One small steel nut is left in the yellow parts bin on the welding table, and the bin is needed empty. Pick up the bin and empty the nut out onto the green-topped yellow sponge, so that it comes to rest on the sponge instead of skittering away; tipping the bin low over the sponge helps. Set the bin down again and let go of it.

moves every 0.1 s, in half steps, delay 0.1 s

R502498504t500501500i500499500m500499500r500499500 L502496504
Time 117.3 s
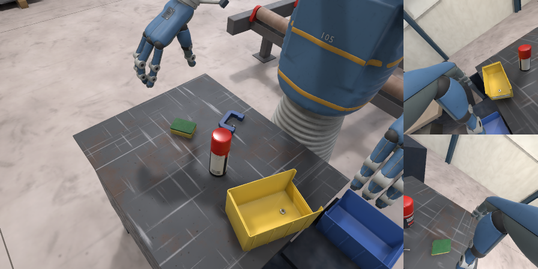C548 R474641451500600500422500438154t526483696i537667699m507668700r478668694e560502530 L608633345500600500578500562154t527517696i537333698m507332700r478331694e641497444

R511498491501496501500t500509502i500491501m500491500r500491500
R525500472503488503500t500512502i500487501m500488500r500488500
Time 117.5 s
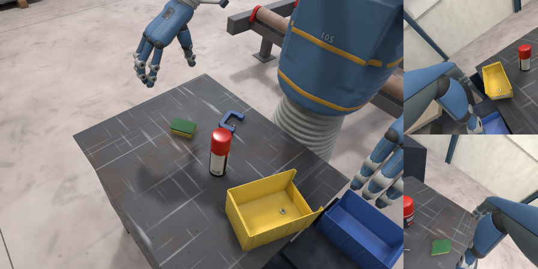C548 R474641451500600500422500437152t526486697i537663699m507665700r478665694e560502530 L608633346500600500578500562154t527517696i537333698m507332700r478331694e641497444

R548504441506476505500t500515501i500487500m500488500r500488500
R565506416509468508500t500511500i500488500m500488500r500488500 L501498501
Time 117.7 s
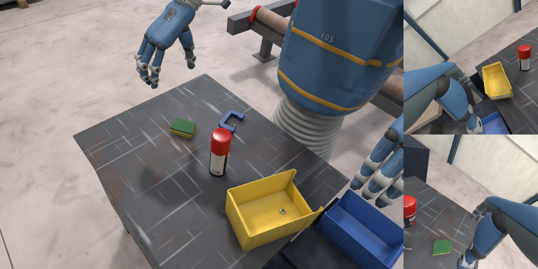C548 R479642445498600502428500431128t527499699i537651700m507654700r478654694e560503528 L608633346500600500578500562154t527517696i537333698m507332700r478331694e641497445

R577508399510462509500t500509499i500488500m500488500r500488500
R582508394510460509500t500510500i500487500m500488500r500488500
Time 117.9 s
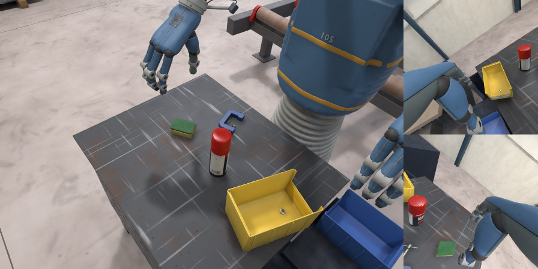C548 R483642438496600505434501425117t527503698i537644700m507647700r478647694e563504523 L608633346500600500578500562154t527517696i537333698m507332700r478331694e641497444

R583508395509458511500t500512500i500488500m500488500r500488500
R582508396508458509500t500511500i500488500m500488500r500488500
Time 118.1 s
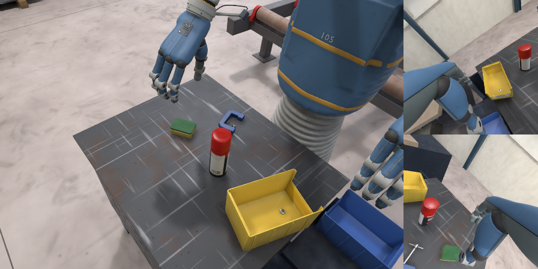C548 R490643428492599509444503417102t527510698i537636700m507640700r478640694e565506519 L608633345500600500578500562154t527517696i537333698m507332700r478331694e641497444

R581508398508458509500t500510500i500488500m500488500r500488500
R581508398507460507500t500509500i500488500m500488500r500488500
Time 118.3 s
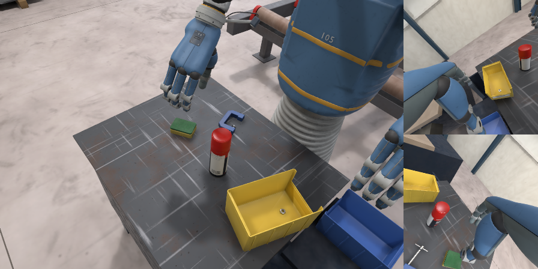C548 R497644419488599511455504411087t527517698i537628700m507631700r478631694e566509515 L608633345500600500578500562154t527517696i537333698m507332700r478331694e641497445

R582510396507460507500t500510500i500488500m500488500r500488500
R582510396506460508500t500509500i500495500m500488500r500489500
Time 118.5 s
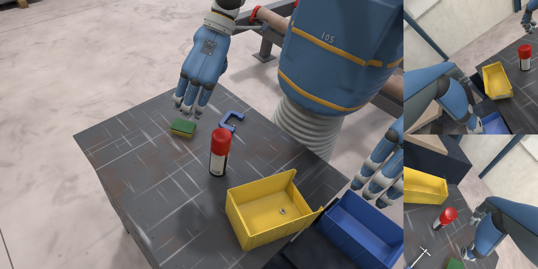C548 R504645410484598513466506406073t527523698i537620700m507623700r478623694e567512510 L608633345500600500578500562154t527517696i537333698m507332700r478331694e641497445

R582512396506458508500t500509500i500496500m500495500r500495500
R581512398506458508500t500499500i500499500m500500499r500497500
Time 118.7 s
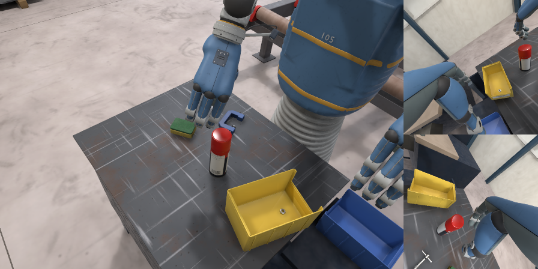C548 R511647401480597514478509403063t526529698i537618700m507617700r478618694e567515506 L608633345500600500578500562154t527517696i537333698m507332700r478331694e641497445

R581514398506458508500t500507499i500493499m500498499
R579516399506460508500t500504500i500499500m500498500
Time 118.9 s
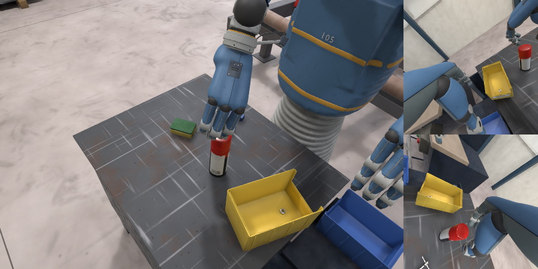C548 R518648391475596514490512401061t526529698i537615699m507618699r478617694e567520501 L608633345500600500578500562154t527517696i537333698m507332700r478331694e641497445

R582518399506460508500t500501500m500501501
R581520401506460508500t501510499i500496500m500498500e475588440
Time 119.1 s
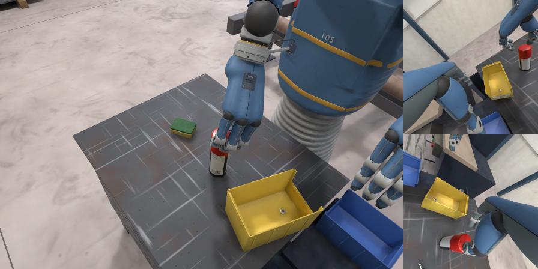C548 R525650382471595515502516401058t527532698i537615700m507617699r478617694e567526495 L608633345500600500578500562154t527517696i537333698m507332700r478331694e641497445

R580530402503460508500t500501500i501500500m500499500e460602443
R574544408503462508500t500508499i500497499m500497499e449620443
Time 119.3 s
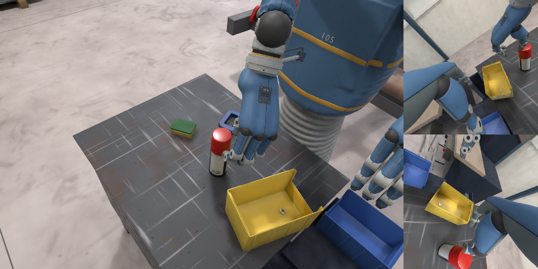C548 R533653371466593513516520403052t527537698i537613699m507616699r478617694e566533491 L608633345500600500578500562154t527517696i537333698m507332700r478331694e641497445

R562554422502466507500t499496500i500504500m500500501e452626446
R550554438502474504500m500501500e459622453
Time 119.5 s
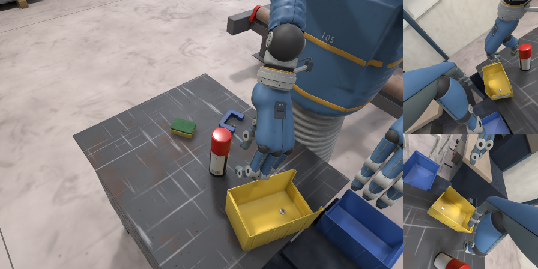C548 R539658363462592512525523406052t527537697i537614699m507615700r478617694e562543486 L608633345500600500578500562154t527517696i537333698m507332700r478331694e641497445

R530540460499482501500t500496501e470594468
Re479558484
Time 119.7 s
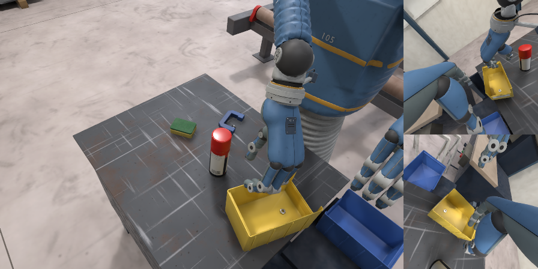C548 R541662360462592512529524407056t526534698i537616699m507616699r478617694e560551482 L608633345500600500578500562154t527517696i537333698m507332700r478331694e641497445

R503504500494496500500
hold
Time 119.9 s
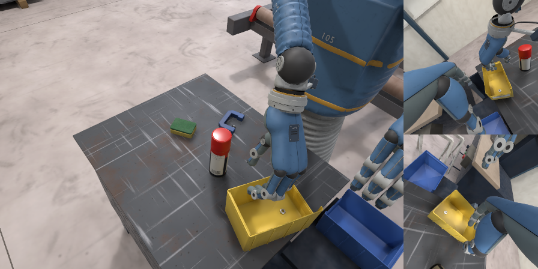C548 R542663359461592510530523408056t526534698i537616699m507616699r478617694e560552482 L608633345500600500578500562154t527517696i537333698m507332700r478331694e641497446

hold
hold
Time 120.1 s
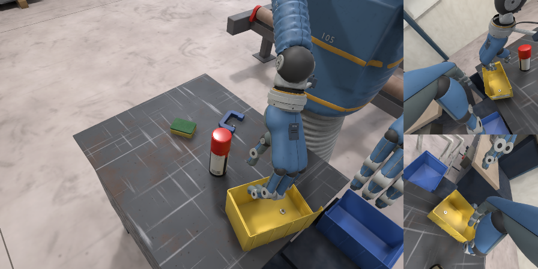C548 R542662359461592509531523407056t527534698i537616699m507616699r478617694e559551483 L608633346500600500578500562154t527517696i537333698m507332700r478331694e641497445

hold
hold
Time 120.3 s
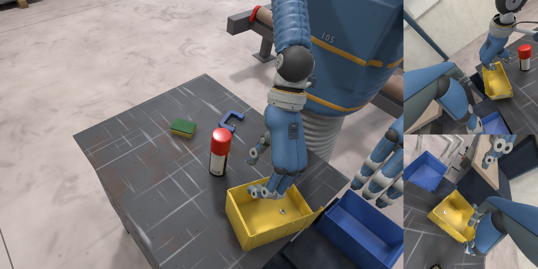C548 R542663359461592509531522407056t527534698i537616699m507616699r478617694e559551483 L608633345500600500578500562154t527517696i537333698m507332700r478331694e641497445

R500494506
hold
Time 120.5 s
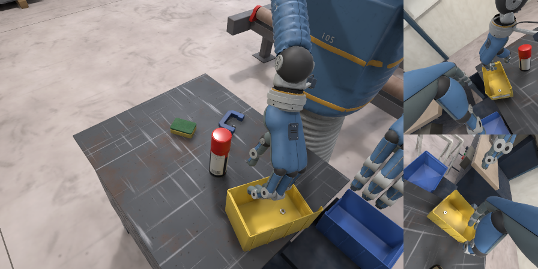C548 R542663359461592509531522407056t527534698i537616699m507616699r478617694e559551483 L608633345500600500578500562154t527517696i537333698m507332700r478331694e641497445

hold
hold
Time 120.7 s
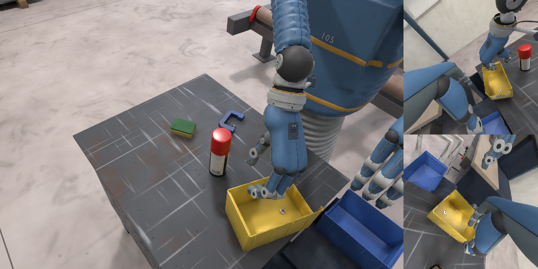C548 R542662359461592509531522407056t527534698i537616699m507616699r478617694e559551483 L608633345500600500578500562154t527517696i537333698m507332700r478331694e641497445

hold
R502502504
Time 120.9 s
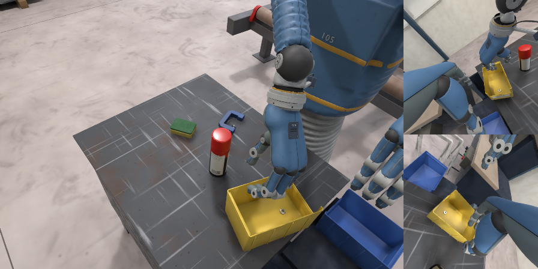C548 R542662359461592509531522407056t527534698i537616699m507616699r478617694e559551483 L608633345500600500578500562154t527517696i537333698m507332700r478331694e641497445

R502520504
R503546505e486552485
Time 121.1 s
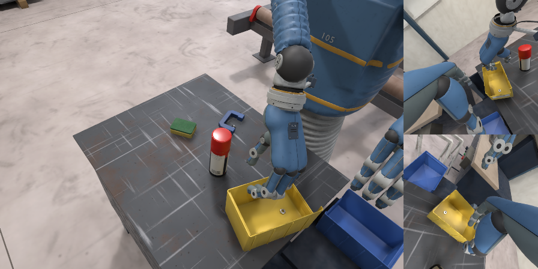C548 R542663359461592509531522407056t527534698i537616699m507616699r478617694e559551483 L608633345500600500578500562154t527517696i537333698m507332700r478331694e641497445

R502572507e479570481
R502588507e479580478
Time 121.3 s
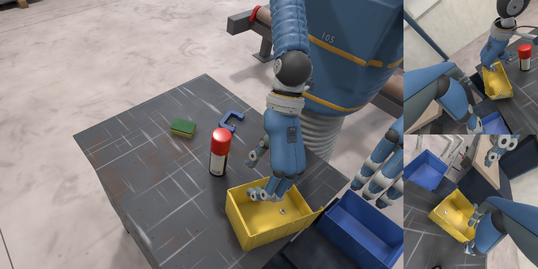C548 R542669360462592510531522407056t527534698i537616699m507616699r478617694e557555482 L608633345500600500578500562154t527517696i537333698m507332700r478331694e641497445

R500596503e482588478
R503594500e486592477
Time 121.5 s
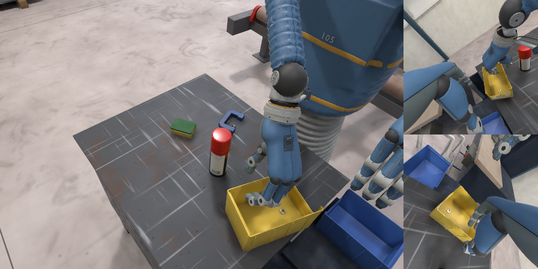C548 R542678360462592510530523407056t527534698i537616699m507616699r478617694e556561480 L608633345500600500578500562154t527517696i537333698m507332700r478331694e641497445

R505582494e493590478
R508564491e500582479
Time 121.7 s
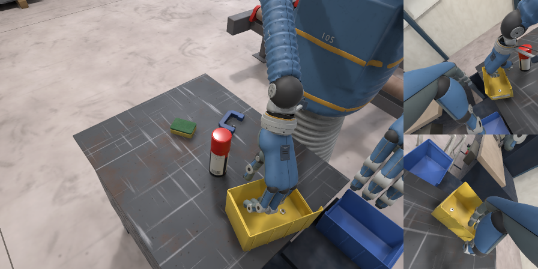C548 R542686359462592510530523408056t527534698i537616699m507616699r478617694e555567479 L608633345500600500578500562154t527517696i537333698m507332700r478331694e641497445

R508546491e500574482
R508530491e499566486
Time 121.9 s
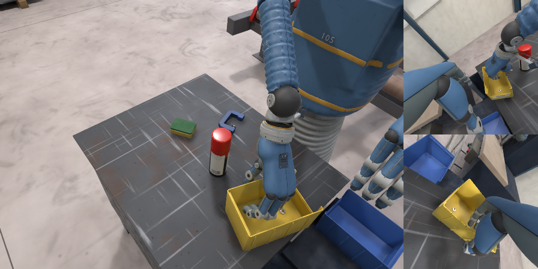C548 R543691358462592510530523408056t527534698i537616699m507616699r478617694e555572477 L608633345500600500578500562154t527517696i537333698m507332700r478331694e641497445

R504516496e500550492
R503504500497500500500e498538493
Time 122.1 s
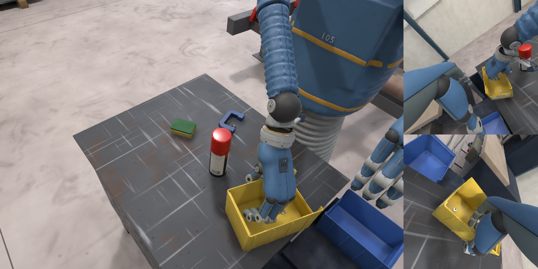C548 R543694357462592510530523408056t527534698i537616699m507616699r478617694e555576477 L608633345500600500578500562154t527517696i537333698m507332700r478331694e641497445

hold
hold
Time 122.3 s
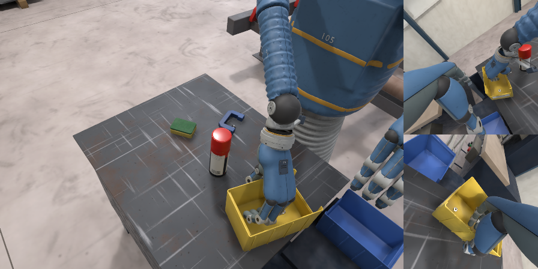C548 R543694356461592510530522407056t527534698i537616699m507616699r478617694e555576477 L608633345500600500578500562154t527517696i537333698m507332700r478331694e641497446

hold
Rt500506500i500494501m500492501r500491500
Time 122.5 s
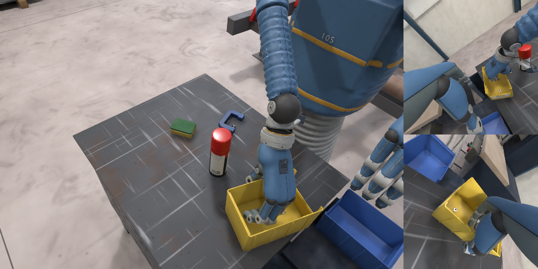C548 R543694356461592509530522407055t527534698i537616699m507616699r478616694e555576477 L608633345500600500578500562154t527517696i537333698m507332700r478331694e641497445

Ri502490500m499491500r498489499
Ri502486497m500487495r498486496
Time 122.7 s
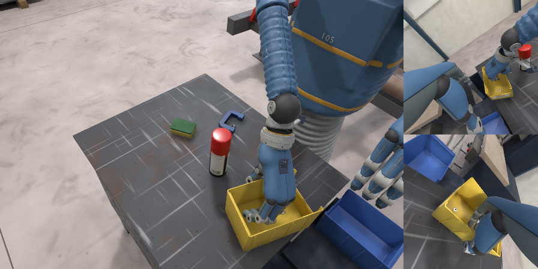C548 R543694356461592509530522407043t527539698i538608700m507608699r477607693e555576477 L608633345500600500578500562154t527517696i537333698m507332700r478331694e641497445

Ri501486497m500487495r500487496
Ri499486496m501487495r501487495
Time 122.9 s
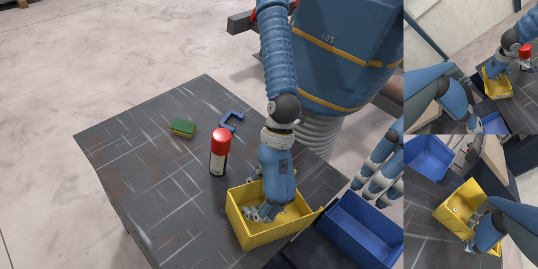C548 R543694356461592509530522407035t527540698i539600697m507601695r477600690e555576477 L608633345500600500578500562154t527517696i537333698m507332700r478331694e641497445

Ri499487496m501488494r501488495
Ri499487495m501488494r501488494
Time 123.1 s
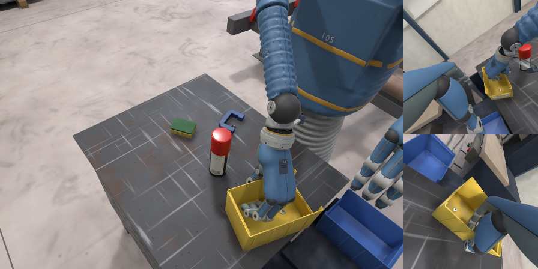C548 R543694356461592509530522407024t527540698i538589694m508591691r477590686e555576477 L608633345500600500578500562154t527517696i537333698m507332700r478331694e641497445

Ri499487494m500488493r502488494
Ri499488494m500489494r502489494
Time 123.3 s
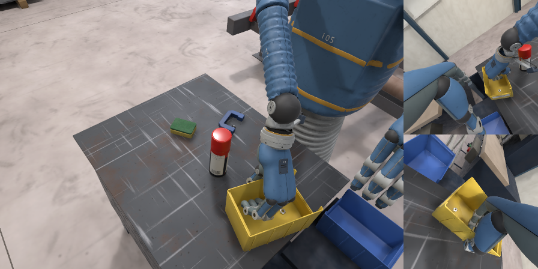C548 R543694356461592509530522407015t527540698i537580690m508582686r479582682e555576477 L608633345500600500578500562154t527517696i537333698m507332700r478331694e641497445

Ri499488494m501490495r501489494
Ri499489494m501491495r501490494
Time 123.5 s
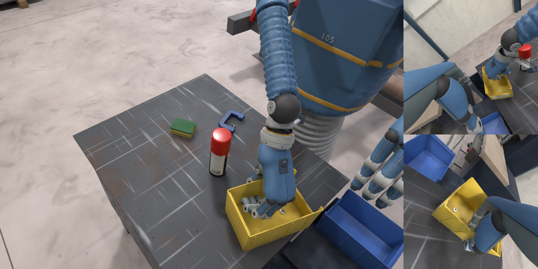C548 R543694356461592509530522407010t527540698i537574687m508578684r479576679e555576477 L608633345500600500578500562154t527517696i537333698m507332700r478331694e641497445

Ri499490495m501491495r501491495
Ri500494497m500493496r501493496
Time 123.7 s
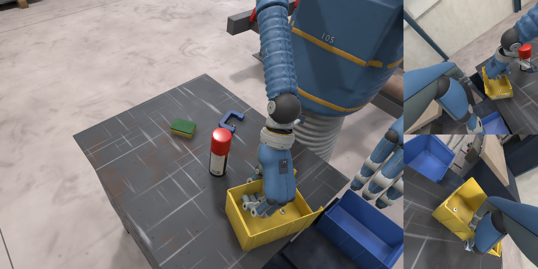C548 R543694356461592509530522407002t527540698i536565682m510571680r480569674e555576477 L608633345500600500578500562154t527517696i537333698m507332700r478331694e641497445

hold
Rt499498500
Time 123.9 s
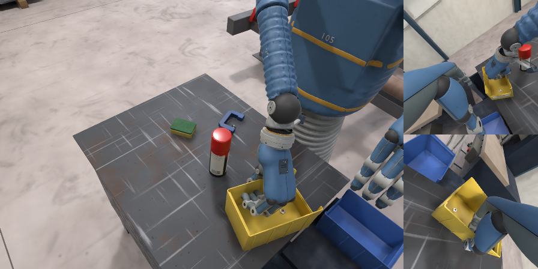C548 R543694356462592509530522407001t526539698i536564682m509569679r481566673e555576477 L608633345500600500578500562154t527517696i537333698m507332700r478331694e641497445

R500494506t499495501i500502500r500499500
hold
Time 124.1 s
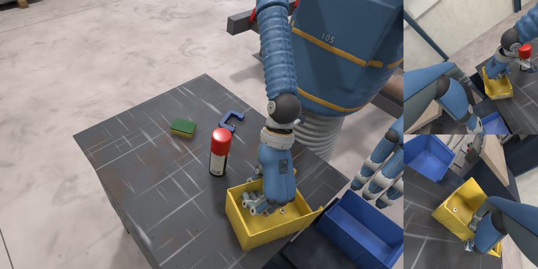C548 R543694356461592509530522407004t526536699i536565682m509568679r481566673e555576477 L608633345500600500578500562154t527517696i537333698m507332700r478331694e641497445

R500494506t500500501
Rt501503499i500499500
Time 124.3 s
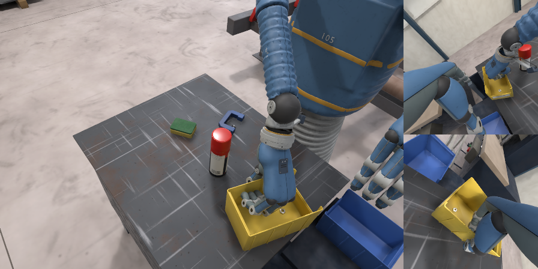C548 R543693357461592509530522407005t526536699i536565681m509568679r481565673e555575477 L608633345500600500578500562154t527517696i537333698m507332700r478331694e641497445

hold
Rt500502499
Rt500501500
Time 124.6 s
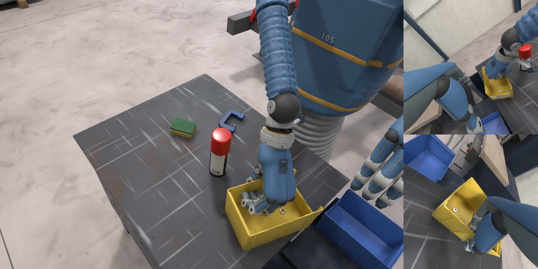C548 R543693357461592509530522407002t526539698i536565682m509568679r481565673e555575477 L608633345500600500578500562154t527517696i537333698m507332700r478331694e641497445

Rt498513501i500503503m498490491r501496495
Rt502530492
Rt503534490i500494495m499491491r501496495
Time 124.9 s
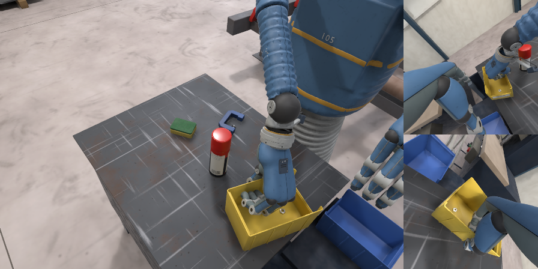C548 R543693357461592509530522407000t525542699i536566684m508565676r481563670e554575477 L608633345500600500578500562154t527517696i537333698m507332700r478331694e641497445

Rt501532490i499493494r500498497
Rt499531491i499490493m500491491
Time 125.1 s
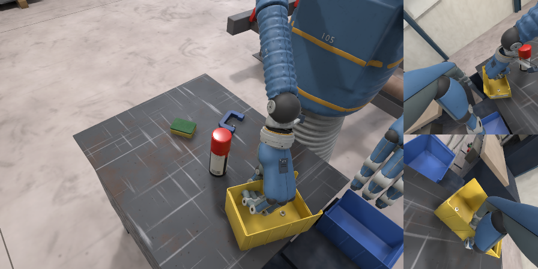C548 R543694357461592509530522407000t526545698i536567683m508566675r482561667e555576477 L608633345500600500578500562154t527517696i537333698m507332700r478331694e641497445

Rt497531491m500491491
Rt496531490
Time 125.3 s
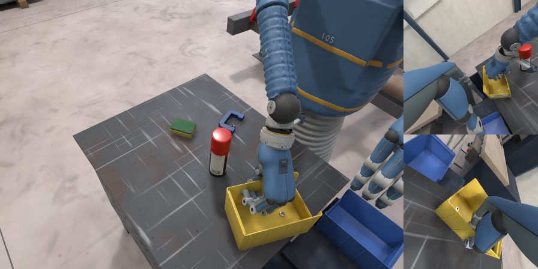C548 R543694357461592510530522407000t526545698i537567684m509565674r481560666e555575477 L608633345500600500578500562154t527517696i537333698m507332700r478331694e641497445

Rt495532490m501491490
hold
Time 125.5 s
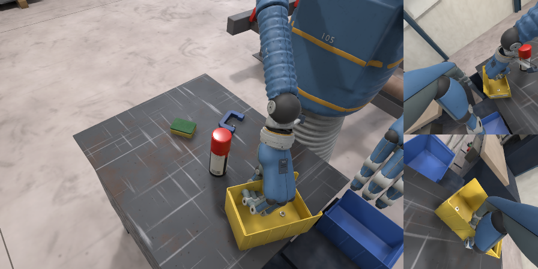C548 R543694357461592510530522407000t526545698i537567684m509565674r481560666e555575477 L608633345500600500578500562154t527517696i537333698m507332700r478331694e641497445

hold
R503482503t501531491m501491491
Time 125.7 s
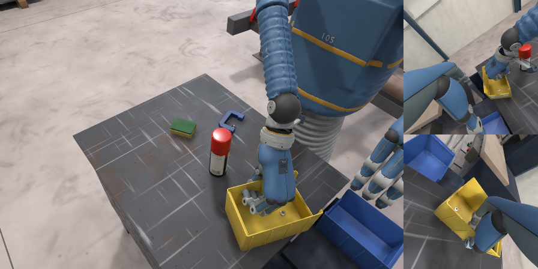C548 R543694357461592510530522407000t525545698i537567683m509565673r481560666e555575477 L608633345500600500578500562154t527517696i537333698m507332700r478331694e641497445

R503470503t500531491
R503452503t499531491r500500499
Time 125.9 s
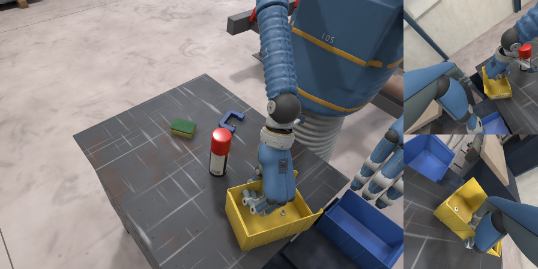C548 R543693357461592510530522407000t526545698i537567683m509565672r481561666e555574477 L608633345500600500578500562154t527517696i537333698m507332700r478331694e641497445

R503444503t498531490
R502442504t497532490r500499498
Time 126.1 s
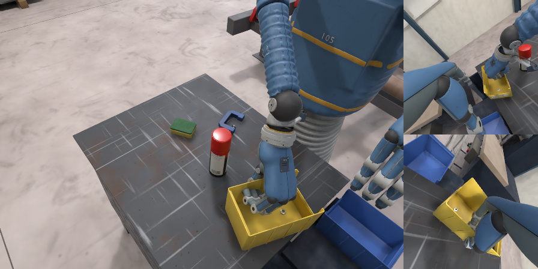C548 R543689356461592510530523407000t525545698i537567683m509565672r481561666e555572478 L608633345500600500578500562154t527517696i537333698m507332700r478331694e641497445

R502448504t496532490r500498498
R502464504
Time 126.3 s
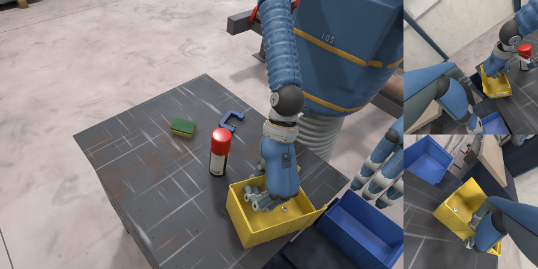C548 R543684356461592509530522407000t525545698i537567683m509565672r481561666e555569479 L608633345500600500578500562154t527517696i537333698m507332700r478331694e641497445

hold
hold
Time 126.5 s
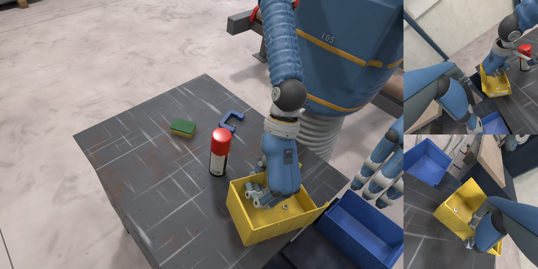C548 R543682356461592509530522407000t525545698i537567683m509565672r481561665e555568479 L608633345500600500578500562154t527517696i537333698m507332700r478331694e641497445

hold
hold
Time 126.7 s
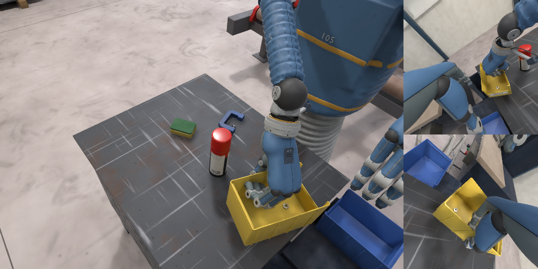C548 R543682356461592510530523407000t525545698i537567683m509565672r481561665e555568479 L608633345500600500578500562154t527517696i537333698m507332700r478331694e641497445

R497472516501498501500
R492446527506494503500
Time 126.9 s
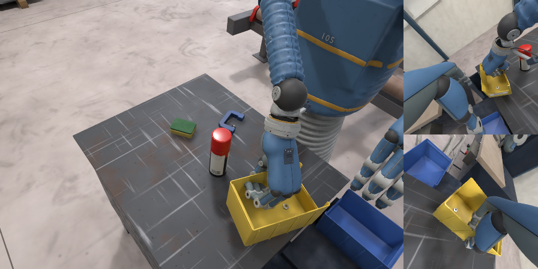C548 R543682357461592510530523408000t525545698i537567683m509565672r481561665e555568479 L608633345500600500578500562154t527517696i537333698m507332700r478331694e641497445

R487410542511490502500
R483388552517488502500
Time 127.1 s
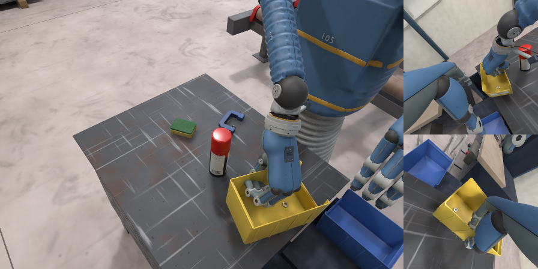C548 R542675360459591511532526409000t525545698i537567683m509565672r481561665e554563481 L608633345500600500578500562154t527517696i537333698m507332700r478331694e641497446

R482376559520486502500e482470517
R478372561521486503500e489470515
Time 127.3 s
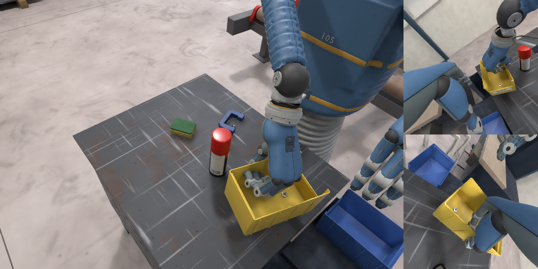C548 R540668363458590514535530411000t525545698i537567683m509565672r481561665e552557484 L608633345500600500578500562154t527517696i537333698m507332700r478331694e641497445

R479374562523486504500e495476512
R477376562524486506500t502531491r500499501e505478507
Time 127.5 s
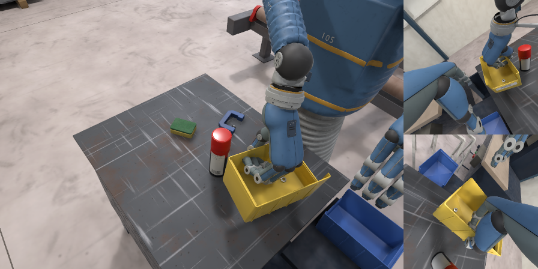C548 R538657368456588517539536415000t525545698i537567683m509565672r481561665e551552487 L608633345500600500578500562154t527517696i537333698m507332700r478331694e641497445

R477382568526486507500t501531491e507482504
R471388574529484510500r501498502
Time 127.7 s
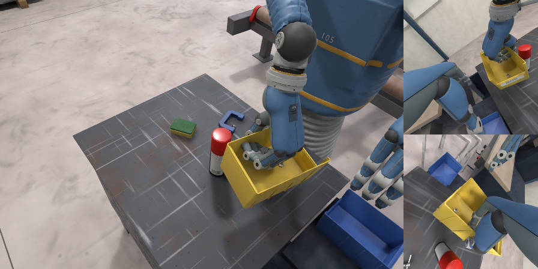C548 R536644375452585521543544421000t525545698i537567683m509565672r481561666e551547489 L608633345500600500578500562154t527517696i537333698m507332700r478331694e641497445

R465400584531480514500t499531490
R460410590532478518500r501498499
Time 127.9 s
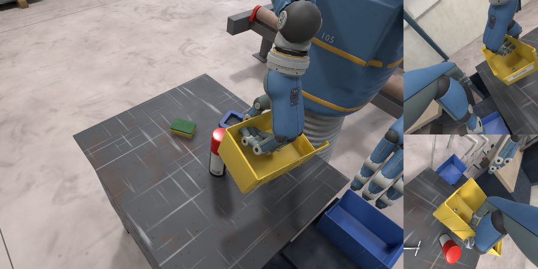C548 R533637380449583524545549425000t525545698i537567683m509565672r481561668e551543491 L608633345500600500578500562154t527517696i537333698m507332700r478331694e641497445

R454420593534476522500t498532490r500497496
R451426590535476524500
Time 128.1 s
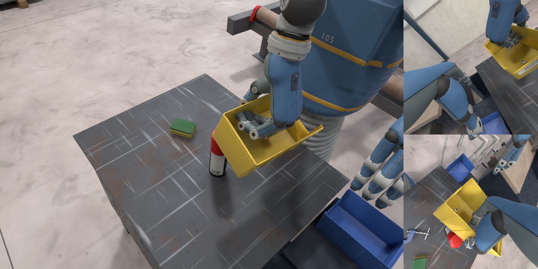C548 R529630388442577527547558433000t525545698i537567683m509565671r482561668e552538494 L608633345500600500578500562154t527517696i537333698m507332700r478331694e641497445

R447432586534476525500
R442438582534476525500e511490499
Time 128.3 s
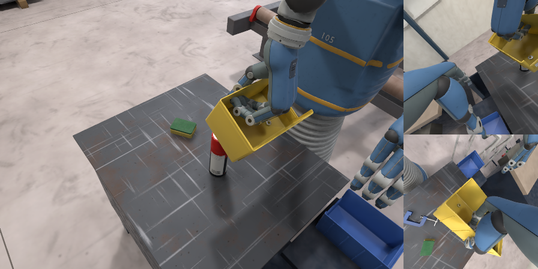C548 R525624395434570529547568443000t525545698i537567683m509565671r481561667e553534496 L608633345500600500578500562154t527517696i537333698m507332700r478331694e641497445

R436452577531476528500e507490501
R435466573531476528500e504496501
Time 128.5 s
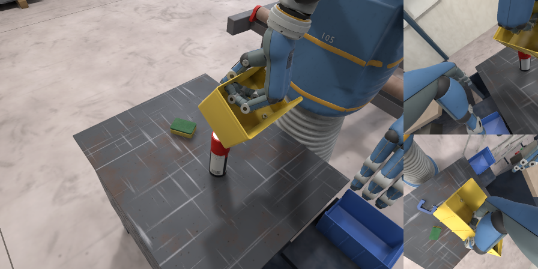C548 R519618402427561529545576454000t525545698i537567683m509565671r481560667e554531499 L608633345500600500578500562154t527517696i537333698m507332700r478331694e641497445

R429488568529476531500e503496500
R426506562527476530500
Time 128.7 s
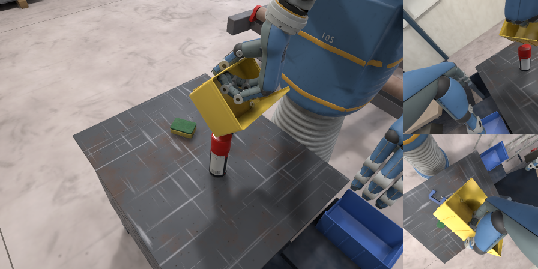C548 R513615408419552528542584464000t525545698i537567683m509565671r481560667e554529500 L608633345500600500578500562154t527517696i537333698m507332700r478331694e641498445

R420530557526476531500
R414546551524476533500
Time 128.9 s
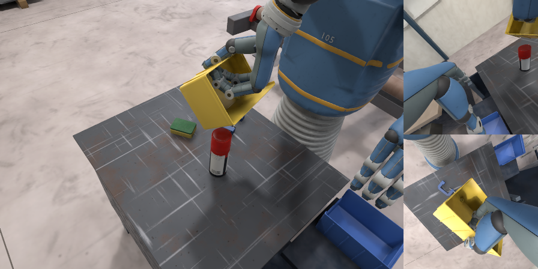C548 R506616413413542525536590474000t525545698i537567683m509565671r481560667e554527502 L608633345500600500578500562154t527517696i537333698m507332700r478331694e641497445

R409562547522476533500
R407572543520474534500e489532479
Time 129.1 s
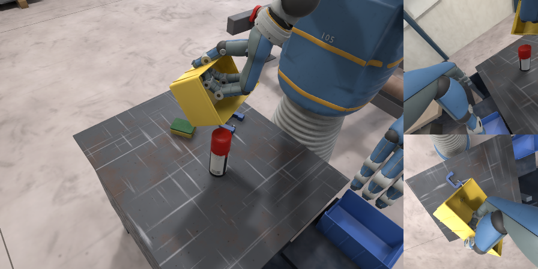C548 R495621417406528520525596484000t525545698i537567683m509565671r481560667e554527501 L608633345500600500578500562154t527517696i537333698m507332700r478331694e641497445

R407582538519474533500e484542475
R407592535517474532500e484552467
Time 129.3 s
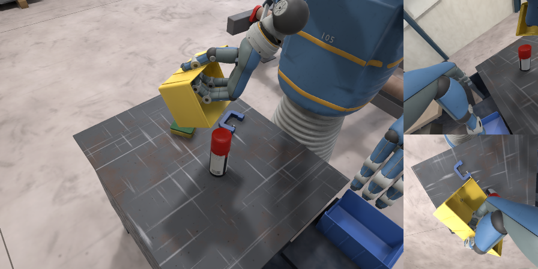C548 R487628420402517514515598492000t525545698i537567683m509565671r481560667e554530500 L608633345500600500578500562154t527517696i537333698m507332700r478331694e641497445

R408598531514476529500e482562463
R409602526513476528500e459582468
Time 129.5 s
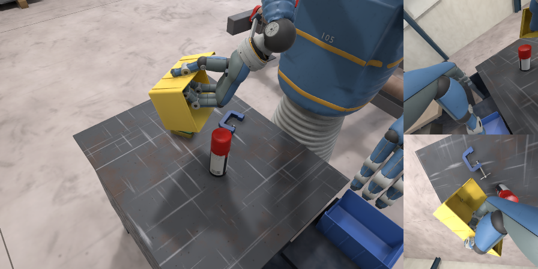C548 R478636422400506508506600497000t525545698i537567683m509565671r481560667e553534497 L608633345500600500578500562154t527517696i537333698m507332700r478331694e641497445

R412604523510476528500e446594473
R413604522510476528500e427610483
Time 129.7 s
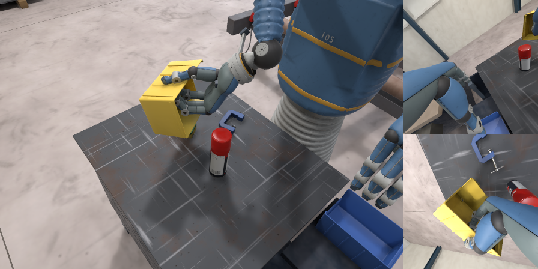C548 R472642423400499503499600500000t525545698i537567683m509565671r481560667e550541494 L608633345500600500578500562154t527517696i537333698m507332700r478331694e641497445

R422594521508478524500e441602482
R436580518507482519500e452594484
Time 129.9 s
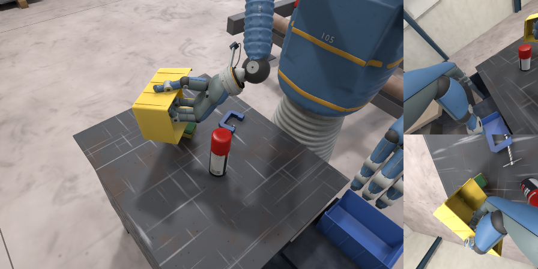C548 R462653424401488495488599503000t525545698i537567683m509565671r481560667e544549493 L608633345500600500578500562154t527517696i537333698m507332700r478331694e641497445

R450560514505486515500
R465544509505488510500
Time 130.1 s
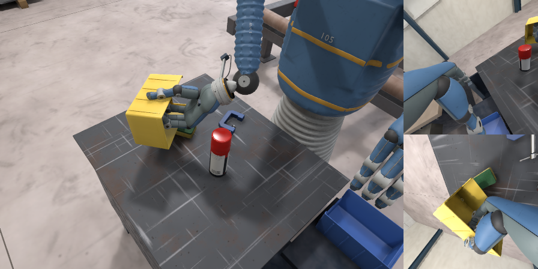C548 R458658425402483492483598503000t525545698i537567683m509565671r481560667e542556491 L608633345500600500578500562154t527517696i537333698m507332700r478331694e641497445

R481524507
hold
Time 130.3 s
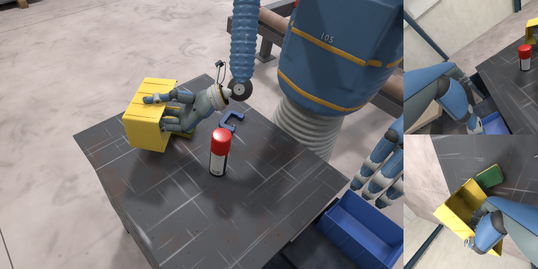C548 R455662425403479488479598504000t525545698i537567683m509565671r481560667e542559490 L608633345500600500578500562154t527517696i537333698m507332700r478331694e642497445

R499498507501498499500
hold
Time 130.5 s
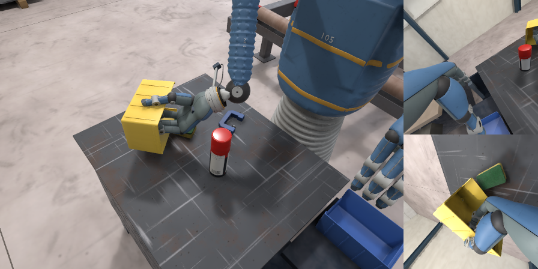C548 R455663425403480487479598504000t525545698i537567683m509565671r481560667e541559490 L608633345500600500578500562154t527517696i537333698m507332700r478331694e642497445

R499496504
hold
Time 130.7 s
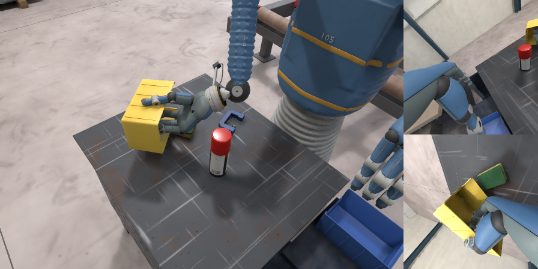C548 R455663425403480487479598504000t525545698i537567683m509565671r481560667e541558491 L608633345500600500578500562154t527517696i537333698m507332700r478331694e641497445

hold
hold
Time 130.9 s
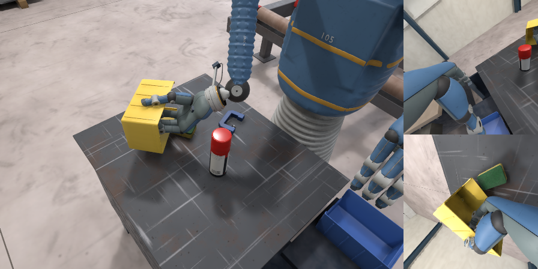C548 R454663425403480487480598504000t525545698i537567683m509565671r481560667e541558491 L608633345500600500578500562154t527517696i537333698m507332700r478331694e641497445

R501496501
hold
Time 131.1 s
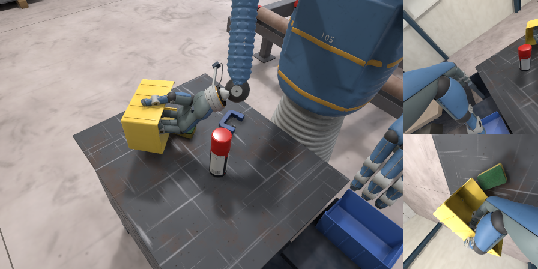C548 R454663425403480487480598504000t525545698i537567683m509565671r481560667e541558491 L608633345500600500578500562154t527517696i537333698m507332700r478331694e641497445

hold
hold
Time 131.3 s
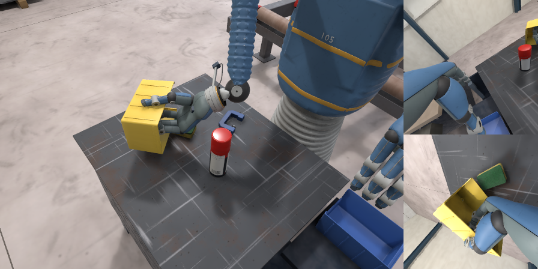C548 R454663425403480487480598504000t525545698i537567683m509565671r481560667e541559490 L608633345500600500578500562154t527517696i537333698m507332700r478331694e641497445

R511502499505502515500e499554480
R524508494507504528500e507586466
R535518491509504535500e505612461
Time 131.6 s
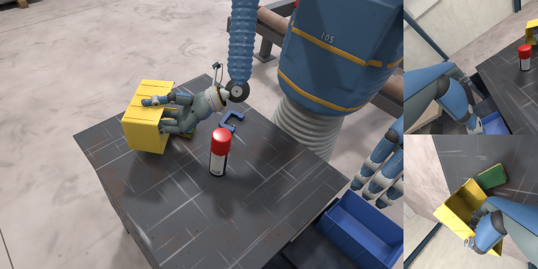C548 R455662425404477487476597506000t525545698i537567683m509565671r481560667e541563488 L608633345500600500578500562154t527517696i537333698m507332700r478331694e641497445

R534516492506502532500e500608470
R525510496504500525500e495584485
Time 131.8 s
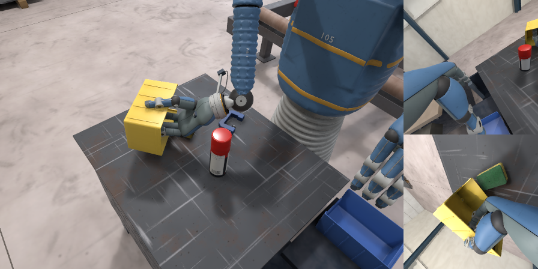C548 R459664423407465488464593509000t525545698i537567683m509565671r481560667e542572486 L608633345500600500578500562154t527517696i537333698m507332700r478331694e641497445

R520500499502498518500e494560492
R514494502502498513500e495546493
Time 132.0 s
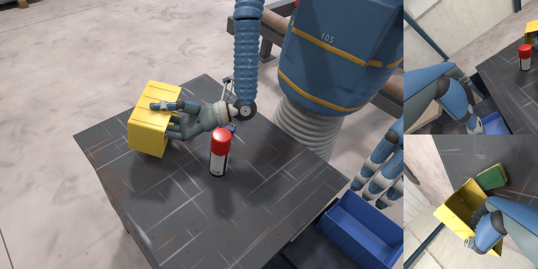C548 R461665423409461488459591510000t525545698i537567683m509565671r481560667e542577485 L608633345500600500578500562154t527517696i537333698m507332700r478331694e641497445

R511494502502498510500e493536499
R507496504502500507500e487538502
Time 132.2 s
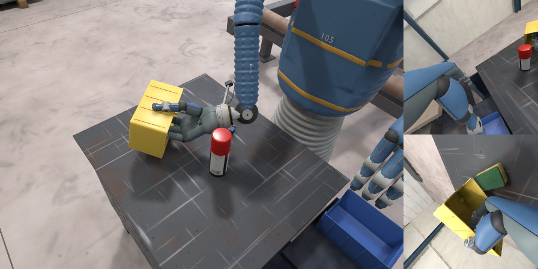C548 R462664423411457487456589510000t525545698i537567683m509565671r481560667e541579485 L608633345500600500578500562154t527517696i537333698m507332700r478331694e641497445

R506498503502500507500e489536503
Re485536505
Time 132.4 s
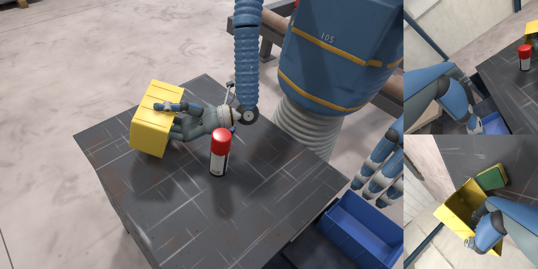C548 R463664423411456487454588510000t525545698i537567683m509565671r481560667e540581485 L608633345500600500578500562154t527517696i537333698m507332700r478331694e641497445

R503496503
R503494505502500504500e490524505
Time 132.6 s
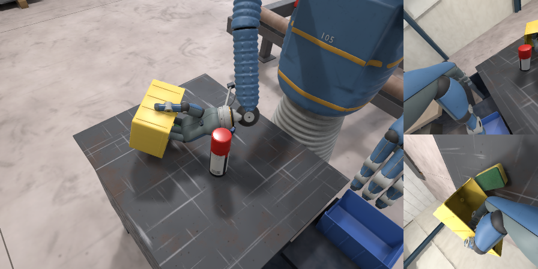C548 R463665422412455487454588511000t525545698i537567683m509565671r481560667e538582486 L608633345500600500578500562154t527517696i537333698m507332700r478331694e641497445

R503492503500498506500
R503496503
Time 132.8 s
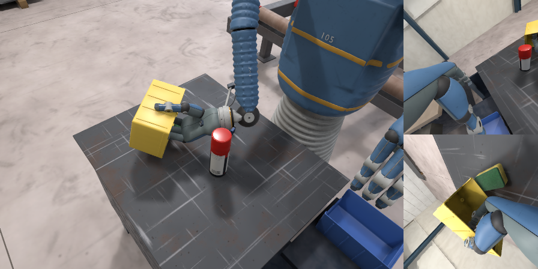C548 R463664422412454487453587511000t525545698i537567683m509565671r481560667e538583486 L608633345500600500578500562154t527517696i537333698m507332700r478331694e641497445

R503496503500500506500
R503494503502500504500
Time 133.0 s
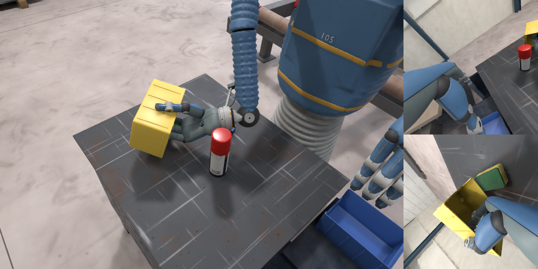C548 R463664422413453487452587510000t525545698i537567683m509565671r481560667e538584486 L608633345500600500578500562154t527517696i537333698m507332700r478331694e641497445

R506494503502500504500
hold
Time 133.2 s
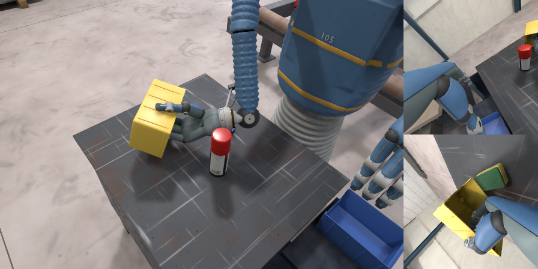C548 R464664422413452487450586511000t525545698i537567683m509565671r481560667e539584486 L608633345500600500578500562154t527517696i537333698m507332700r478331694e641497445

R504496504500500503500
R502496504500500503500
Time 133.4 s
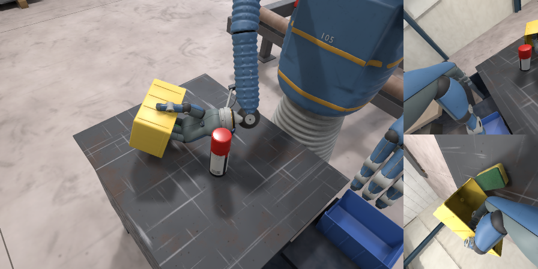C548 R464664422414451486450586511000t525545698i537567683m509565671r481560667e539584485 L608633345500600500578500562154t527517696i537333698m507332700r478331694e641497445

R503496503502500504500
R503496503502500504500
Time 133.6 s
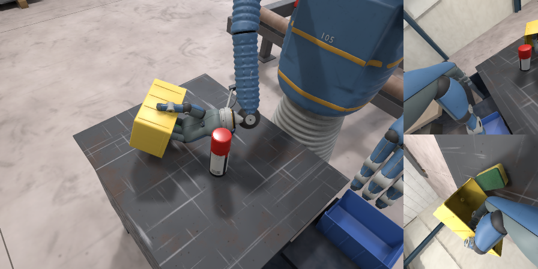C548 R464664422414451486449586511000t525545698i537567683m509565671r481560666e539585485 L608633345500600500578500562154t527517696i537333698m507332700r478331694e641497445

hold
R504496504500500503500
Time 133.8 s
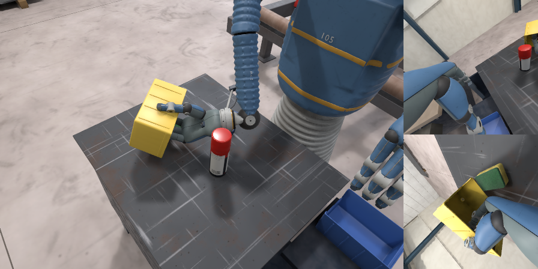C548 R465664422415450486448585511000t525545698i537567683m509565671r481560666e540585485 L608633345500600500578500562154t527517696i537333698m507332700r478331694e641497445

R503494503500500503500
R503494503502500504500
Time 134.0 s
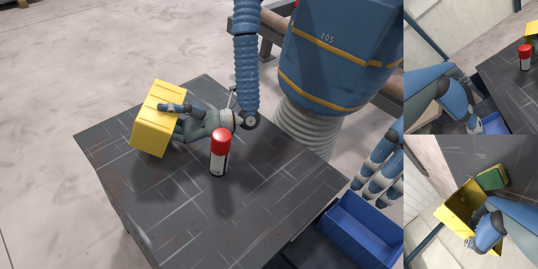C548 R465664422415449486448585511000t525545698i537567683m509565671r481560666e540586485 L608633345500600500578500562154t527517696i537333698m507332700r478331694e641497445

R503494503
R504496504502500504500
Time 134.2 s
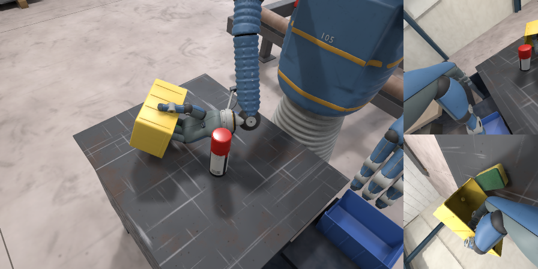C548 R465664422415448486447584512000t525545698i537567683m509565671r481560666e540586484 L608633345500600500578500562154t527517696i537333698m507332700r478331694e641497445

hold
R503496503500500503500
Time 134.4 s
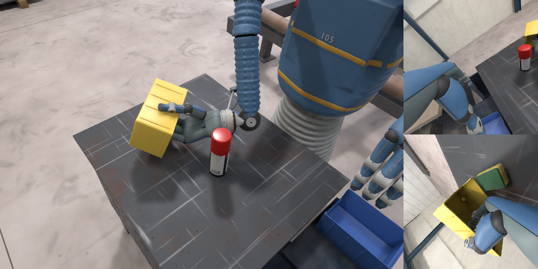C548 R466664422416448486446584512000t525545698i537567683m509565671r481560666e541587484 L608633345500600500578500562154t527517696i537333698m507332700r478331694e641497445

R503494503500500503500
R503494503500500503500
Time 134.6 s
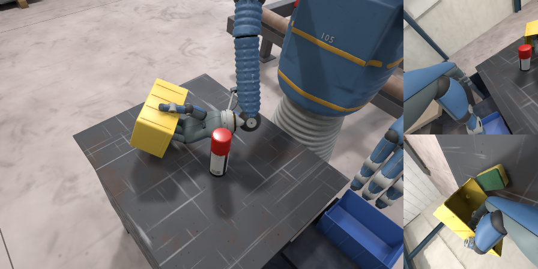C548 R466664422416447486446583512000t525545698i537567683m509565671r481560666e541587484 L608633345500600500578500562154t527517696i537333698m507332700r478331694e641497445

R504496504502500504500
hold
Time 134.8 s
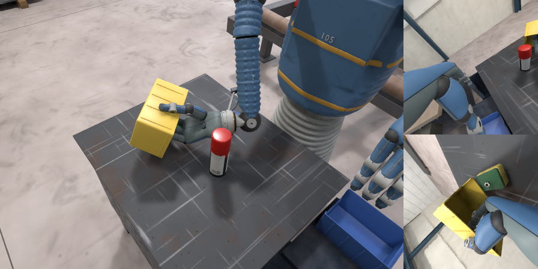C548 R466664422417447486445583512000t525545698i537567683m509565671r481560666e541587483 L608633345500600500578500562154t527517696i537333698m507332700r478331694e641497445

R503496503502500504500
hold
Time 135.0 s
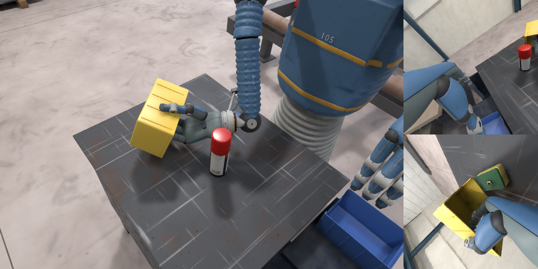C548 R467664422417446485444582512000t525545698i537567683m509565671r481560666e542588483 L608633345500600500578500562154t527517696i537333698m507332700r478331694e641497445

R503494503499500504500
R504496504
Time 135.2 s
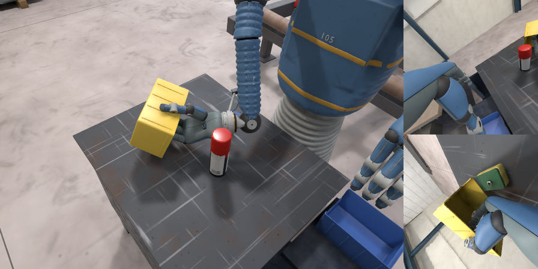C548 R467664422418445486443582512000t525545698i537567683m509565671r481560666e542588483 L608633345500600500578500562154t527517696i537333698m507332700r478331694e641497445

R504496504502500504500
R504496504502500504500
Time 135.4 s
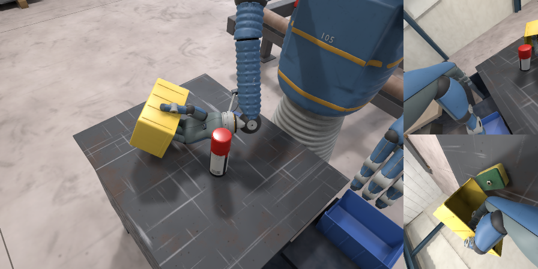C548 R467664422418444486443581512000t525545698i537567683m509565671r481560666e543589483 L608633345500600500578500562154t527517696i537333698m507332700r478331694e641497445

hold
R503496503500500503500
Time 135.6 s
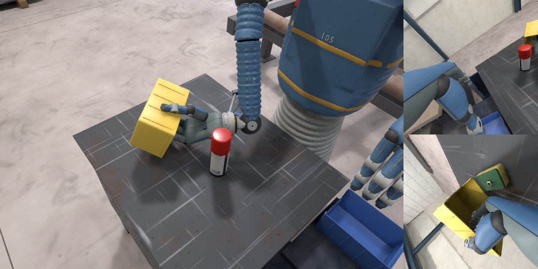C548 R467664422419444485442580513000t525545698i537567683m509565671r481560666e543589482 L608633345500600500578500562154t527517696i537333698m507332700r478331694e641497445

R504496501502500504500
R506496503
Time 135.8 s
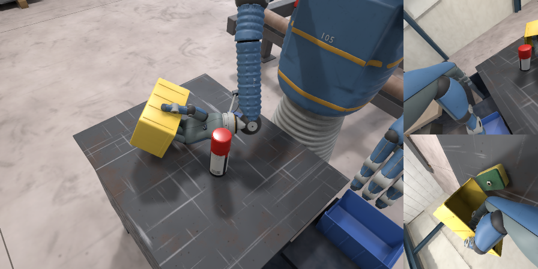C548 R468664422419443485441580513000t525545698i537567683m509565671r481560666e543590482 L608633345500600500578500562154t527517696i537333698m507332700r478331694e641497445

R506496503500500506500
hold
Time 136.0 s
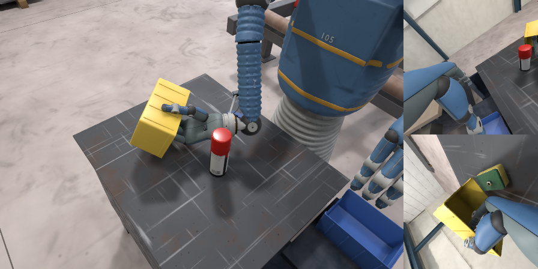C548 R468664421420442485440579513000t525545698i537567683m509565671r481560666e544591482 L608633345500600500578500562154t527517696i537333698m507332700r478331694e641497445

hold
hold
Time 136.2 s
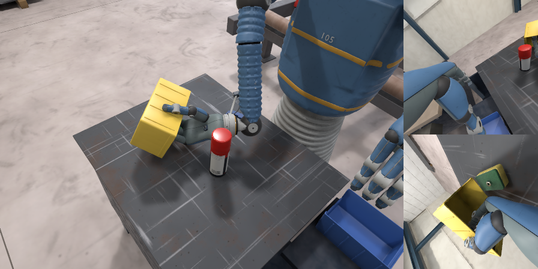C548 R468664421421441485439579513000t525545698i537567683m509565671r481560666e544591481 L608633345500600500578500562154t527517696i537333698m507332700r478331694e641497445

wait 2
R500494506
hold
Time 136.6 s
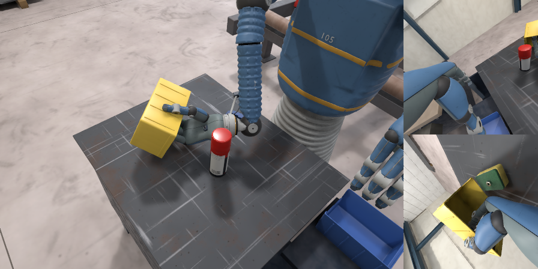C548 R468664421420441485439579513000t525545698i537567683m509565671r481560666e544591481 L608633345500600500578500562154t527517696i537333698m507332700r478331694e641497445

hold
hold
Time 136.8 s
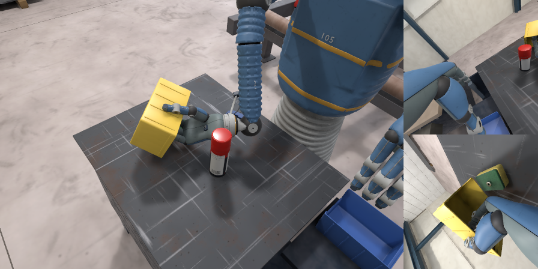C548 R469664422420441485440579513000t525545698i537567683m509565671r481560666e544591482 L608633345500600500578500562154t527517696i537333698m507332700r478331694e641497445

R492486506500500492500
R479476508498500482500e471464520
R465466512494500471500e455436535
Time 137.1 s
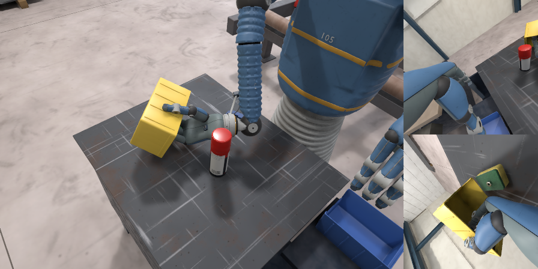C548 R467663422418445485443581512000t525545698i537567683m509565671r481560666e542587483 L608633345500600500578500562154t527517696i537333698m507332700r478331694e641497445

R455468511494500462500t502531491r500500499e443424551
R451476513492500458500m501491492
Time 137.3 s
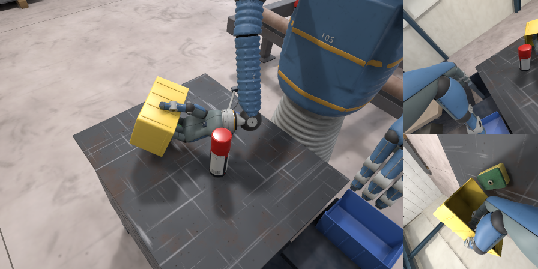C548 R465661423414451486449586511000t525545698i537567683m509565671r481560666e538580487 L608633345500600500578500562154t527517696i537333698m507332700r478331694e641497445

R454482512492500455500t501531490r500500498
R476474508489502458500t500531490
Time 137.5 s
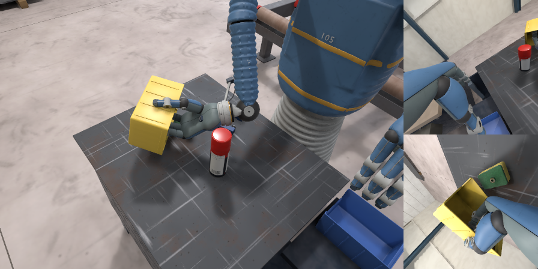C548 R460660424408463487462592509000t525545698i537567683m509565671r481561666e532572493 L608633345500600500578500562154t527517696i537333698m507332700r478331694e641497445

R504456504489506461500t499532490
R544426493491512465500t498532490r501499500e488436537
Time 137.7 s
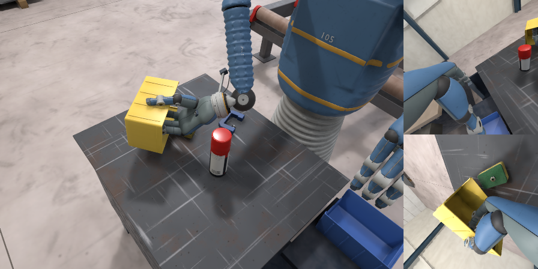C548 R458659424403478489477597506000t525545698i537567683m509565671r481561665e529565498 L608633345500600500578500562154t527517696i537333698m507332700r478331694e641497444

R573404490491518468500e503436527
R590390487491520471500e512442516
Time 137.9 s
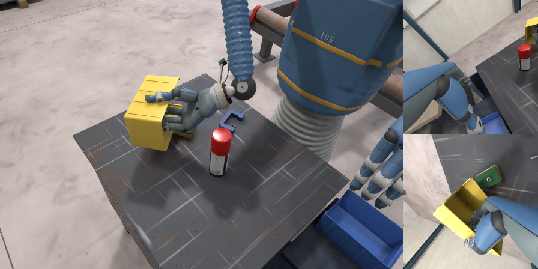C548 R461654424401486492485599504000t525545698i537567683m509565671r482561666e529558502 L608633345500600500578500562154t527517696i537333698m507332700r478331694e642497444

R593388486490522472500t502531490r500499500e519448509
R591390485488524471500r500498500e521456503
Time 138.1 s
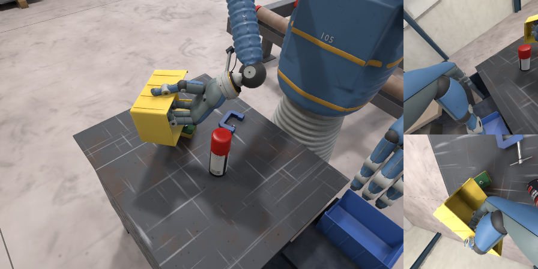C548 R469645423400495498495600502000t525545698i537567683m509565671r482561666e530552504 L609633345500600500578500562154t527517696i537333698m507332700r478331694e642497445

R590394484488526471500t501532490r500497500e527464497
R592398481487528470500t500532490r500497500e529474488
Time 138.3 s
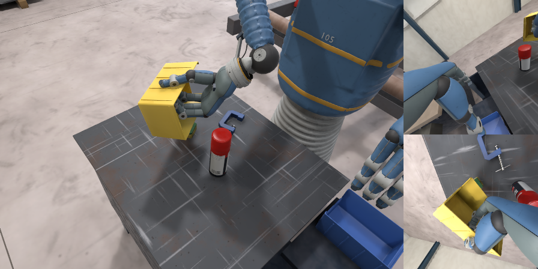C548 R479634421401508507508600498000t525545698i537567683m509565671r482560666e532547505 L608633345500600500578500562154t527517696i537333698m507332700r478331694e641497445

R595404475484528470500t499532490e532482483
R596412471481528470500t498532490r500498498e531490477
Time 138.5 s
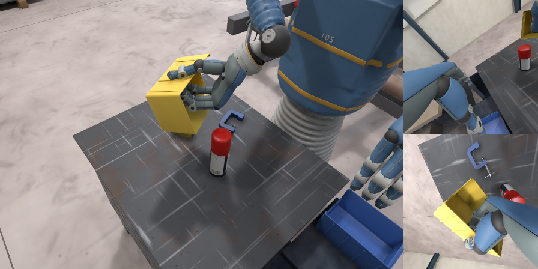C548 R488627420403519514518598492000t525545698i537567683m509565671r481560667e534544505 L608633345500600500578500562154t527517696i537333698m507332700r478331694e641497445

R594422466481526470500e534496471
R590434462481526470500e532506467
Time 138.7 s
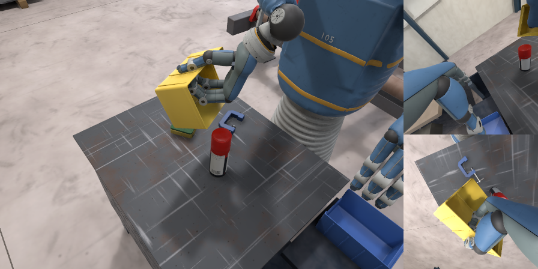C548 R494622418406527519524596487000t525545698i537567683m509565671r481560667e536542504 L608633345500600500578500562154t527517696i537333698m507332700r478331694e641497445

R584446457480526471500
R580464453477528472500
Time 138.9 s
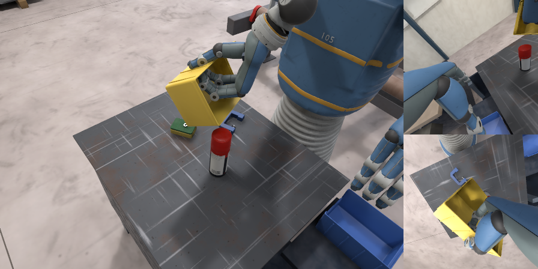C548 R502617414410537524533592479000t525545698i537567683m509565671r481560667e539542502 L608633345500600500578500562154t527517696i537333698m507332700r478331694e641497445

R575484449476526473500
R571506445473526473500e519540461
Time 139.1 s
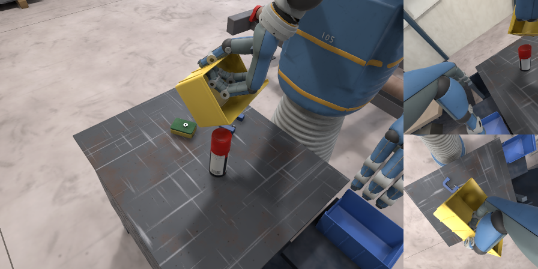C548 R509615410417547529539587470000t525545698i537567683m509565671r481560667e541543499 L608633345500600500578500562154t527517696i537333698m507332700r478331694e641497445

R566524441473524473500
R563542436472526475500
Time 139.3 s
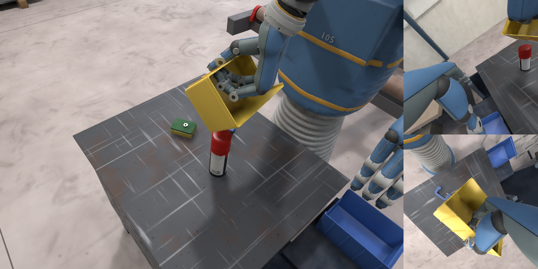C548 R517617403425558532544579458000t525545698i537567683m509565671r481560667e542546497 L608633345500600500578500562154t527517696i537333698m507332700r478331694e641497445

R560552430470524476500
R557560425469524478500
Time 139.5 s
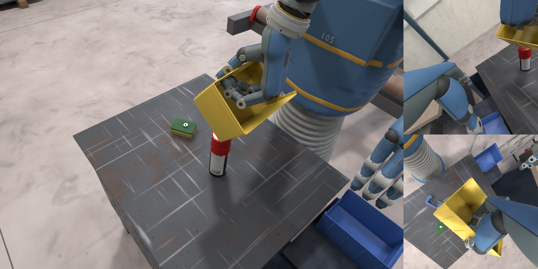C548 R521620399431565533546574450000t525545698i537567683m509565671r481560666e543549494 L608633345500600500578500562154t527517696i537333698m507332700r478331694e641497445

R554564422468524476500e500564470
R549572421466524478500
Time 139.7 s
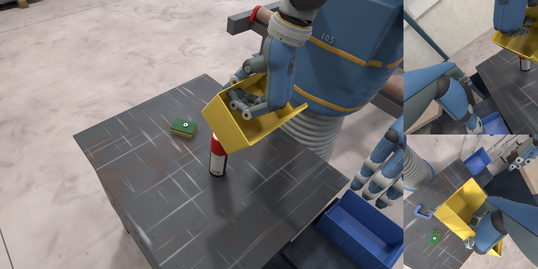C548 R528628390440573532546564438000t525545698i537567683m509565671r481560666e544553491 L608633345500600500578500562154t527517696i537333698m507332700r478331694e641497445

R542580423465522479500
R536594427468518482500
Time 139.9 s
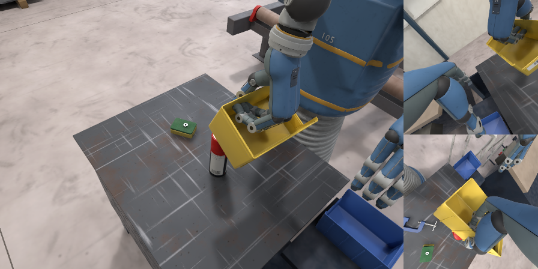C548 R531633384446578530545557431000t525545698i537567683m509565671r481560667e543558489 L608633345500600500578500562154t527517696i537333698m507332700r478331694e641497445

R532602435471516485500
R528610442474514487500e489580485
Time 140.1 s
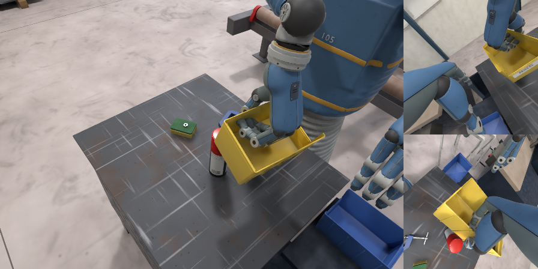C548 R534642377452583526543549424000t525545698i537567683m509565671r481560666e543563488 L608633345500600500578500562154t527517696i537333698m507332700r478331694e641497445

R525614448474514490500e488584484
R524616452475512491500
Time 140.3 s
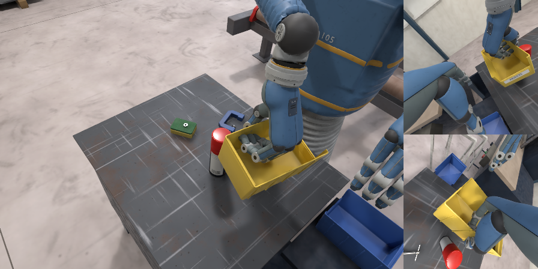C548 R537652372456587523541543419000t525545698i537567683m509565671r481560666e542569486 L608633345500600500578500562154t527517696i537333698m507332700r478331694e641497445

R523618453475512491500
R523618453475510491500
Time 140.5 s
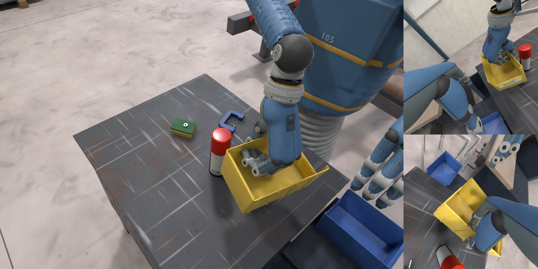C548 R539665366459589519537535414000t525545698i537567683m509565671r481560666e542575485 L608633345500600500578500562154t527517696i537333698m507332700r478331694e641497445

R522616455477510493500e508588483
R519602464480508493500
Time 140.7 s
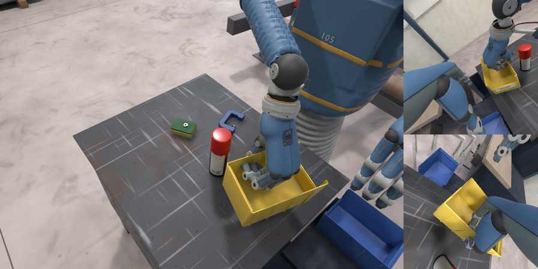C548 R541676361462591515535530411000t525545698i537567683m509565671r481560667e542581483 L608633345500600500578500562154t527517696i537333698m507332700r478331694e641497445

R514586475484506494500
R509566490
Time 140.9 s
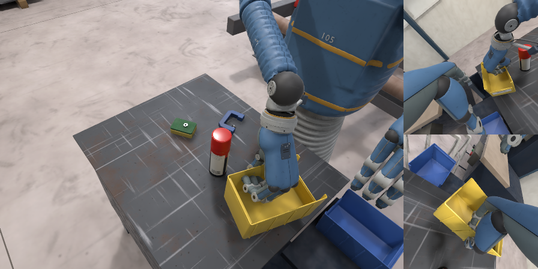C548 R542683359464592514533526409000t525545698i537567683m509565671r481560666e543586482 L608633345500600500578500562154t527517696i537333698m507332700r478331694e641497445

R504552498
R504536504494500500500
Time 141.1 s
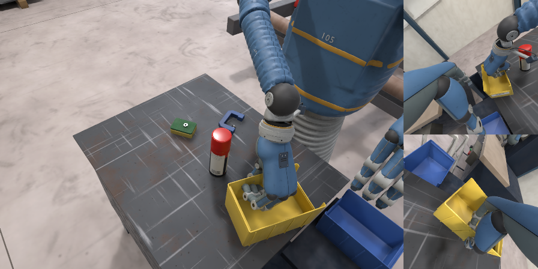C548 R542690357465593512533524409000t525545698i537567683m509565671r481560666e543589482 L608633345500600500578500562154t527517696i537333698m507332700r478331694e641497445

R504524504
hold
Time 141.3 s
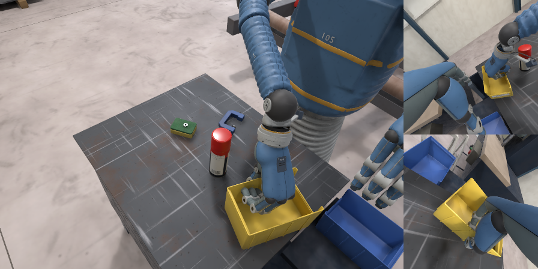C548 R542692357464593511533523408000t525545698i537567683m509565671r481560666e543590482 L608633345500600500578500562154t527517696i537333698m507332700r478331694e641497445

hold
R502496504
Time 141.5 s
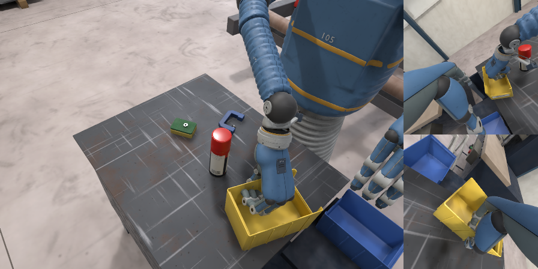C548 R543694357464593510532523408000t525545698i537567683m509565671r481560667e543591482 L608633345500600500578500562154t527517696i537333698m507332700r478331694e641497445

hold
hold
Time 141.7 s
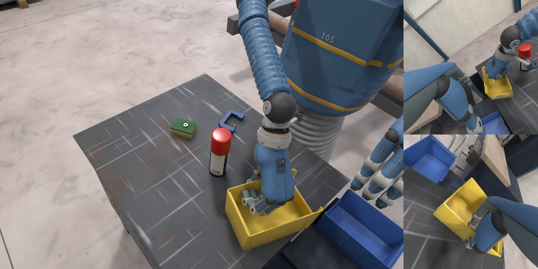C548 R543694357465593510533523408000t525545698i537567683m509565671r481560667e543591482 L608633345500600500578500562154t527517696i537333698m507332700r478331694e641497445

R500498508t501516496i499495497m500495496r500500499
R499498510t500501500i500499500m500499500r500499500
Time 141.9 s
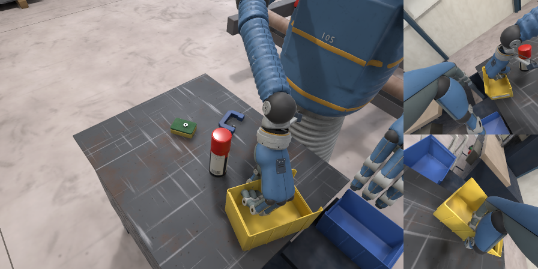C548 R543694357465593510533522408000t525545698i537567683m509565671r481560667e543591482 L608633345500600500578500562154t527517696i537333698m507332700r478331694e641497445

R498498514t500499500i500501500m500501500r500501501
R497494516t500498500i500503501m500503501r500503501
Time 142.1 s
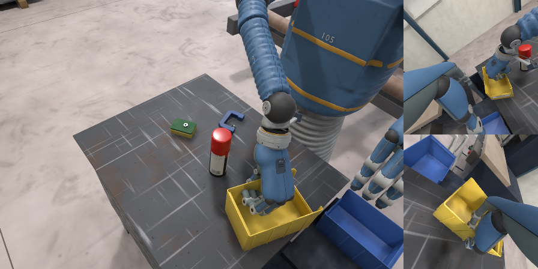C548 R543694358464593510533522408000t525543698i537567684m509565671r481560667e542590483 L608633345500600500578500562154t527517696i537333698m507332700r478331694e641497445

R495482517t500497499i501504501m500504501r500504501
R497464516t500493500i502517507m499515511r498518511e493500505
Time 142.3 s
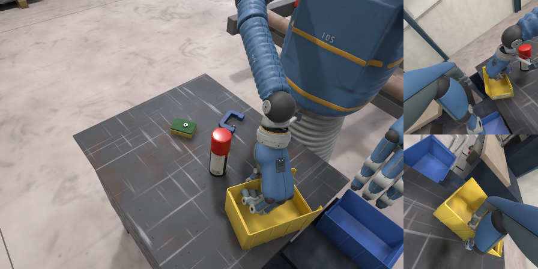C548 R542694358464593510533522408000t525542698i537569684m509567671r481562667e541589484 L608633345500600500578500562154t527517696i537333698m507332700r478331694e641497445

R498432514t501488500i502538513m498532518r497528517
R499404513t501484500i501546512m498539519r496542518
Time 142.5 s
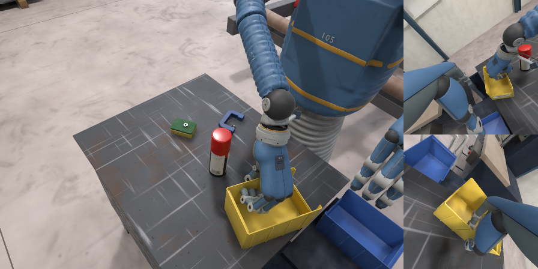C548 R542691359464593509533522408015t525538698i539581689m508577679r479574675e539587485 L608633345500600500578500562154t527517696i537333698m507332700r478331694e641498445

R498380509t501480500i498541507m499537513r500538512
R500370506501500499500t501477500i498534502m500534509r501536507e508454500
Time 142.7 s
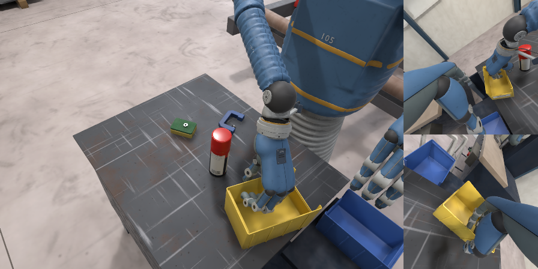C548 R541682360464593509533522408057t526527698i540614698m507605693r477602688e538580487 L608633345500600500578500562154t527517696i537333698m507332700r478331694e641497445

R502372504t501477500i498528501m500535505r501538505e511462499
R502380504t501480501i499528500m500531504r500530503
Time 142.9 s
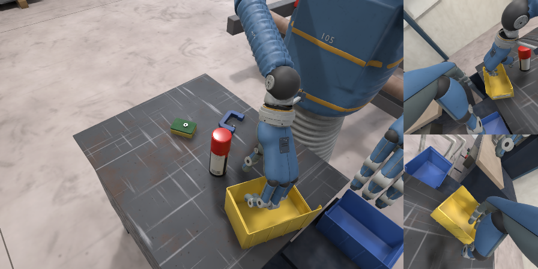C548 R542671360464593509533521408095t526511698i538637700m507628698r479625692e537575488 L608633345500600500578500562154t527517696i537333698m507332700r478331694e641497445

R499396504t500476498i499524499m500532500r500533501
R500414503t500483498m500522499r500520499
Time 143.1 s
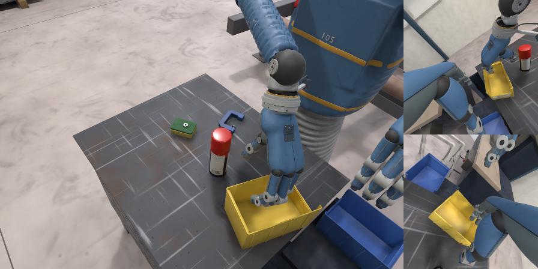C548 R542661360465593509533521408130t527497699i537656700m507650701r478648694e538571489 L608633345500600500578500562154t527517696i537333698m507332700r478331694e641497445

R500446503t500490498i500507499r500514499
R502472504r500506499
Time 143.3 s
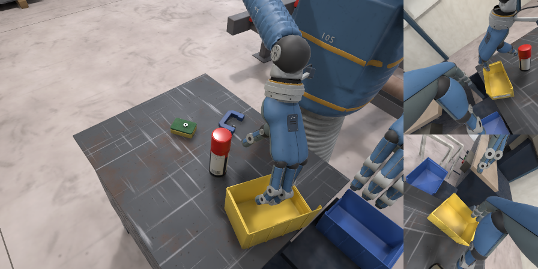C548 R542653360465593509533522408154t526483696i537666699m507667699r478665694e539568489 L608633345500600500578500562154t527517696i537333698m507332700r478331694e641497445

Rt500499500r500504500
hold
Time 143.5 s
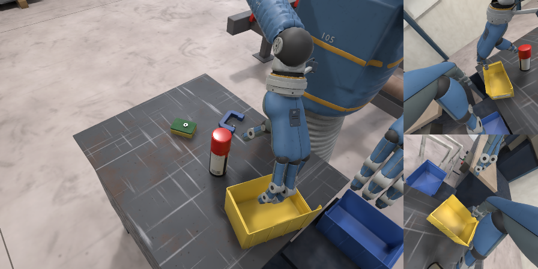C548 R542653360465593510533522408154t526483696i537666699m507667699r478667694e539567489 L608633345500600500578500562154t527517696i537333698m507332700r478331694e641497445

hold
R502496504
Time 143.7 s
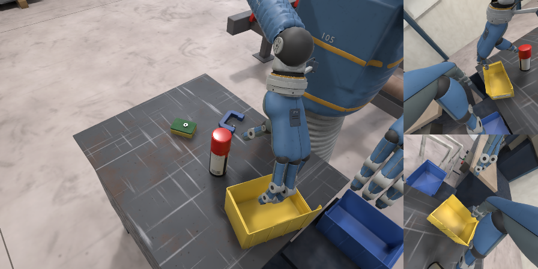C548 R542653360465593510533522408154t526482696i537666699m507667699r478669694e539567489 L608633345500600500578500562154t527517696i537333698m507332700r478331694e641497445

hold
hold
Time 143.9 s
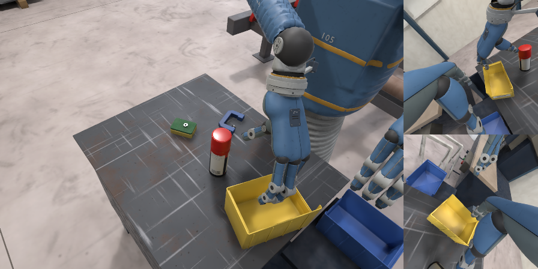C548 R542653360465593510533522408154t526482696i537666699m507667699r478669694e539567489 L608633345500600500578500562154t527517696i537333698m507332700r478331694e641497445

hold
hold
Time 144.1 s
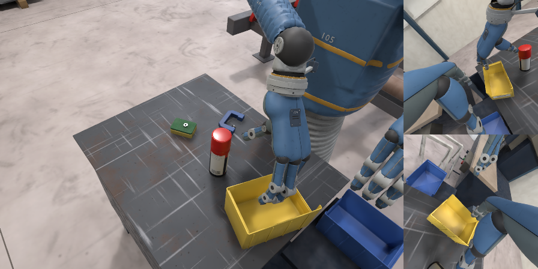C548 R542653360465593510533522408154t526482696i537666699m507667699r478669694e539567489 L608633345500600500578500562154t527517696i537333698m507332700r478331694e641497445

hold
hold
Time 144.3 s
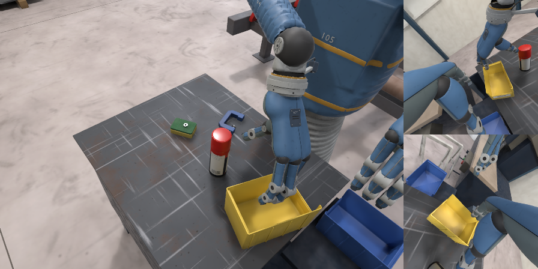C548 R542653360465593510533522408154t526482696i537666699m507667699r478669694e539567489 L608633345500600500578500562154t527517696i537333698m507332700r478331694e641497445

hold
hold
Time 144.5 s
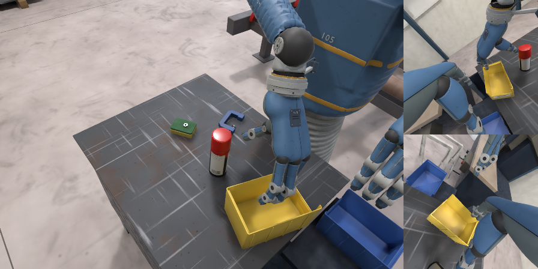C548 R542653360465593510533522408154t526482696i537666699m507667699r478669694e539567489 L608633345500600500578500562154t527517696i537333698m507332700r478331694e641497445

done
